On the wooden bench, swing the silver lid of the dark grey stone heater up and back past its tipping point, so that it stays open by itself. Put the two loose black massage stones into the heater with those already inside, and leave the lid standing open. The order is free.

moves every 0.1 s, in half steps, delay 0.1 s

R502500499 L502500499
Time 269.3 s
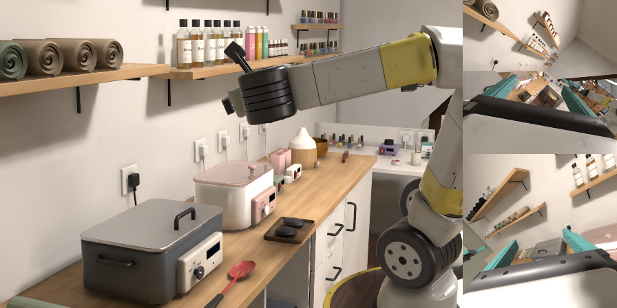C512 R585532653400507496498530595110e653508570 L511526530502507600591459501110e596510471

R496502495502498499500 L500506504498498501500
R484508489505496498492 L494518511496496502490
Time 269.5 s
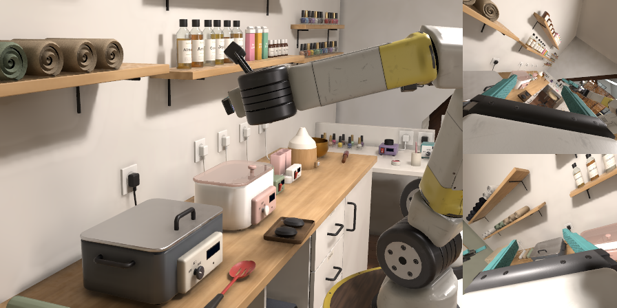C512 R585532653400507496498530595110e653508570 L511527530502507600591459501110e596510471

R463518481513492494500 L485534520492492501500
R443528471520488491492 L475550528488490503479
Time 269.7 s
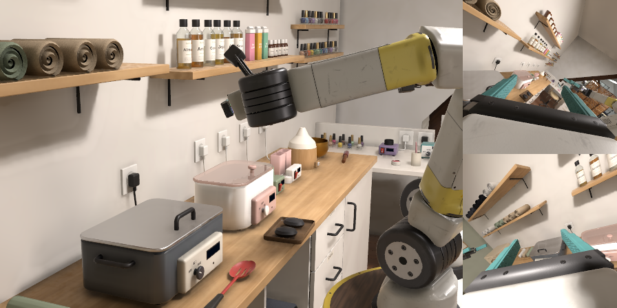C512 R583533652400508495497528596102e653508570 L511528531501508600592460503110e597510471

R428536462525486487500 L471556533485488505500
R420540459527484486492 L469558533485486505490
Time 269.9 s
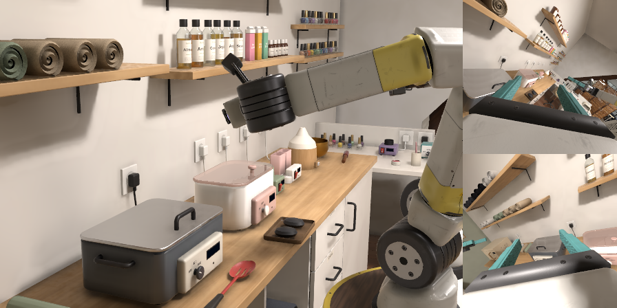C512 R574537648401513490492519598094e653508570 L507536535496514599592461509089e596509472

R418542458527482488500 L470558535485486505500
R419544460529482487491 L472560535485486505489
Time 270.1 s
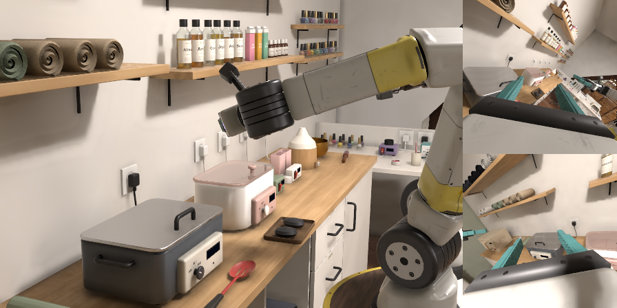C512 R565542643403520485487509599086e653508570 L503542539490520598592464516079e595509474

R421546461528484485500 L471560533485486505500
R421548461528484485492 L471558533486486504490
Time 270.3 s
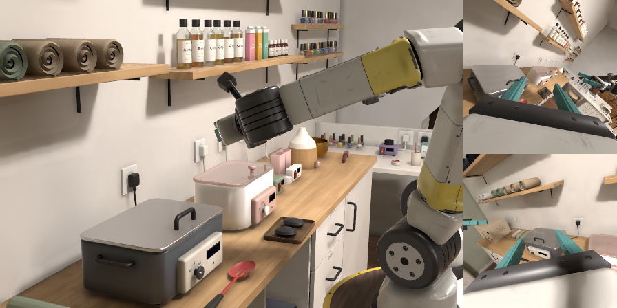C512 R558545640405525482482501598077e652508572 L500547542486524596591466521068e594508476

R422548462528482485500 L471558533486486504500
R423550464527482486492 L471558533485486505489
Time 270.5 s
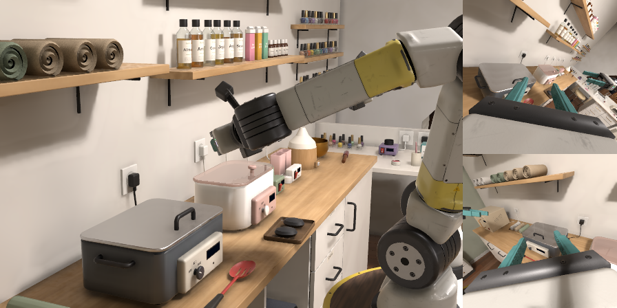C512 R546552634409534478473489596069e651507574 L496555547480529593590469529058e593507478

R423552464527484488500 L471556533485486505500
R423552464529484487491 L470556531486486504490
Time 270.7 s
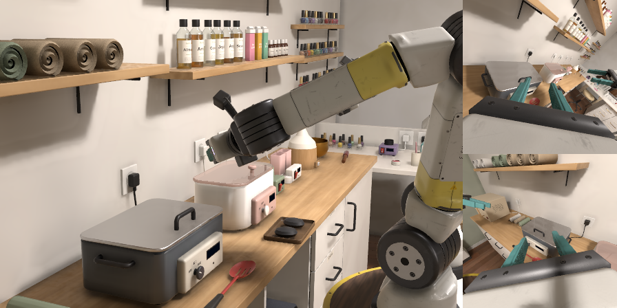C512 R537558630412542476466481592061e648506578 L492562551475535590589473536047e591506479

R425552465530484489500 L472558530486488504500
R425552470532488492492 L471558533485488506489
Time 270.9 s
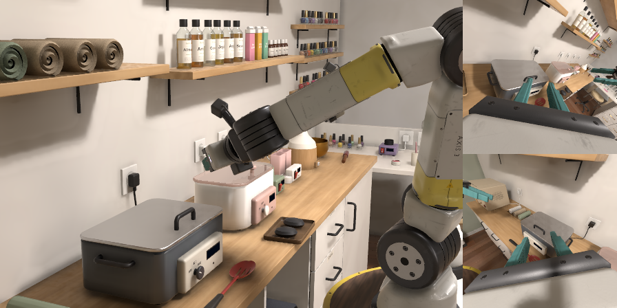C512 R529564626416549476459473587052e644504581 L489568554470539587588476541037e589505481

R425554470534490494500 L471556533485486506500
R426554472534490494492 L472556530487486506489
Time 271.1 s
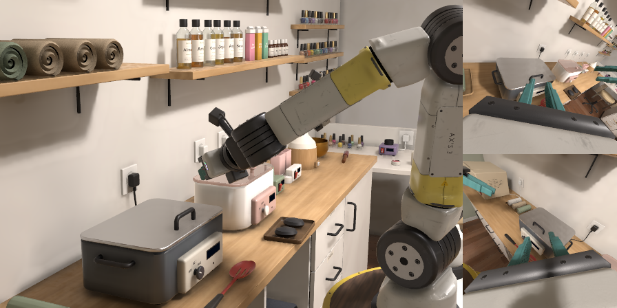C512 R520570623419554478454463581044e640503585 L485575558465543583586480547026e585504484

R427554473533490496500 L470556531486486504500
R427556473533490496496 L471556533486486504492
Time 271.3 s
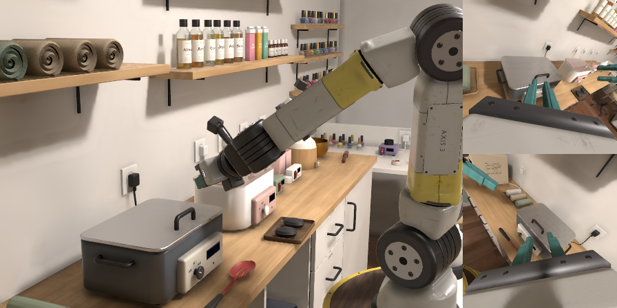C512 R511576620421559482449454573036e636502588 L481582562460546579584484552015e582504487

R428558475534490494500 L471556533487488506500
R428558475534490494500 L470556531487488506495
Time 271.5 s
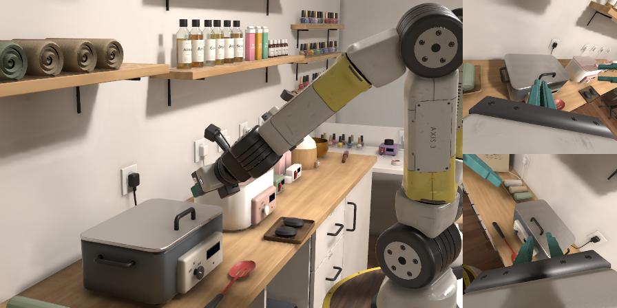C512 R503583617423562486445447565032e630502593 L478588566455549575581488557005e577503491

R429558477532490494500 L470556531487486506500
R431560478532490494500 L472554530487486506500
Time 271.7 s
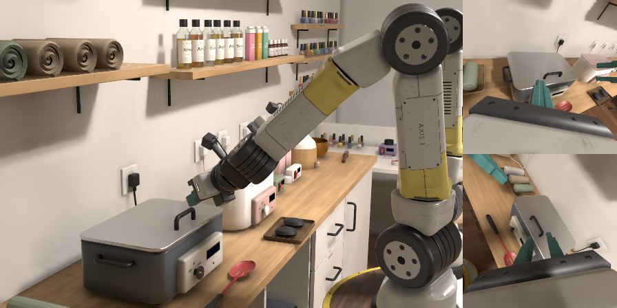C512 R497588615425565490442442557032e622502597 L475593568452551571580492560000e572503497

R438556479531490495500 L477544523488490503500
R446544482525492498500 L487528515492494501500
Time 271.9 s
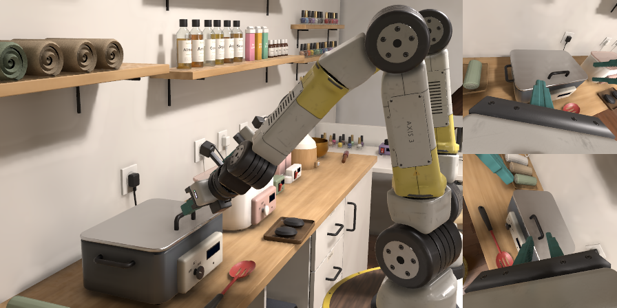C512 R487597611427568496438436544032e612502601 L471601573447555565576497565000e567503503

R457536486521494497500 L492516508496494502500
R466528489518494496500 L496510506499496503500
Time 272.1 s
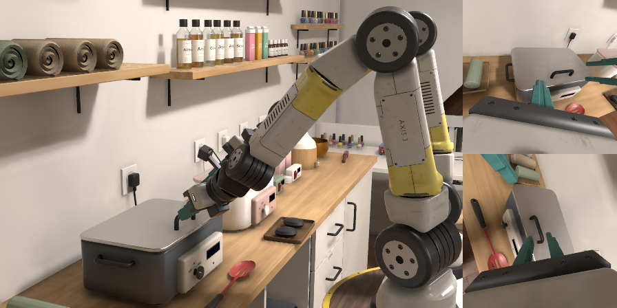C512 R481602610428569500436433537032e604503602 L469603574445556562575499566000e565503506

R476520491513496499500
R489510496506498499500
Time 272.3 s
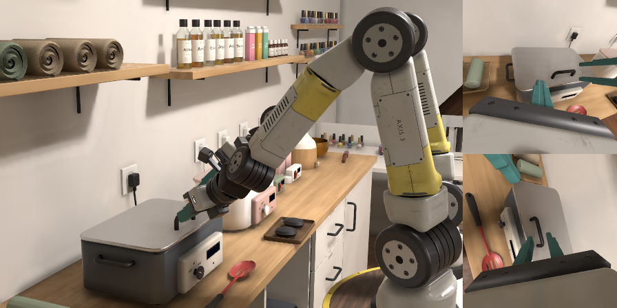C512 R478605609429570503434432531032e598504600 L469604575444556561574500567000e563503508

R499504498 L502498499
hold
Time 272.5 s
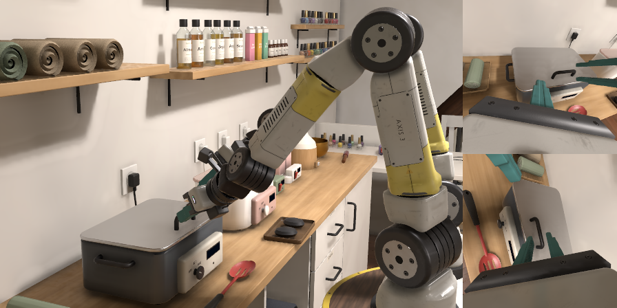C512 R477606608429570504434431530032e595504599 L469604575444556561574500567000e563503508

hold
R502498499
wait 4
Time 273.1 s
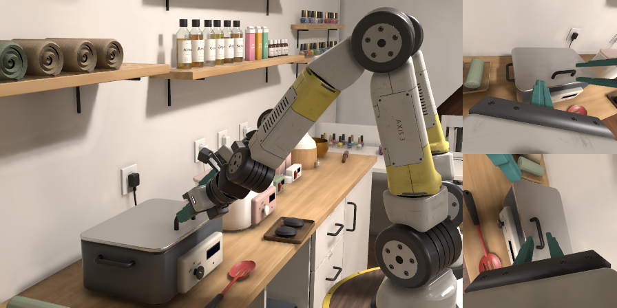C512 R477606608429570504434431530032e595504599 L469604575444556562574500567000e563503509

R504496498 L504496500
hold
hold
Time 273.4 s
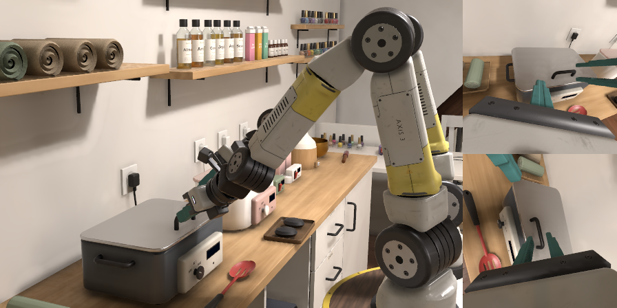C512 R477606608429570504434431530032e595504599 L469604575444556562574500567000e563503508

hold
R494508501
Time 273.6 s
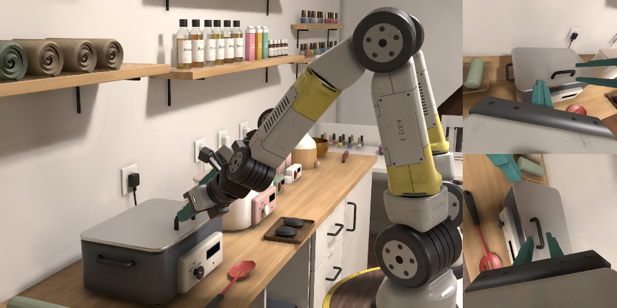C512 R477605608429570504434431530032e595504599 L469604575444556562574500567000e564503508

R481518502
R470530502
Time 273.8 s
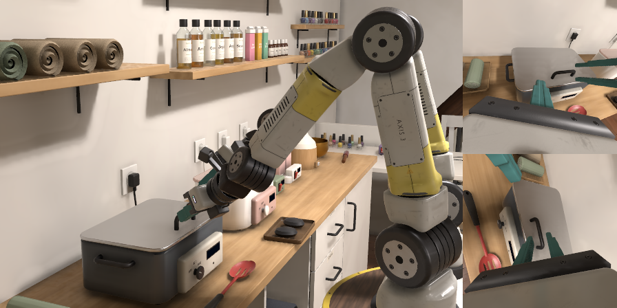C512 R477606608429570504434431529032e594505599 L469604575444556562574500567000e564503508

R465536500
R468530501
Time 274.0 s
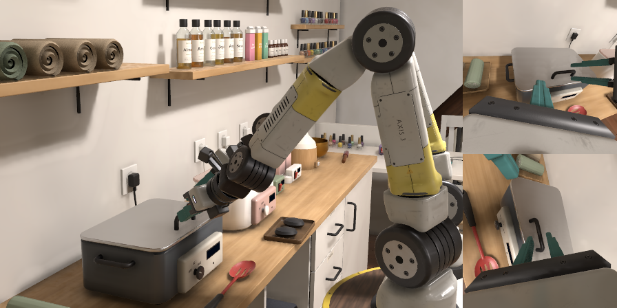C512 R474608609429570504434431530032e590506601 L469604575444556562574500567000e564503508

R477522502
R489510500
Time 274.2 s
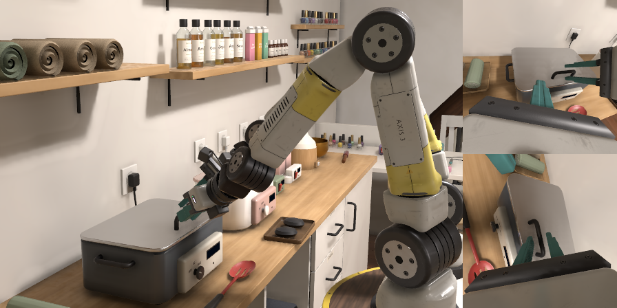C512 R469613609429570504433431530032e584508603 L469604575444556562574500567000e564503508

hold
hold
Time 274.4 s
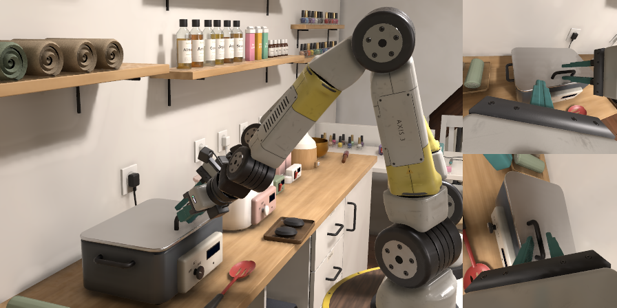C512 R467615609429570504434431530032e582509604 L469604575444556562574500567000e564503508

R504498500500502500468
hold
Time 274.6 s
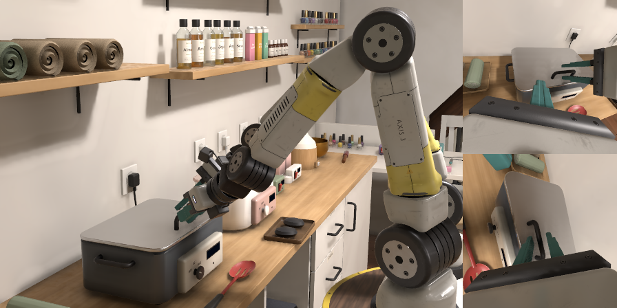C512 R467615609429570504434431530032e582509604 L469604575444556562574500567000e564503508

hold
hold
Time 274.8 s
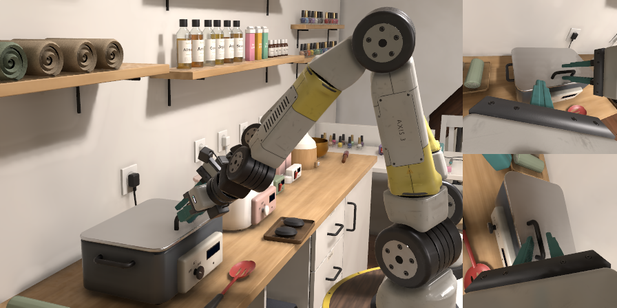C512 R467615609429570504434431530032e582509604 L469604575444556562574500567000e564503508

hold
R500498500
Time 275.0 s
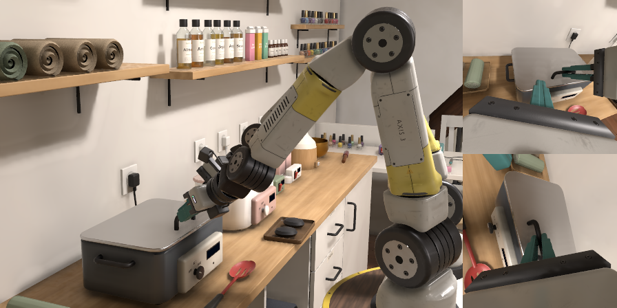C512 R467615609429570504434431530012e582509604 L469604575444556562574500567000e564503508

hold
hold
R498484501
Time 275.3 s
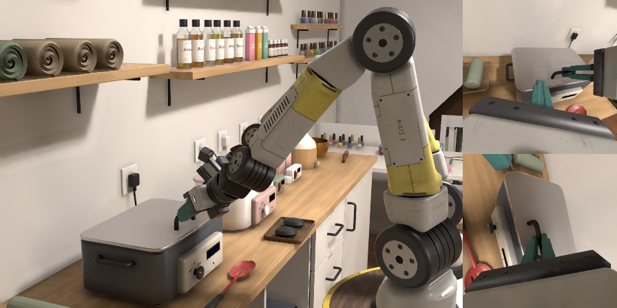C512 R467615609429570504434431530012e582509604 L469604575444556562574500567000e564503508

R495470502
R487448506502498499500
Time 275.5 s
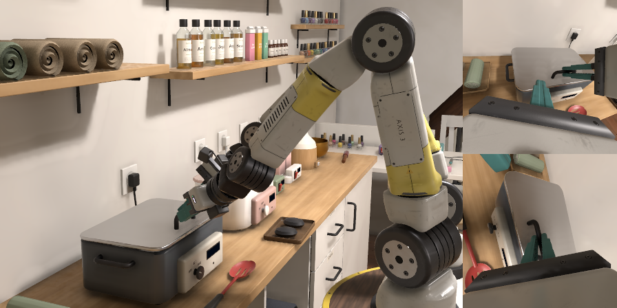C512 R467614609430571504433432531012e582509603 L469604575444556562574500567000e564503508

R480430509501498497500
R469418514499498498500
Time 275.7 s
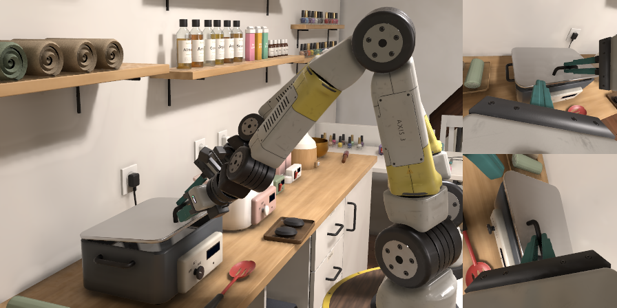C512 R466608610431572504432434531012e584508598 L469604575444556562574500567000e564503508

R462416517500498500500 L500500500
R456424519502498499500 L491498504
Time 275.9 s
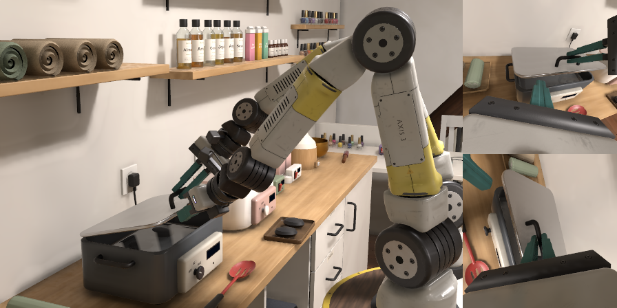C512 R463599611432574503431435532012e584507592 L469604575444556562574500567000e564503508

R458436519502498499500 L478492510501500502500
R465454515502498499500 L461488520504500505500
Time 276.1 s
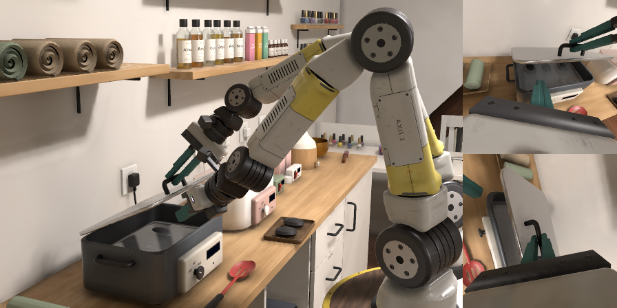C512 R458592613433575503430436532012e583507589 L467604575444556562574500567000e563503509

R474468511 L446484526508500508500
R485482506 L439476529508500508500
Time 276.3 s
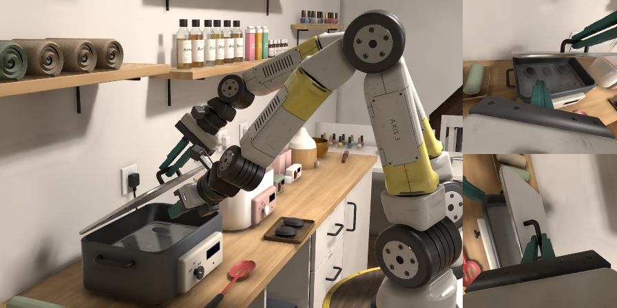C512 R455588614434575503430437533012e581508589 L462603578443553563574500567000e560504512

L444470527508500508500
L460472518
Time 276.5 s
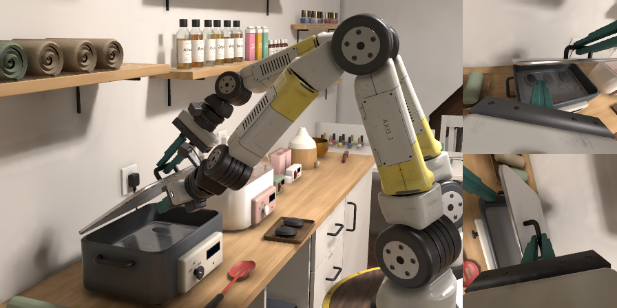C512 R454586615434575503430437533012e580508588 L456601580442551564574500567000e556505516

R500498500501498502515 L478476510503500503500
L491486504
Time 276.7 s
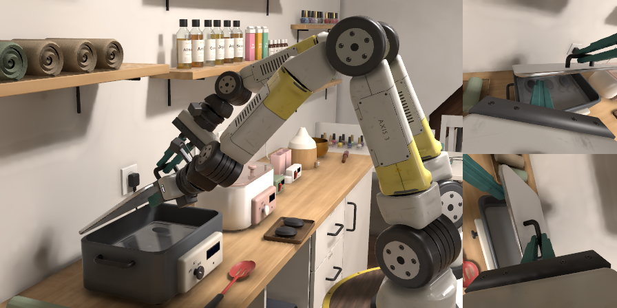C512 R454586615434575503430437532012e580508588 L451597583441548565574500567000e554506518

hold
hold
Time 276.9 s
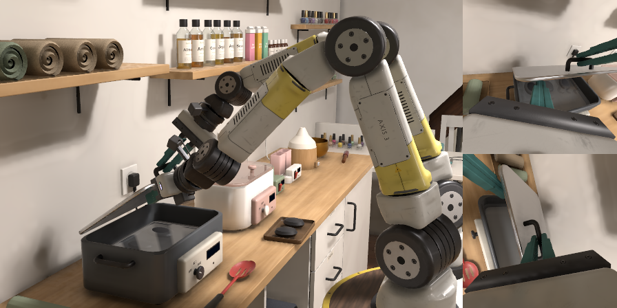C512 R454586615434575503430437532012e580508588 L450596583441547565574500567000e554506518

L504498498
hold
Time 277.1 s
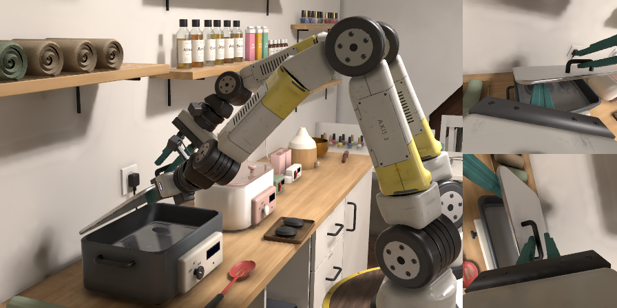C512 R454586615434575503430436532027e580508588 L450596583441547565574500567000e554506518

R504496498
R513488499
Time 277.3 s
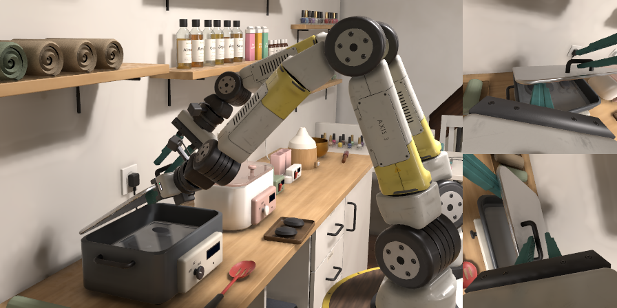C512 R454586615433575503430436532027e580508589 L450596583441547565574500567000e554506518

R523476498 L503496501501500502500
R540456497 L497490503501498502500
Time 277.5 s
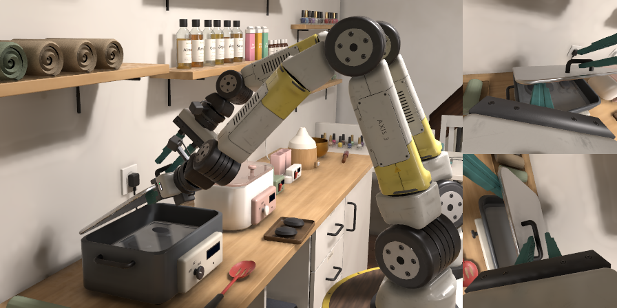C512 R455585615433575503430436532027e581508589 L450596583441547565574500567000e554506518

R557442501 L490482507501498502500
R574448513496506500500 L477470512503496503500
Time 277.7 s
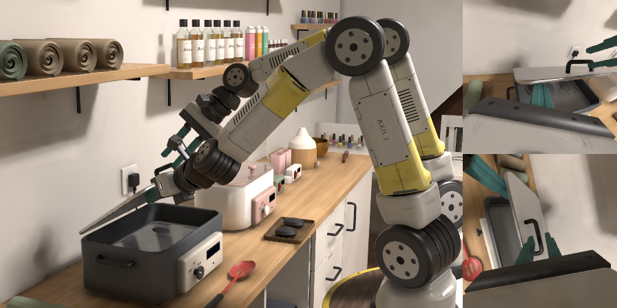C512 R460579615433574502430436532027e586506589 L449595583440547565574500568000e554506518

R580470528488512499507 L464462518503494503500
R577508545484518498500 L450458525504494505500
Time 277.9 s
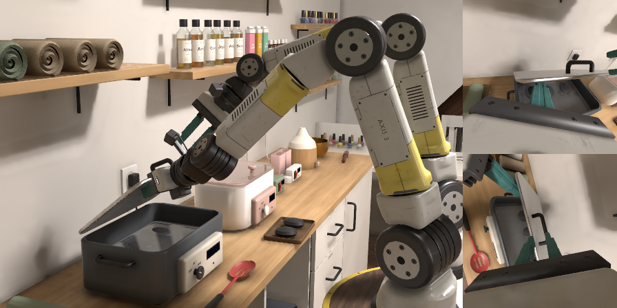C512 R468574617433574503431437535027e594503591 L446592585439545565572500569000e554506518

R570538559479524498520 L438456528504494505500
R565552563478526499500 L431458531504492505500
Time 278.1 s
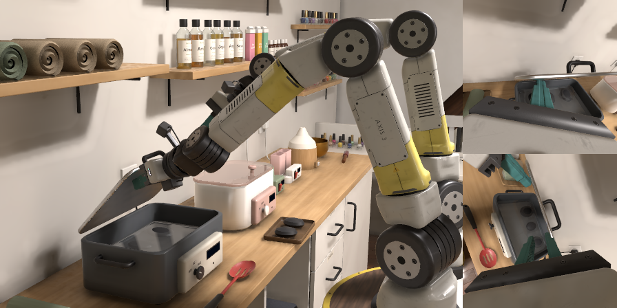C512 R476577622434575502434440545028e602502594 L440587587437543564571500570000e552506520

R565554563478526499522 L425462533504490505500
R566556560479526498500 L423470534504490505500
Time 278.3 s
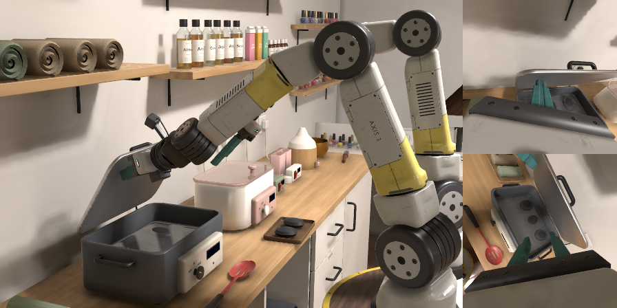C512 R483583629434575503439444556056e605502597 L432582591434542563569500573000e550508523

R564556561478526499507 L423478534504490505500
R564556559478526499500 L425488533502492505500
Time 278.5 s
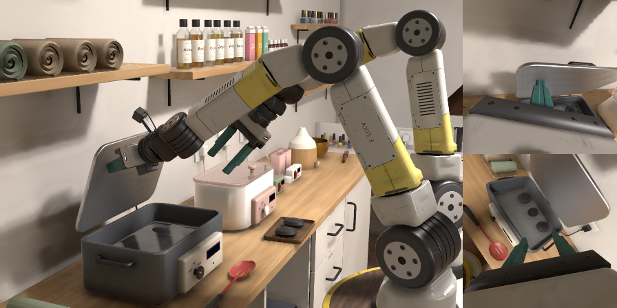C512 R490589636435576503445450567068e608502599 L424579595431540561566500575000e545510527

R564558559479526498500 L431494531502492504500
R563558557478526501500 L441498524503492501500e461532541
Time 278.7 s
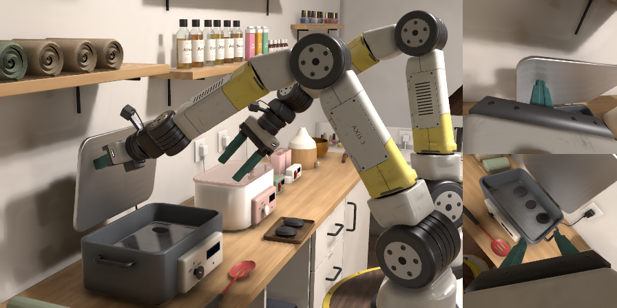C512 R497596643435576503452456576068e609502601 L415579599429538559564500577000e540514531

R563558557479526503500 L452500519501494502500
R564558559481524506500 L467498515501496502500
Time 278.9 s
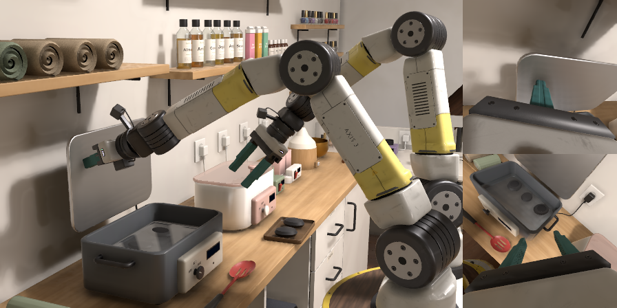C512 R504602650435576503460463584068e608503602 L409579601427538557562500579000e536517535

R563558557480524509500 L482498508
R562560556480524509500 L493498503
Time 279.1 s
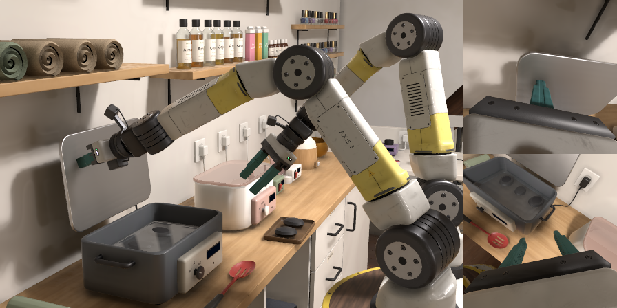C512 R511609656433574503469468590068e606503604 L406579603426538556561500580000e534519538

R560560556482524508500 L499498498
R560560556483524510500 L514498492500500500500
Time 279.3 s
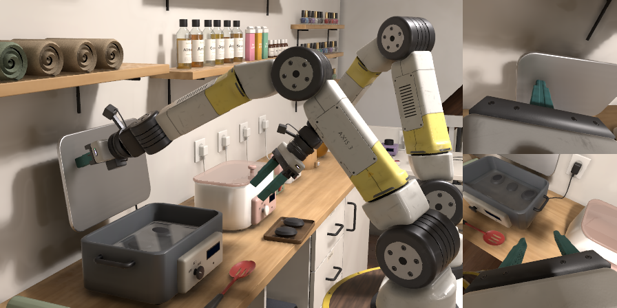C512 R518616663431572504479475594068e602505607 L405579603426537556561500580000e533520538

R561560554481522511500 L532498484497500499522
R561560554480522509500 L556496469496500495500
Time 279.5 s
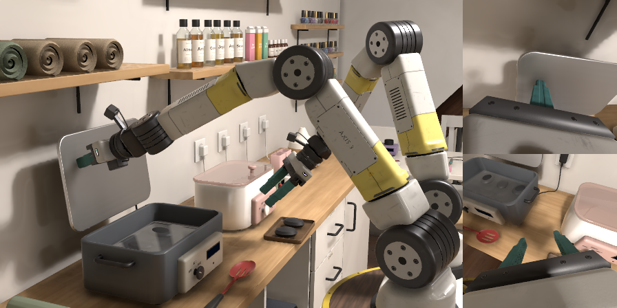C512 R524623669429570505488481597068e596507612 L407579602426538556561500580000e533519538

R559560555482524508500e439546564 L575498456495500493540
R558556551484522509500 L584498443494500492540
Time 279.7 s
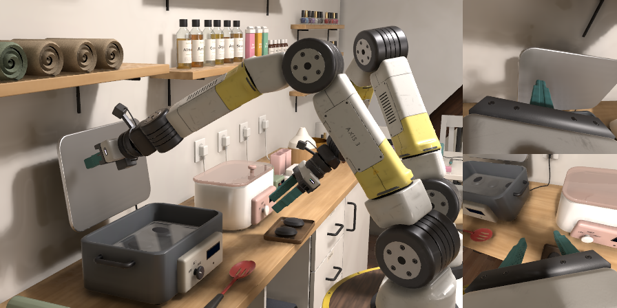C512 R531630676427568506497489599068e590511618 L413578599427540555560500580000e538516535

R551550545484520509500 L586498433494502492540
R537536534487516506500 L582494424494502492540
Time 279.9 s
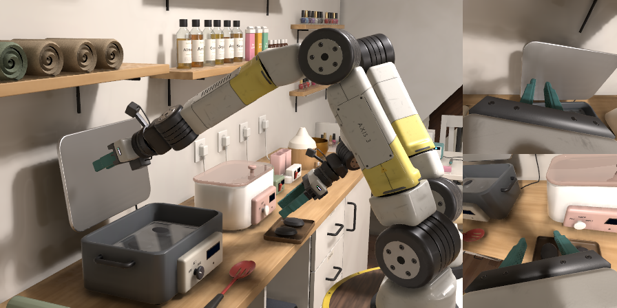C512 R537636681425566508506495600068e585516626 L422578592428543554560500580034e544511529

R524522520495510502500 L576494416493502490540
R512510508498504501500 L572494411493502490540
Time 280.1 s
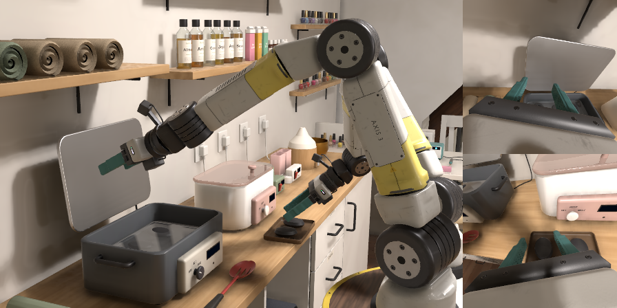C512 R540639684424565509510499599068e582521632 L429578586429546554561500579062e551507521

L568494411493500490529
L563494415494500492500
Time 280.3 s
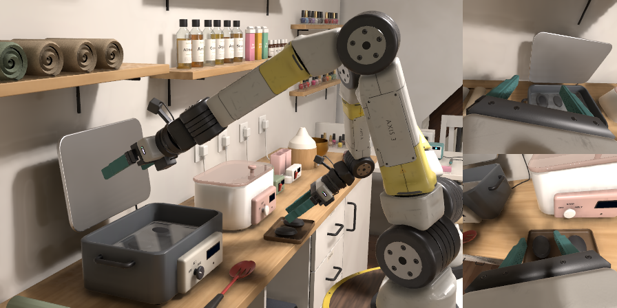C512 R541641686424564509512500599068e582522634 L439576574432550553561500579110e558504512

L557494422494502492500
L541496440495502493500
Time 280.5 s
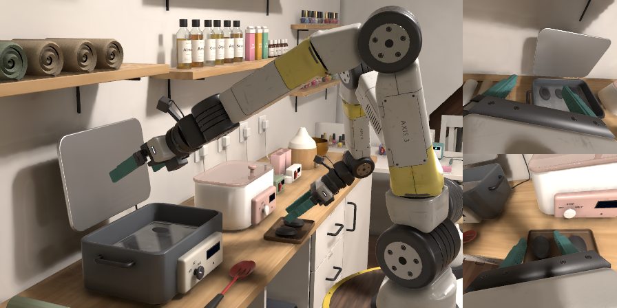C512 R541641686424564509512500599068e582522634 L444576567432552552561500579110e565503505

R502500499 L527498462496500495500
R502500499 L513500481
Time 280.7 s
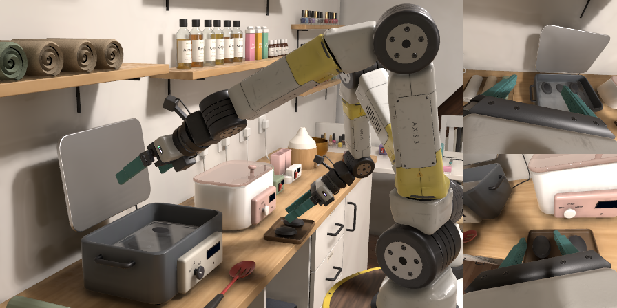C512 R541641685424564509512500599068e582522634 L449575560434555552562500579110e570502500

L506498493
hold
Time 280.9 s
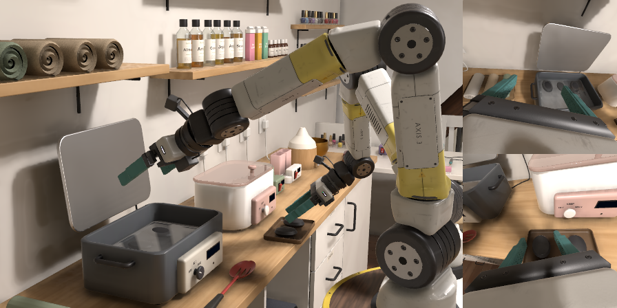C512 R541641686424564509512500599068e582522634 L450575558435556551562500579110e572502498

hold
hold
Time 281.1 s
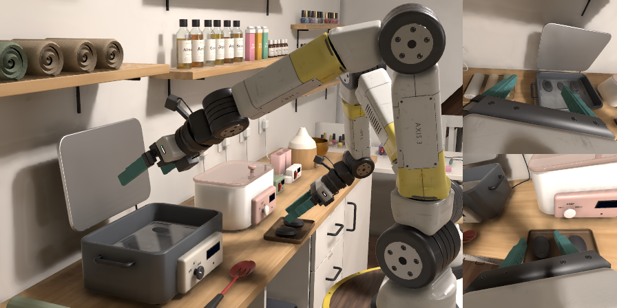C512 R541641686424564509512500599068e582522634 L450575558435556551562500579110e572502498

hold
R499512498500496500500
R497526497500494500500
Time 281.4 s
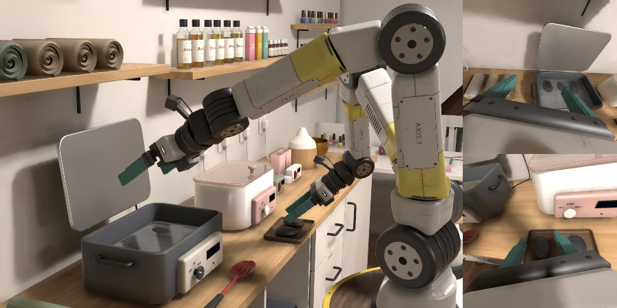C512 R541641685424564509512500599068e582522634 L450575558435556551562500579110e572502498

R494542496500492500500
R494550496500490500500
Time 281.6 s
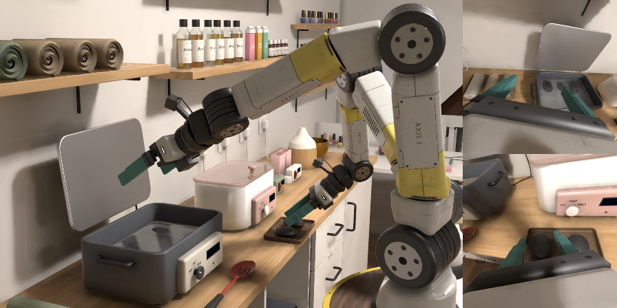C512 R540645685424565507509500600068e580525636 L450575558435556551562500579110e572502498

R494544496500492500500
R495530498
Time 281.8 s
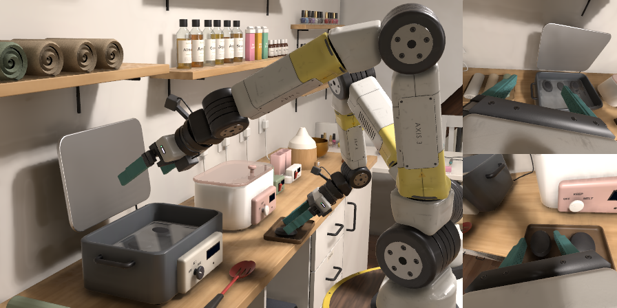C512 R540651685424565504505500600068e577530640 L450575559435556551562500579110e572502498

R497514499
hold
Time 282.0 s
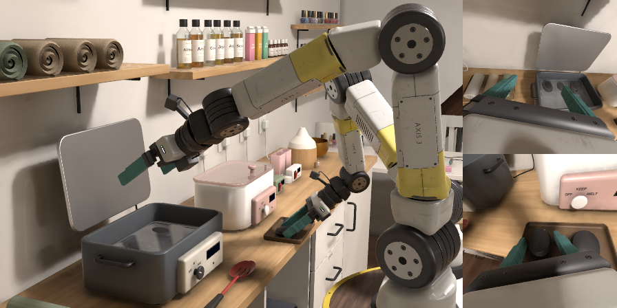C512 R539654685424565503504500600068e575533642 L450575559435556551562500579110e572502498

hold
R502498499500500500460
R502500499500500500460
R501500497500500500460
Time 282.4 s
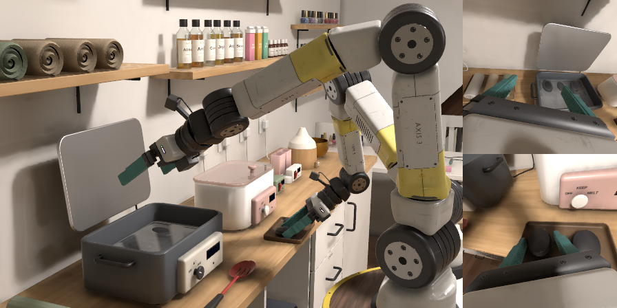C512 R539654685424565503504500600068e575533643 L450575558435556551562500579110e572502498

R501498497
R502498499501500502460
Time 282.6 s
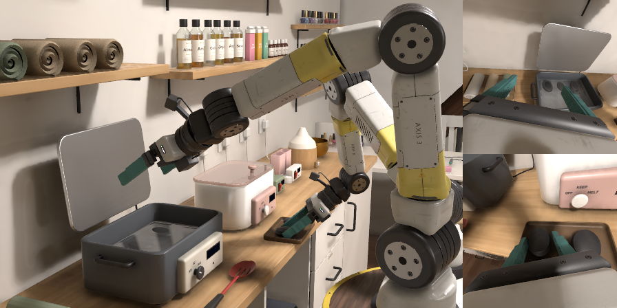C512 R539654685424565503504500600055e575533643 L450575558435556551562500579110e572502498

R502498499501500502490
R502498499500500500490
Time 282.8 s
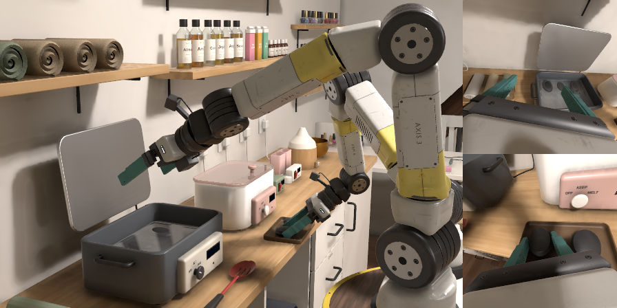C512 R539654685423564503504500600055e575534643 L450575558435556551562500579110e572502498

R501498497500500500490
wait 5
R498484496e494492487
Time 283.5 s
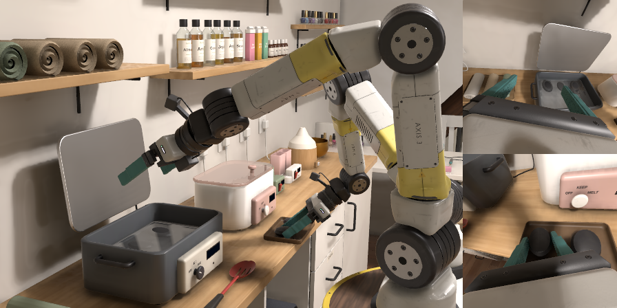C512 R539654685423564503504500600055e575533643 L450575559435556551562500579110e572502498

R493468494499500498500
R483446486
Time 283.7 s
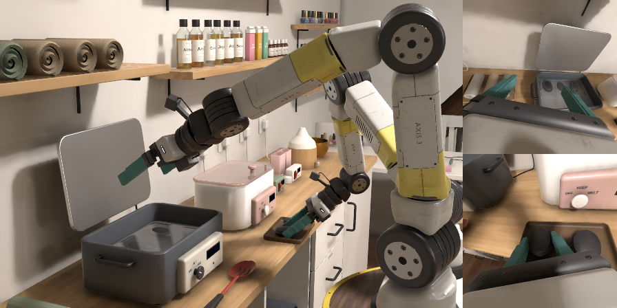C512 R539653685423564503504500600055e574533642 L450575559435556551562500579110e572502498

R475428478500500496500
R461422467500500491500
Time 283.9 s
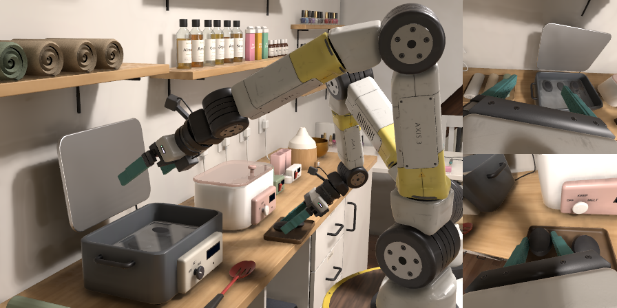C512 R537648684424565503504501600055e576528638 L450575559435556551562500579110e572502498

R451426458499502487500
R441436452498502486500 L501500497
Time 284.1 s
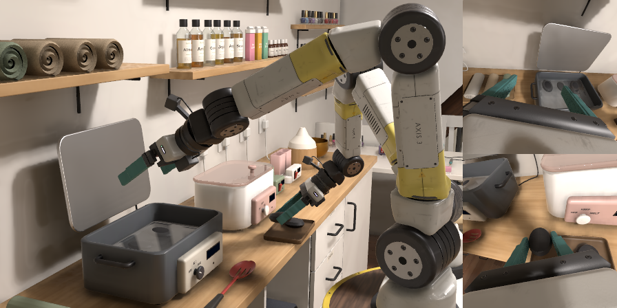C512 R534641681426567503505500600055e580520629 L450575559435556551561500579110e572502498

R435442448498502486500
R433446447498502486500
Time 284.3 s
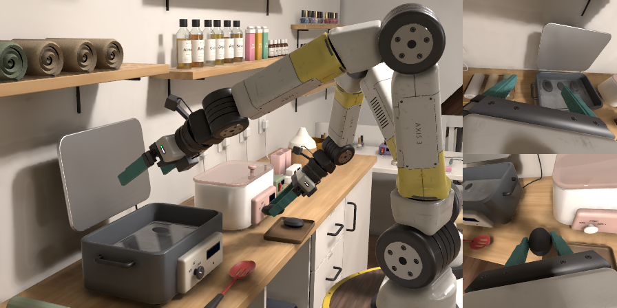C512 R526632675430572503505501600055e584514620 L450575558435556551562500579110e572502498

R433448447496500486500
R430452446496500486500e496486447
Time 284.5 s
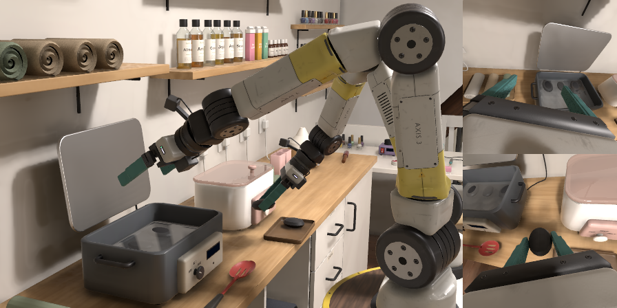C512 R520628671434575503506501600055e587510612 L450575558435556551562500579110e572502498

R427456445498502486500
R425462444498504486500
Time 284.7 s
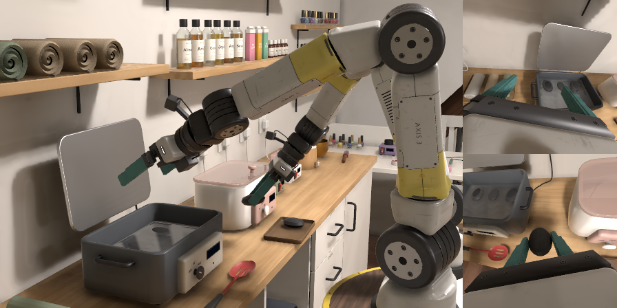C512 R513622665438578502506502600055e587508607 L450575558435556551562500579110e572502498

R425468444499504487500
R422476443499502487500
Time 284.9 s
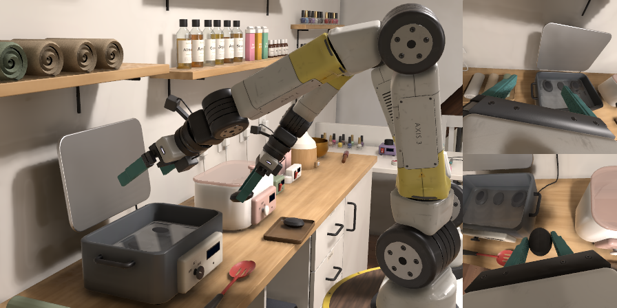C512 R502617657444583502507502600055e585508601 L450575558435556551561500579110e572502498

R420482444500502489500
R420492444501504488500
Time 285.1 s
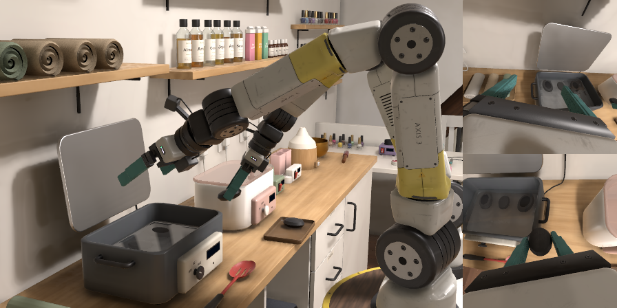C512 R493614651448586502508502600055e579509595 L450575558435556551561500579110e572502498

R420504444501504488500
R424526448500502489500
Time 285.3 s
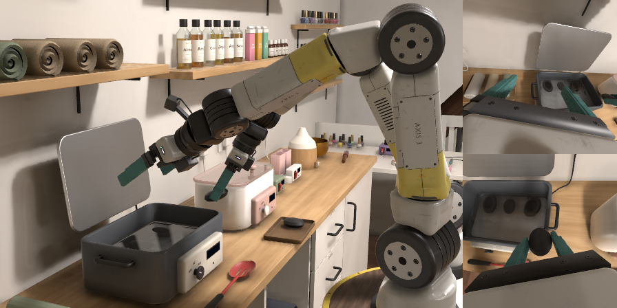C512 R484614645452588504510501600055e572511589 L450575558435556551561500579110e572502498

R437548458500502491500
R461572471
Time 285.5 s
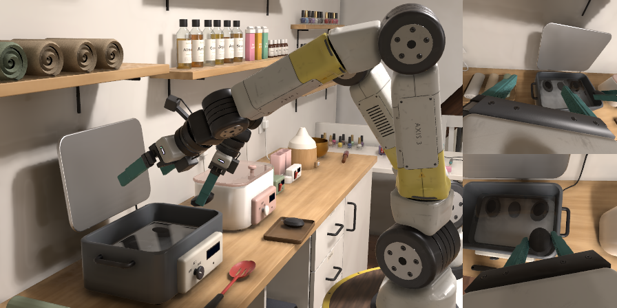C512 R475616639457590504510501599055e564516583 L450575558435556551561500579110e572502498

R483588486500500500500e447540499
R497582497500500500500e457536511
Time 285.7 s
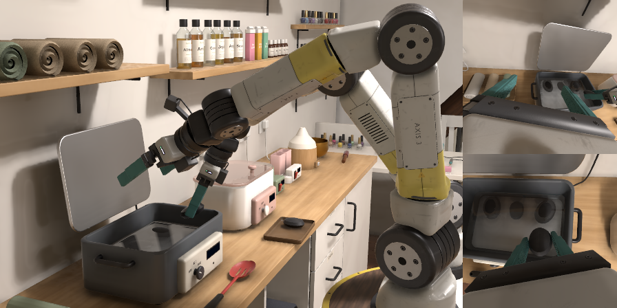C512 R470624635459591505511500599055e557521581 L450576558435556551561500579110e572502498

R502566499
R503544501
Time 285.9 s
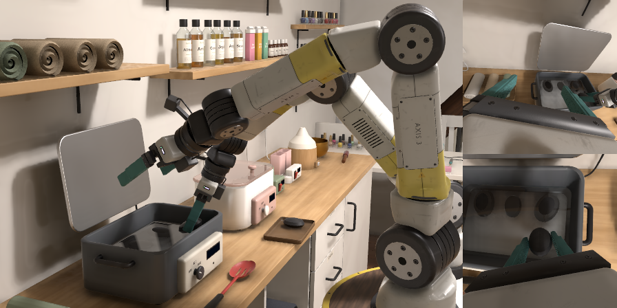C512 R469632635459591504511500599055e552525582 L450575558435556551562500579110e572502498

R504530500
R504514500
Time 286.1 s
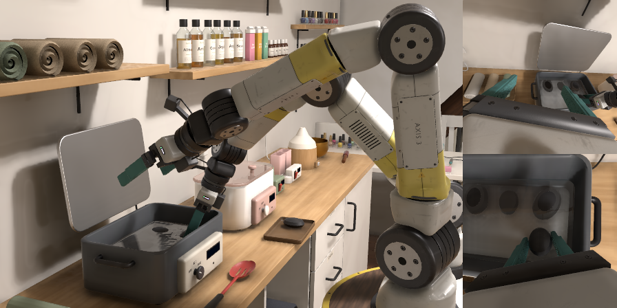C512 R469640635459591505511500599055e550526583 L450575558435556551562500579110e572502498

hold
R503498501
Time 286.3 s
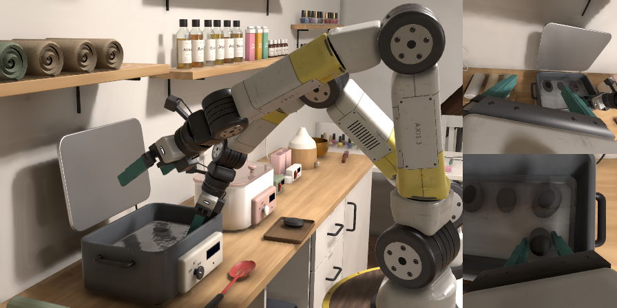C512 R469642635459591505511500599055e550527584 L450575558435556551562500579110e572502498

hold
hold
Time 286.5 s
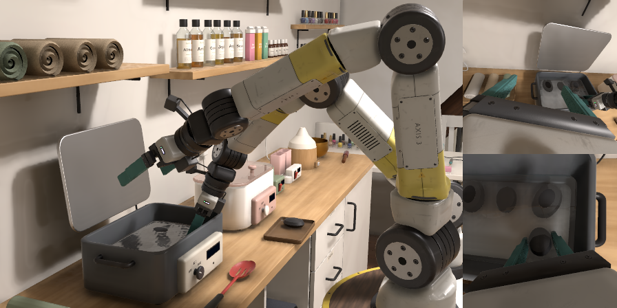C512 R469642635459591505511500599055e550527584 L450575558435556551562500579110e572502498

hold
R503498501499500498515
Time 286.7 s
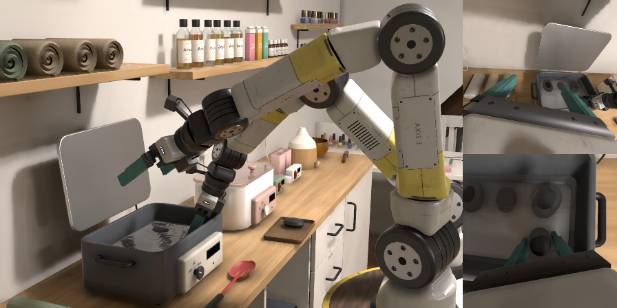C512 R469642635459591505511500599055e550527584 L450575558435556551562500579110e572502498

hold
hold
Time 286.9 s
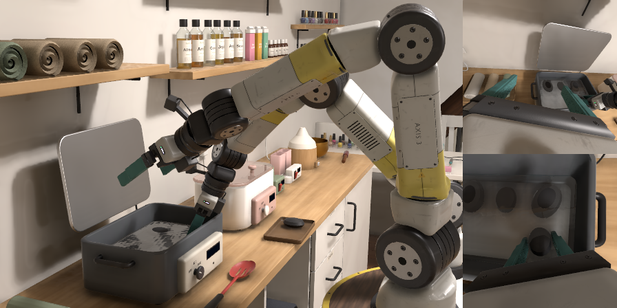C512 R469642635459591505511500599055e549527584 L450575558435556551562500579110e572502498

hold
hold
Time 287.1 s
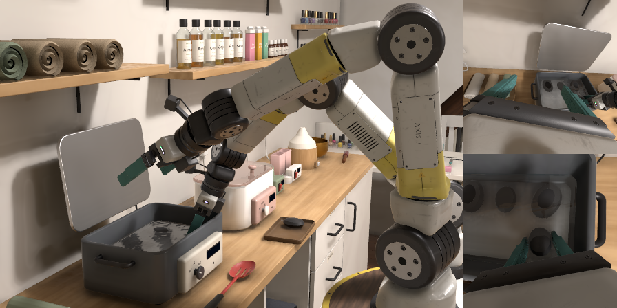C512 R469642635460592504511500599055e549527584 L450575558435556551562500579110e572502498

hold
R502492499
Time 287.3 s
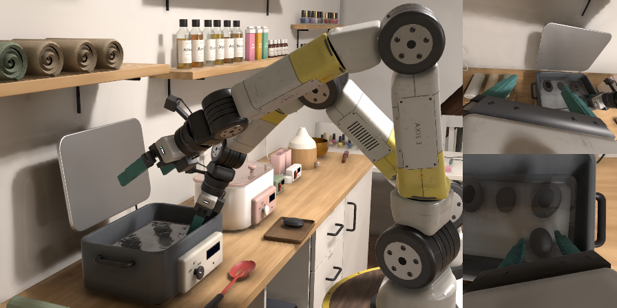C512 R469642635460592504511500599070e549527584 L450575558435556551562500579110e572502498

R502478499
R502454499
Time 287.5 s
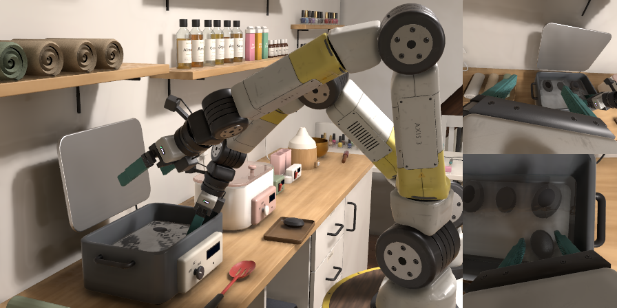C512 R469641635460592504511500599070e549527584 L450575558435556551562500579110e572502498

R503426501
R511410504501502502500
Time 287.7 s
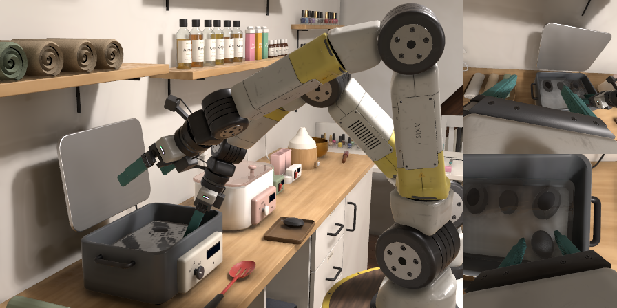C512 R469637635460592504511500599070e551526583 L450575558435556551562500579110e572502498

R525404511
R547420523501506506500
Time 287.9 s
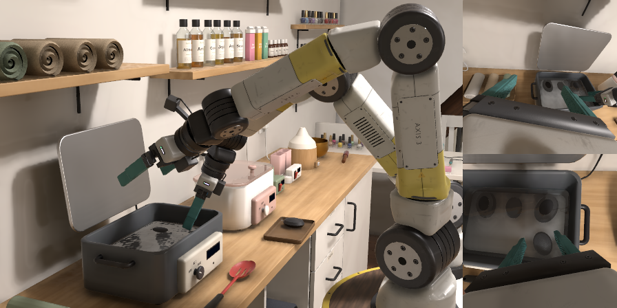C512 R470627635459591505512500599070e556522581 L450576558435556551562500579110e572502498

R570446539502512514500
R585474548504516520500
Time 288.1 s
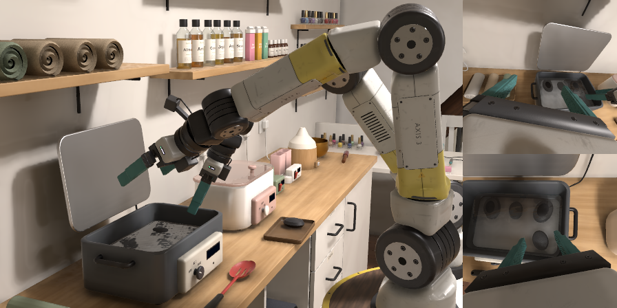C512 R474618637458590506514500599070e562517581 L450576558435556551562500579110e572502498

R589496552504516520500
R589510557504516518500
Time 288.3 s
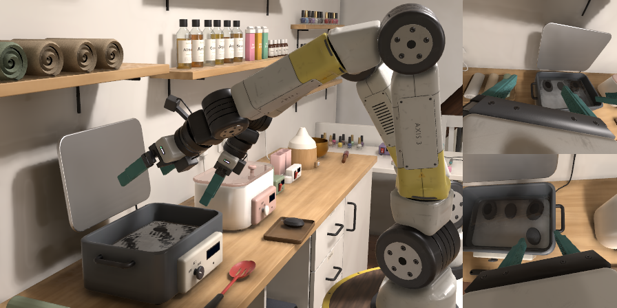C512 R483614643451587510520500598070e573511584 L450575558435556551562500579110e572502498

R586518560501516517500
R583522564503516516500
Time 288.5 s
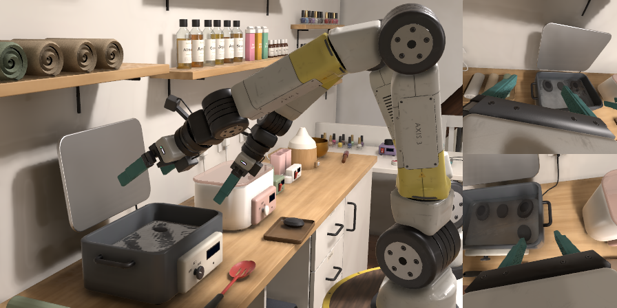C512 R493615649446583514526500597070e583507591 L450575558435556551562500579110e572502498

R580524567506516513500e546496554
R579526570506516508500
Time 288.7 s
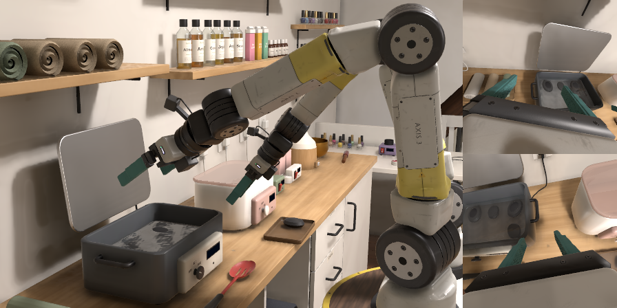C512 R500617654442580517530501595070e591505600 L450575558435556551562500579110e572502498

R575530570505516507500
R574530572505516507500
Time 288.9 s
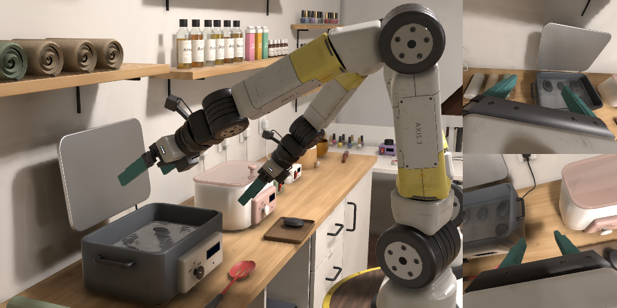C512 R511621664440577524537501593070e594505604 L450575558435556551562500579110e572502498

R573532575506516508500
R570532574506516508500
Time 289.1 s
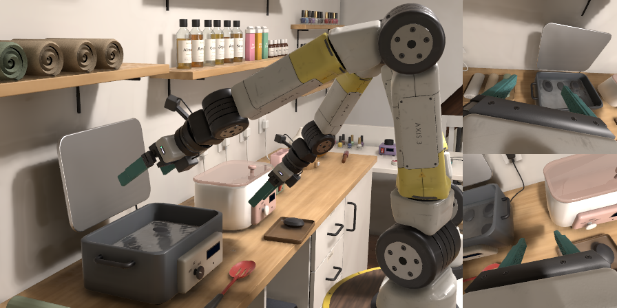C512 R517624670440575527542500591070e593506606 L450575558435556551562500579110e572502498

R568532575505518507500
R571534576505518507500
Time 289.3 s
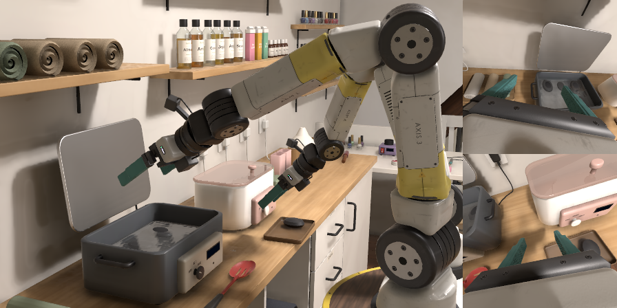C512 R526628680439572534549500587070e589508609 L450575558435556551562500579110e572502498

R569534577506516508500
R566534574506516508500e447544554
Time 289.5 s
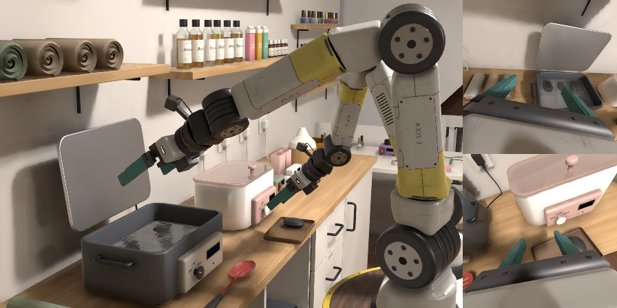C512 R534632689440570539554500584070e584512614 L450575558435556551562500579110e572502498

R563532568505514507500e454546553
R552524553504512505500
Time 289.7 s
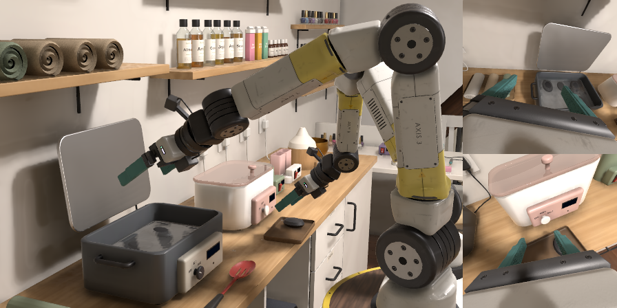C512 R539635695440568543558500581070e578516620 L450575558435556551562500579110e572502498

R535516535503508503500
R519508518501504502500
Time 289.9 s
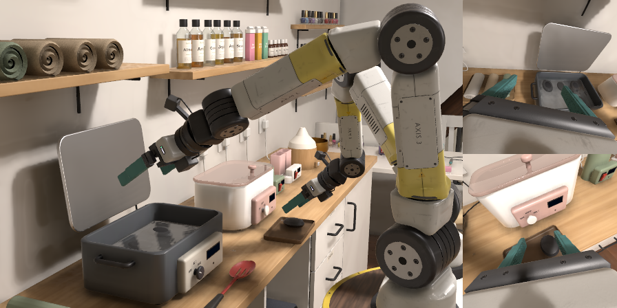C512 R547639704441565548563500578070e575521625 L450575558435556551562500579110e572502498

R508502508501502502500
R503500503
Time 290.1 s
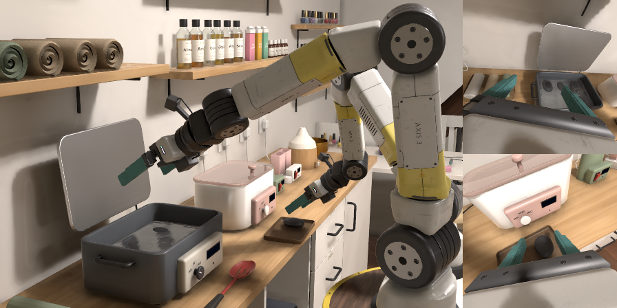C512 R549641706441565549564500577070e574522628 L450575558435556551562500579110e572502498

hold
R501498497
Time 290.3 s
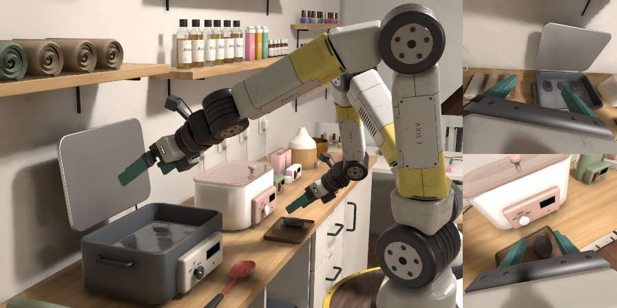C512 R549641707441564549564500576070e574523628 L450575558435556551562500579110e572502498

hold
hold
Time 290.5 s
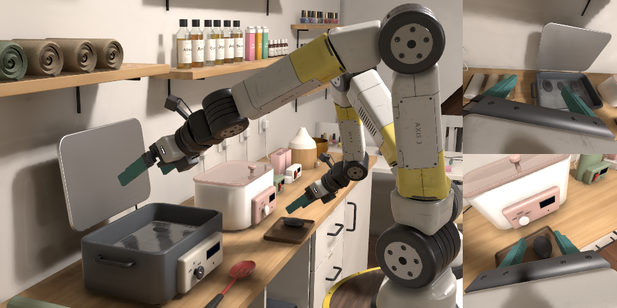C512 R549641707441564549564500576070e574523628 L450575558435556551562500579110e572502498

hold
hold
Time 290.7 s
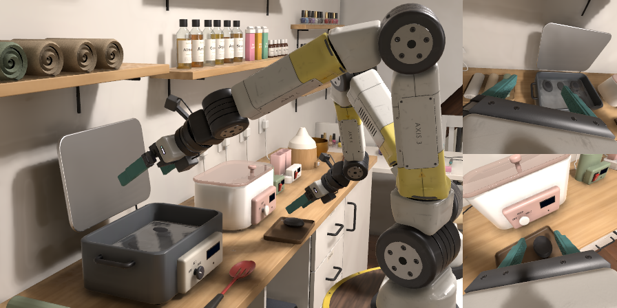C512 R549641707441564549565500576070e574523628 L450575558435556551562500579110e572502498

hold
hold
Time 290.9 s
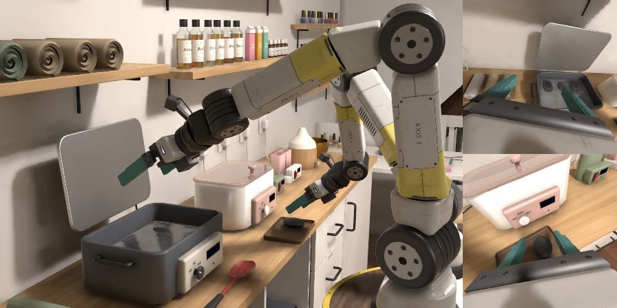C512 R549641707441564549565500576070e574523628 L450575558435556551562500579110e572502498

R499512498500498500504
R498526501500494500500
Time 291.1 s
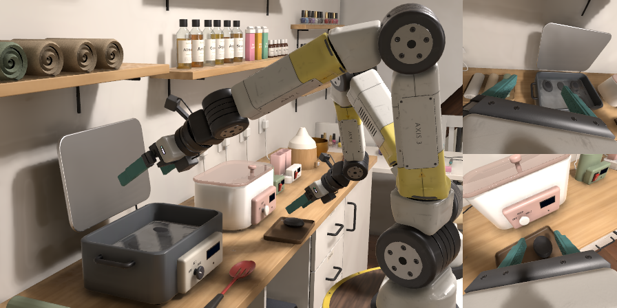C512 R549641707441564549564500576070e574523628 L450575558435556551562500579110e572502498

R495542504500490500500
R495550504500490500500
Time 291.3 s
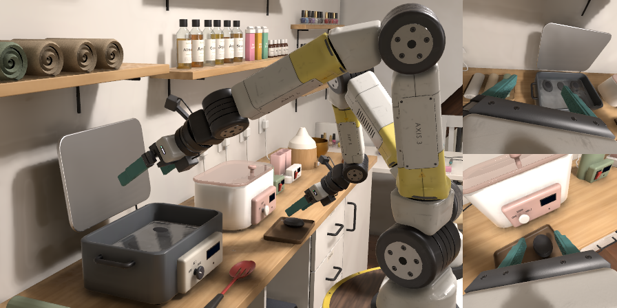C512 R549644707440564548563500578074e572525631 L450575558435556551562500579110e572502498

R495544502500494500500
R496532502
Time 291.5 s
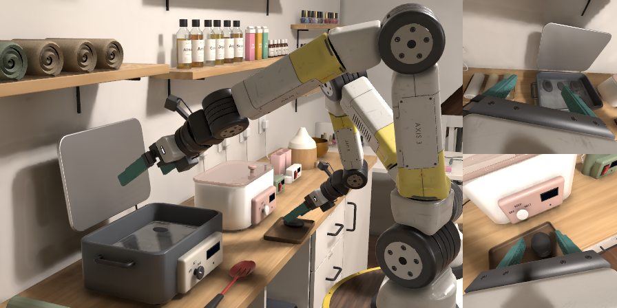C512 R548649707439565546560500580074e569531635 L450575558435556551562500579110e572502498

R498516501
hold
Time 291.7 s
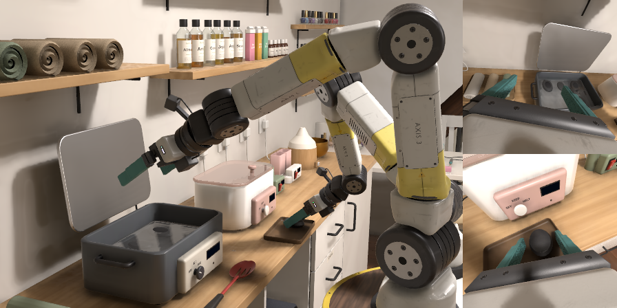C512 R548653708438565545559500581074e567534638 L450575558435556551562500579110e572502498

hold
R501498497500498500460
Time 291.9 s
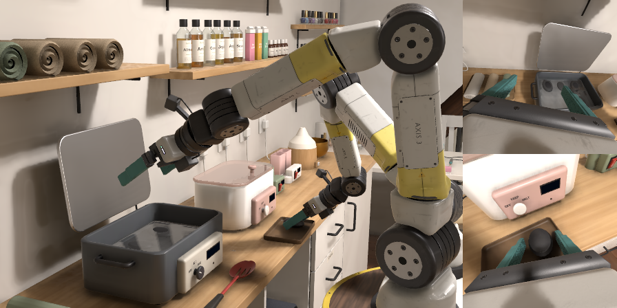C512 R547654708438564545559500581074e567535638 L450575558435556551562500579110e572502498

R501498497500498500460
R502498499500500500460
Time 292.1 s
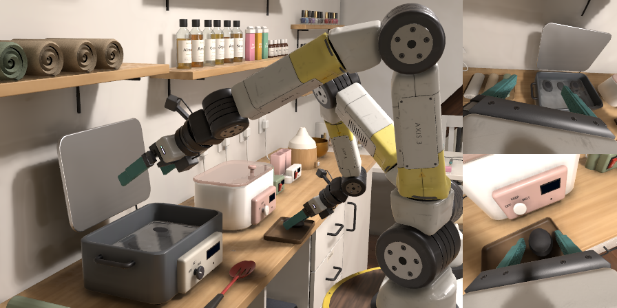C512 R547654708438564545558500581074e567535638 L450575558435556551562500579110e572502498

hold
hold
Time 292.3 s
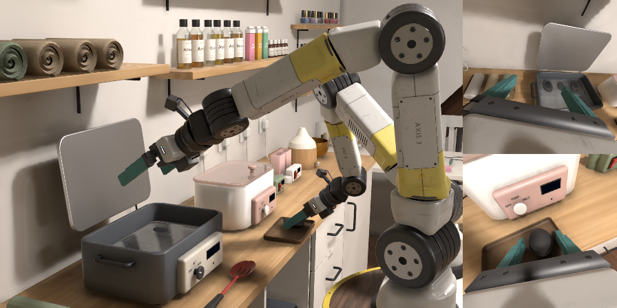C512 R547654708438565544558500581074e567535638 L450575558435556551562500579110e572502498

R502498499500500500460
R502498499500500500490
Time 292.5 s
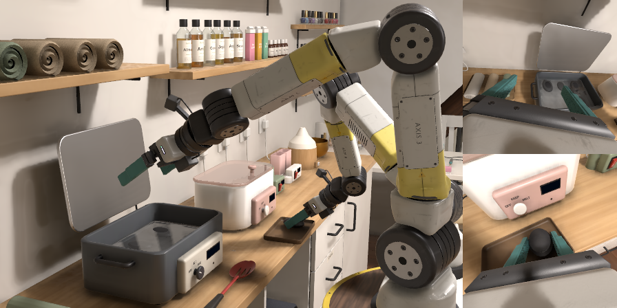C512 R547654708438565545558500581055e567535638 L450575558435556551562500579110e572502498

R502498499500500500490
R501498497500500500490
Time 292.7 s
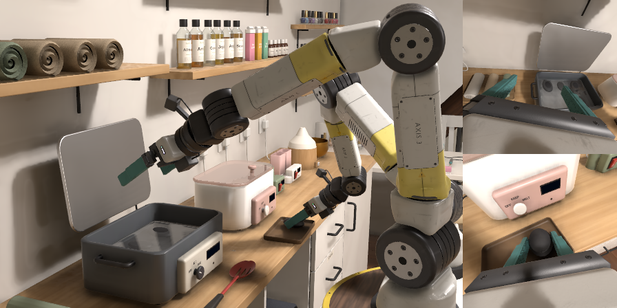C512 R547654708438565544558500581055e567535638 L450575558435556551562500579110e572502498

hold
hold
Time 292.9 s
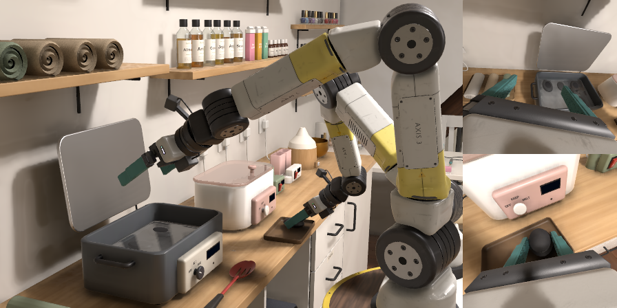C512 R547654708438565544558500581055e567535638 L450575558435556551562500579110e572502498

hold
hold
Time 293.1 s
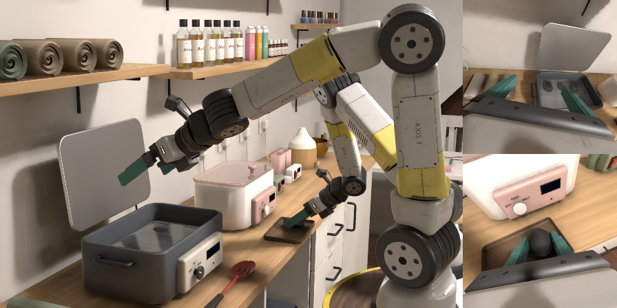C512 R547654708438565544558500581055e567535638 L450575558435556551562500579110e572502498

R498486495
R492468488
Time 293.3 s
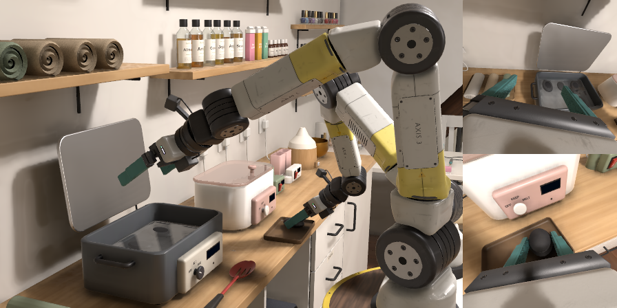C512 R547654708438565544558500581055e567535638 L450575558435556551562500579110e572502498

R483446477499498498500
R473430464498494496500e529436437
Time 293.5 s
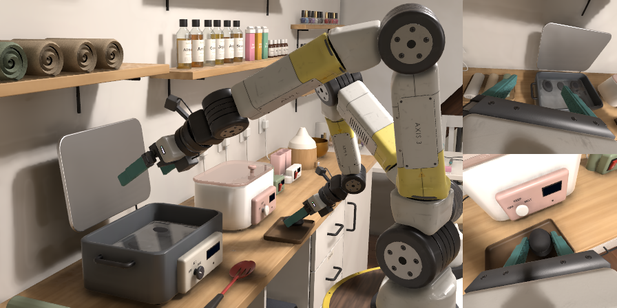C512 R546651707438565544558500581055e568532636 L450575558435556551562500579110e572502498

R464426448498490495500
R453432438495488493500
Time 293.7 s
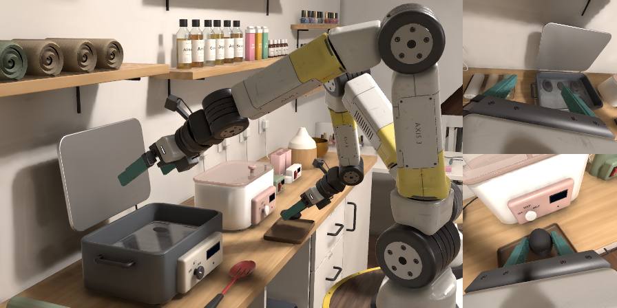C512 R543644703438566543557500582055e572525629 L450575558435556551562500579110e572502498

R445442430492484492500
R442452423491482491500
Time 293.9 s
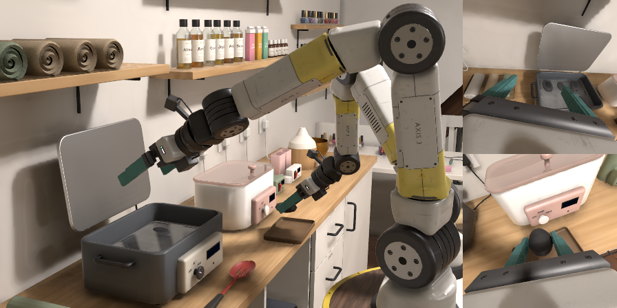C512 R538636696438568539553500585055e578517621 L450575558435556551562500579110e572502498

R439458422490482493500
R438458420490482493500
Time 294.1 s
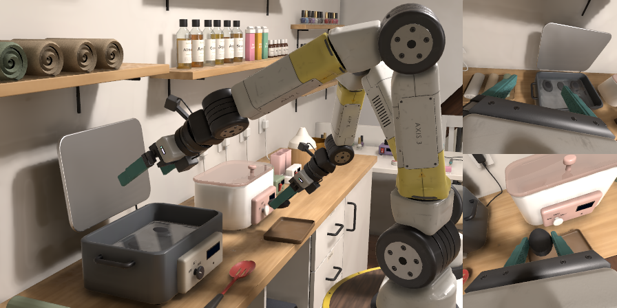C512 R532631688438572532547501588055e584512614 L450575558435556551562500579110e572502498

R438458420492482492500
R439458422492484492500
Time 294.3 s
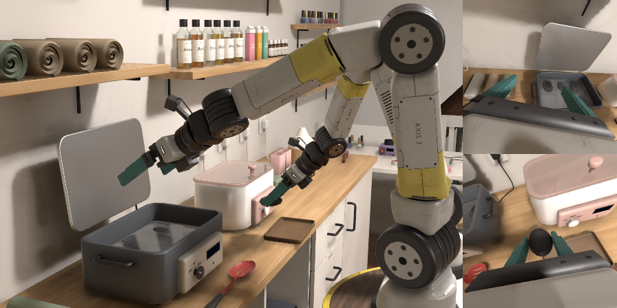C512 R525627679438575525541503591055e590508610 L450575558435556551562500579110e572502498

R436462421490484491500e501492467
R435466422490482491500
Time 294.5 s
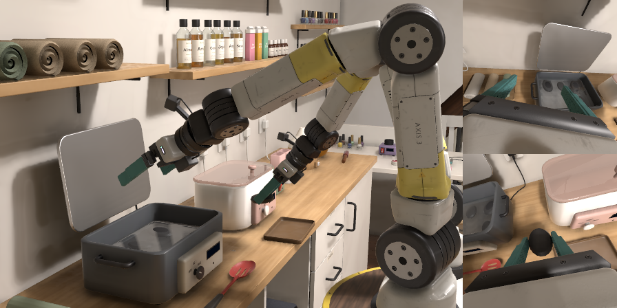C512 R518622670439577519535504593055e594506607 L450575558435556551562500579110e572502498

R433470423492482492500
R432472425492484492500
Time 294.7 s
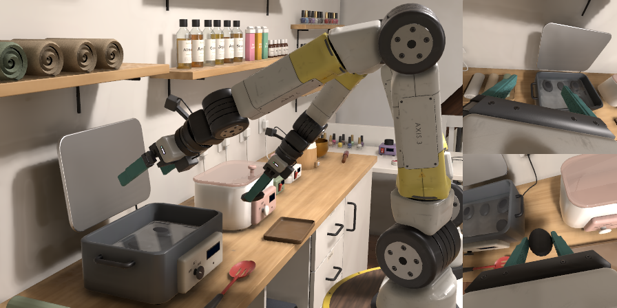C512 R510619662441580512529507595055e592506603 L450575558435556551561500579110e572502498

R428476427495488489500
R427480430499492487500
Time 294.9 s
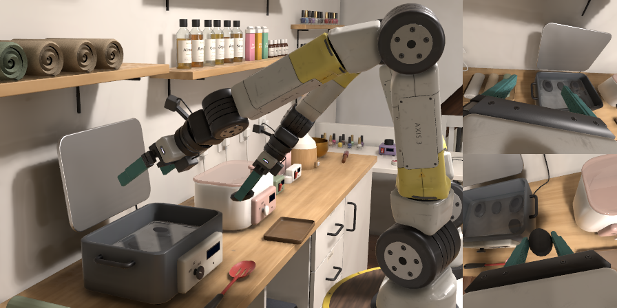C512 R502616654443582506523509597055e590506599 L450575558435556551561500579110e572502498

R424486433503494488500
R422490434503494488500e426526432
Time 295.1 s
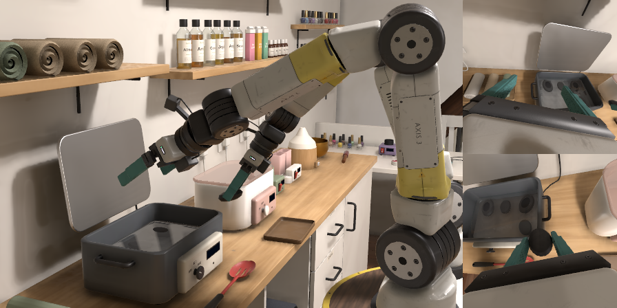C512 R494614646447585504520508598055e584507593 L450575558435556551561500579110e572502498

R421492436503496488500
R420496437503496488500
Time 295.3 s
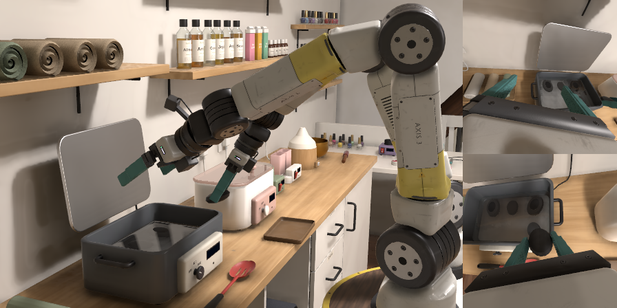C512 R485613639452587504518505598055e576509586 L450575558435556551561500579110e572502498

R420500439503494488500
R421506441501494488500
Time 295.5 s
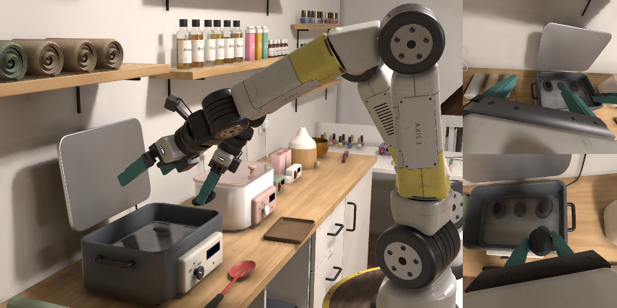C512 R476612632456590505517503598055e568514579 L450575558435556551561500579110e572502498

R428526447502494490500
R438550453502494490500
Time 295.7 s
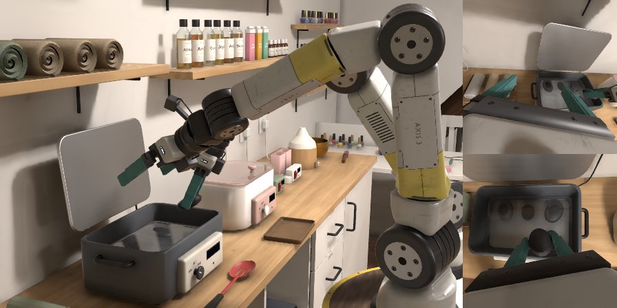C512 R467613625461592505515501599055e560519573 L450575558435556551561500579110e572502498

R460576470
R483590486499498498500
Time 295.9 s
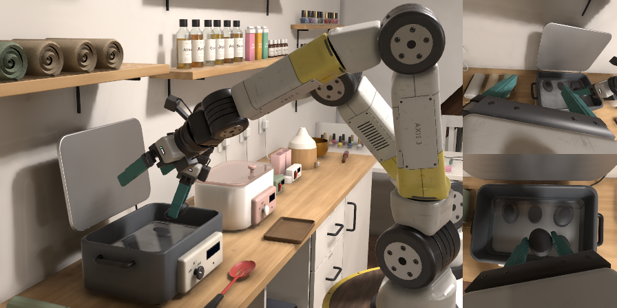C512 R459619619465594505513500599055e553525570 L450575558435556551561500579110e572502498

R498582496
R502566499
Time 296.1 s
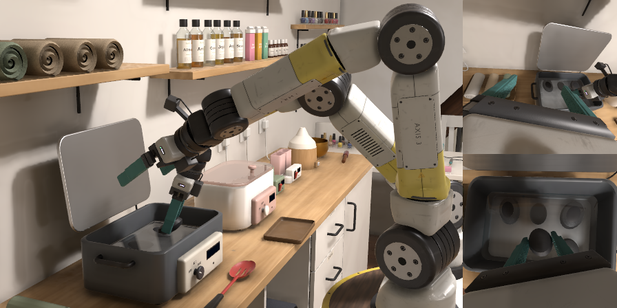C512 R457629618466594504512500599055e548530570 L450576558435556551562500579110e572502498

R502548499
R504532500500498500500
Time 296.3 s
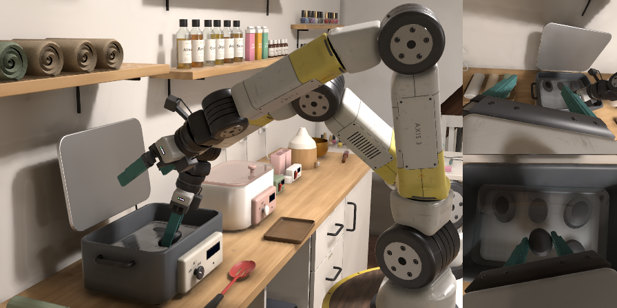C512 R457636617466594504512500599055e545532571 L450575558435556551562500579110e572502498

R505514502
R503502501
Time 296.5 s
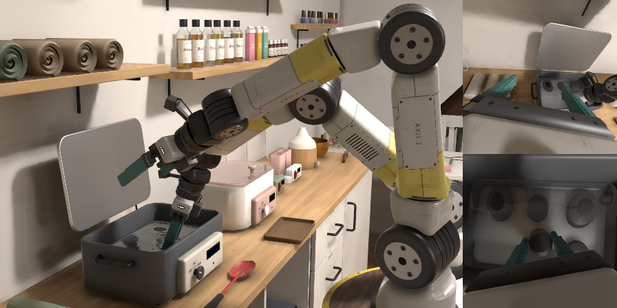C512 R456641617466594504512500599055e544534572 L450575558435556551562500579110e572502498

hold
hold
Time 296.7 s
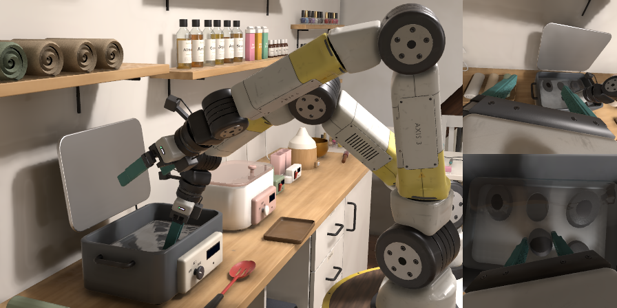C512 R457642617466594504511500599055e544534572 L450575558435556551562500579110e572502498

R503500501500500500515
hold
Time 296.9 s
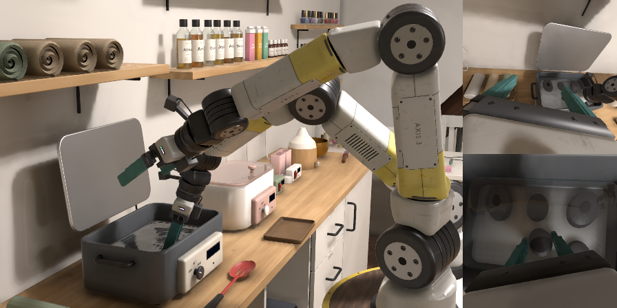C512 R457642617466594504511500599055e544534572 L450575558435556551562500579110e572502498

hold
hold
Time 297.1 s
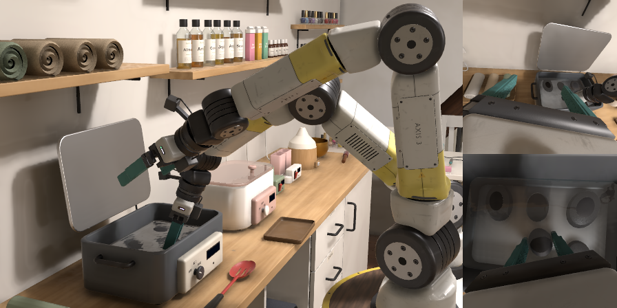C512 R457642617466594504511500599055e544534572 L450575558435556551562500579110e572502498

hold
hold
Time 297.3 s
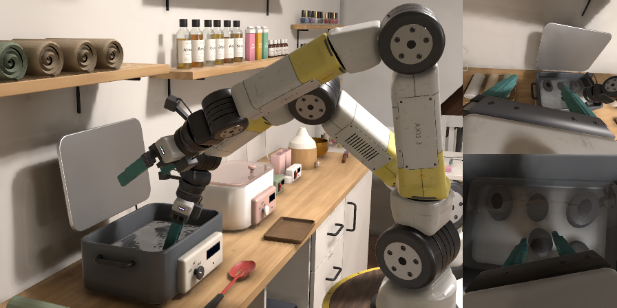C512 R457642617466594504511500599060e544534572 L450575558435556551562500579110e572502498

R503490501
R503478501
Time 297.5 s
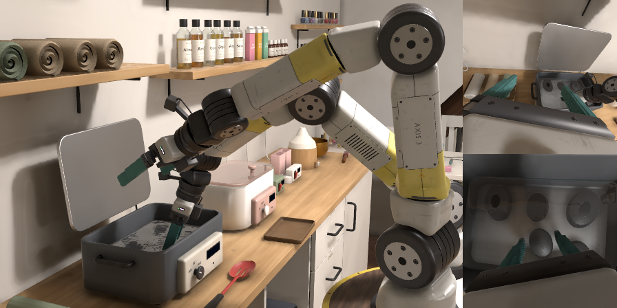C512 R457642617466594504511500599070e544534572 L450575558435556551562500579110e572502498

R502456499
R504432498
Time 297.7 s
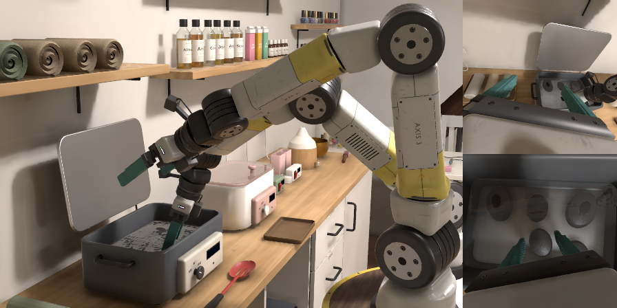C512 R457641618466594504511500599070e544533572 L450575558435556551562500579110e572502498

R512414501500500500520
R519406504499500503500
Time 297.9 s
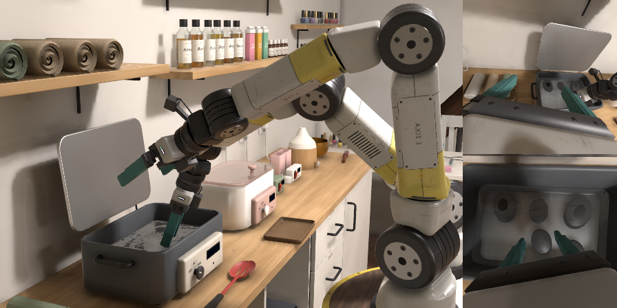C512 R457635617466594504511500599070e547531571 L450575558435556551562500579110e572502498

R531404506500498509540
R545410508500496520500e580436508
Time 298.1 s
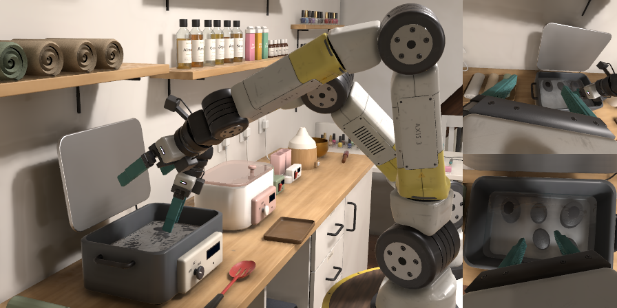C512 R458622618465594504511500599070e552526571 L450576558435556551562500579110e572502498

R559418509500496529500e603426524
R568426511499496531500
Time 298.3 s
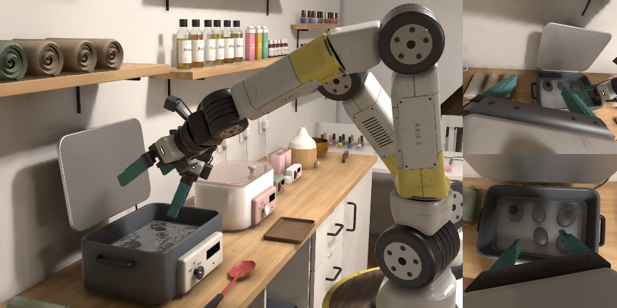C512 R463612618459591503509501600103e561519572 L450576558435556551562500579110e572502498

R572436514500494529500
R569444513499494527500
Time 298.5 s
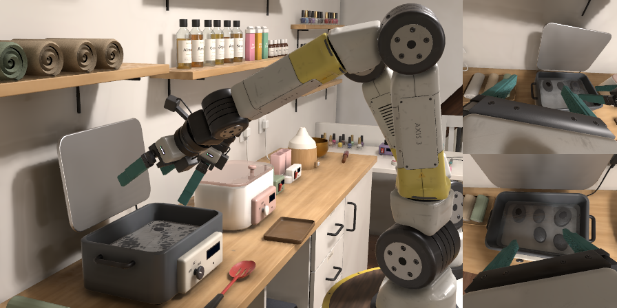C512 R470604620448585502508502600110e575510576 L450575558435556551562500579110e572502498

R557454510499496522500
R540468506500498515500
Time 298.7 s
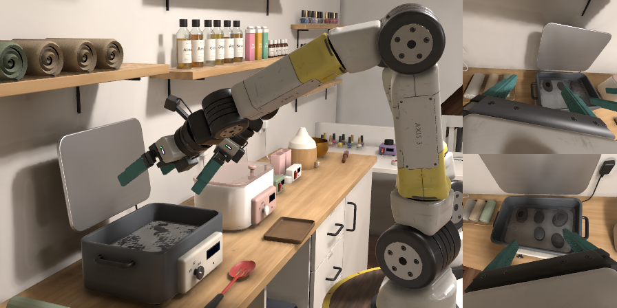C512 R478598621439579500505503600110e590504584 L450575558435556551562500579110e572502498

R523482503499498507500
L502498499
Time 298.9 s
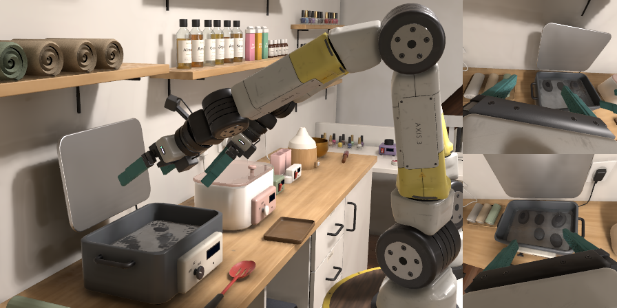C512 R482595622435576500504504600110e599502590 L450575558435556551562500579110e572502498

R504498498500500500500
hold
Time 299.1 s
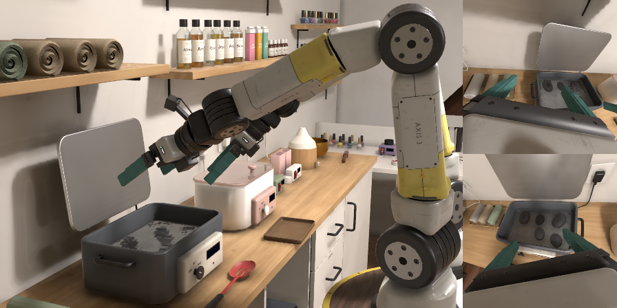C512 R483593622433574499503504600110e601502591 L450575558435556551562500579110e572502498

R502498499
hold
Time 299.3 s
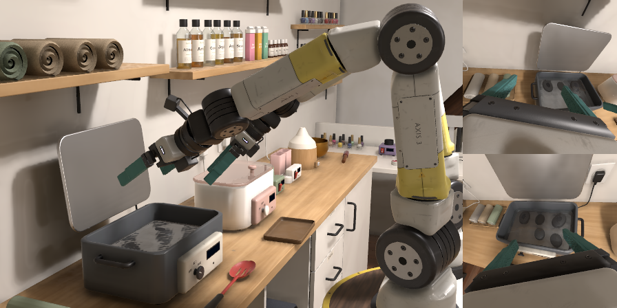C512 R483593622433574499503504600110e601502591 L450575558435556551562500579110e572502498

hold
hold
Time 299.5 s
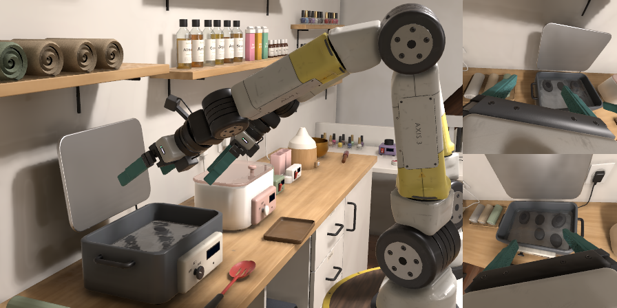C512 R483593622433574499503504600110e601502591 L450575558435556551562500579110e572502498

hold
hold
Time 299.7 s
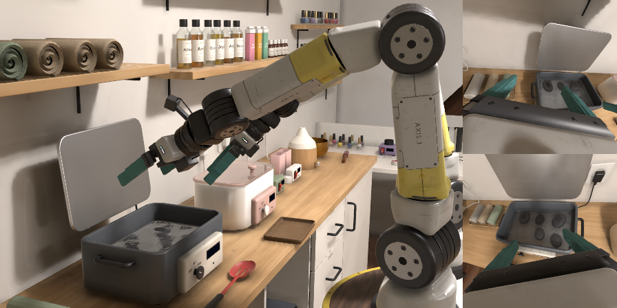C512 R483593622433574499503504600110e601502591 L450575558435556551562500579110e572502498

hold
hold
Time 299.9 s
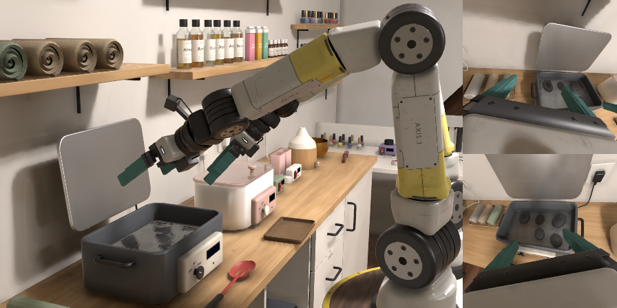C512 R483593622433574499503504600110e601502591 L450575558435556551562500579110e572502498

hold
hold
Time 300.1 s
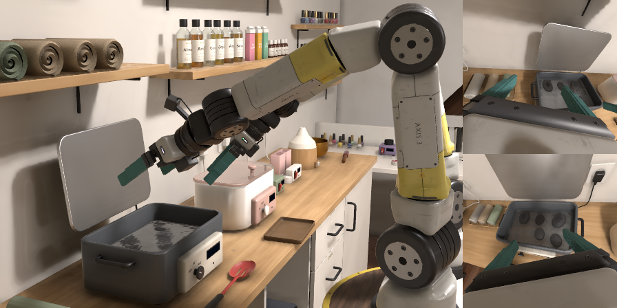C512 R483593622433574499503504600110e600502591 L450575558435556551562500579110e572502498

hold
hold
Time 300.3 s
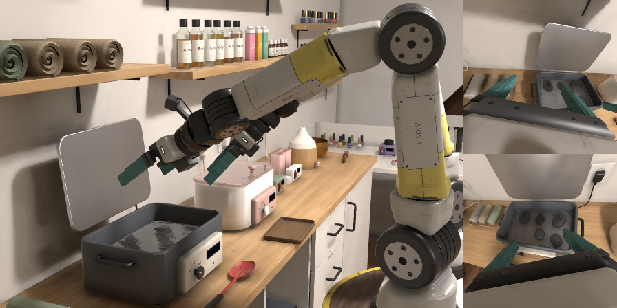C512 R483593622433574499503504600110e600502591 L450575558435556551562500579110e572502498

hold
hold
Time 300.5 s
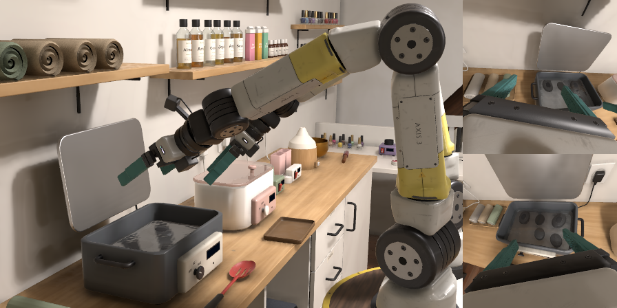C512 R483593622433574499503504600110e600502591 L450575558435556551562500579110e572502498

hold
hold
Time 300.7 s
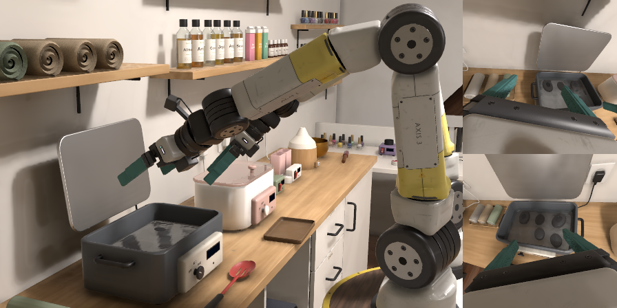C512 R483593622433574499503504600110e600502591 L450575558435556551562500579110e572502498

done
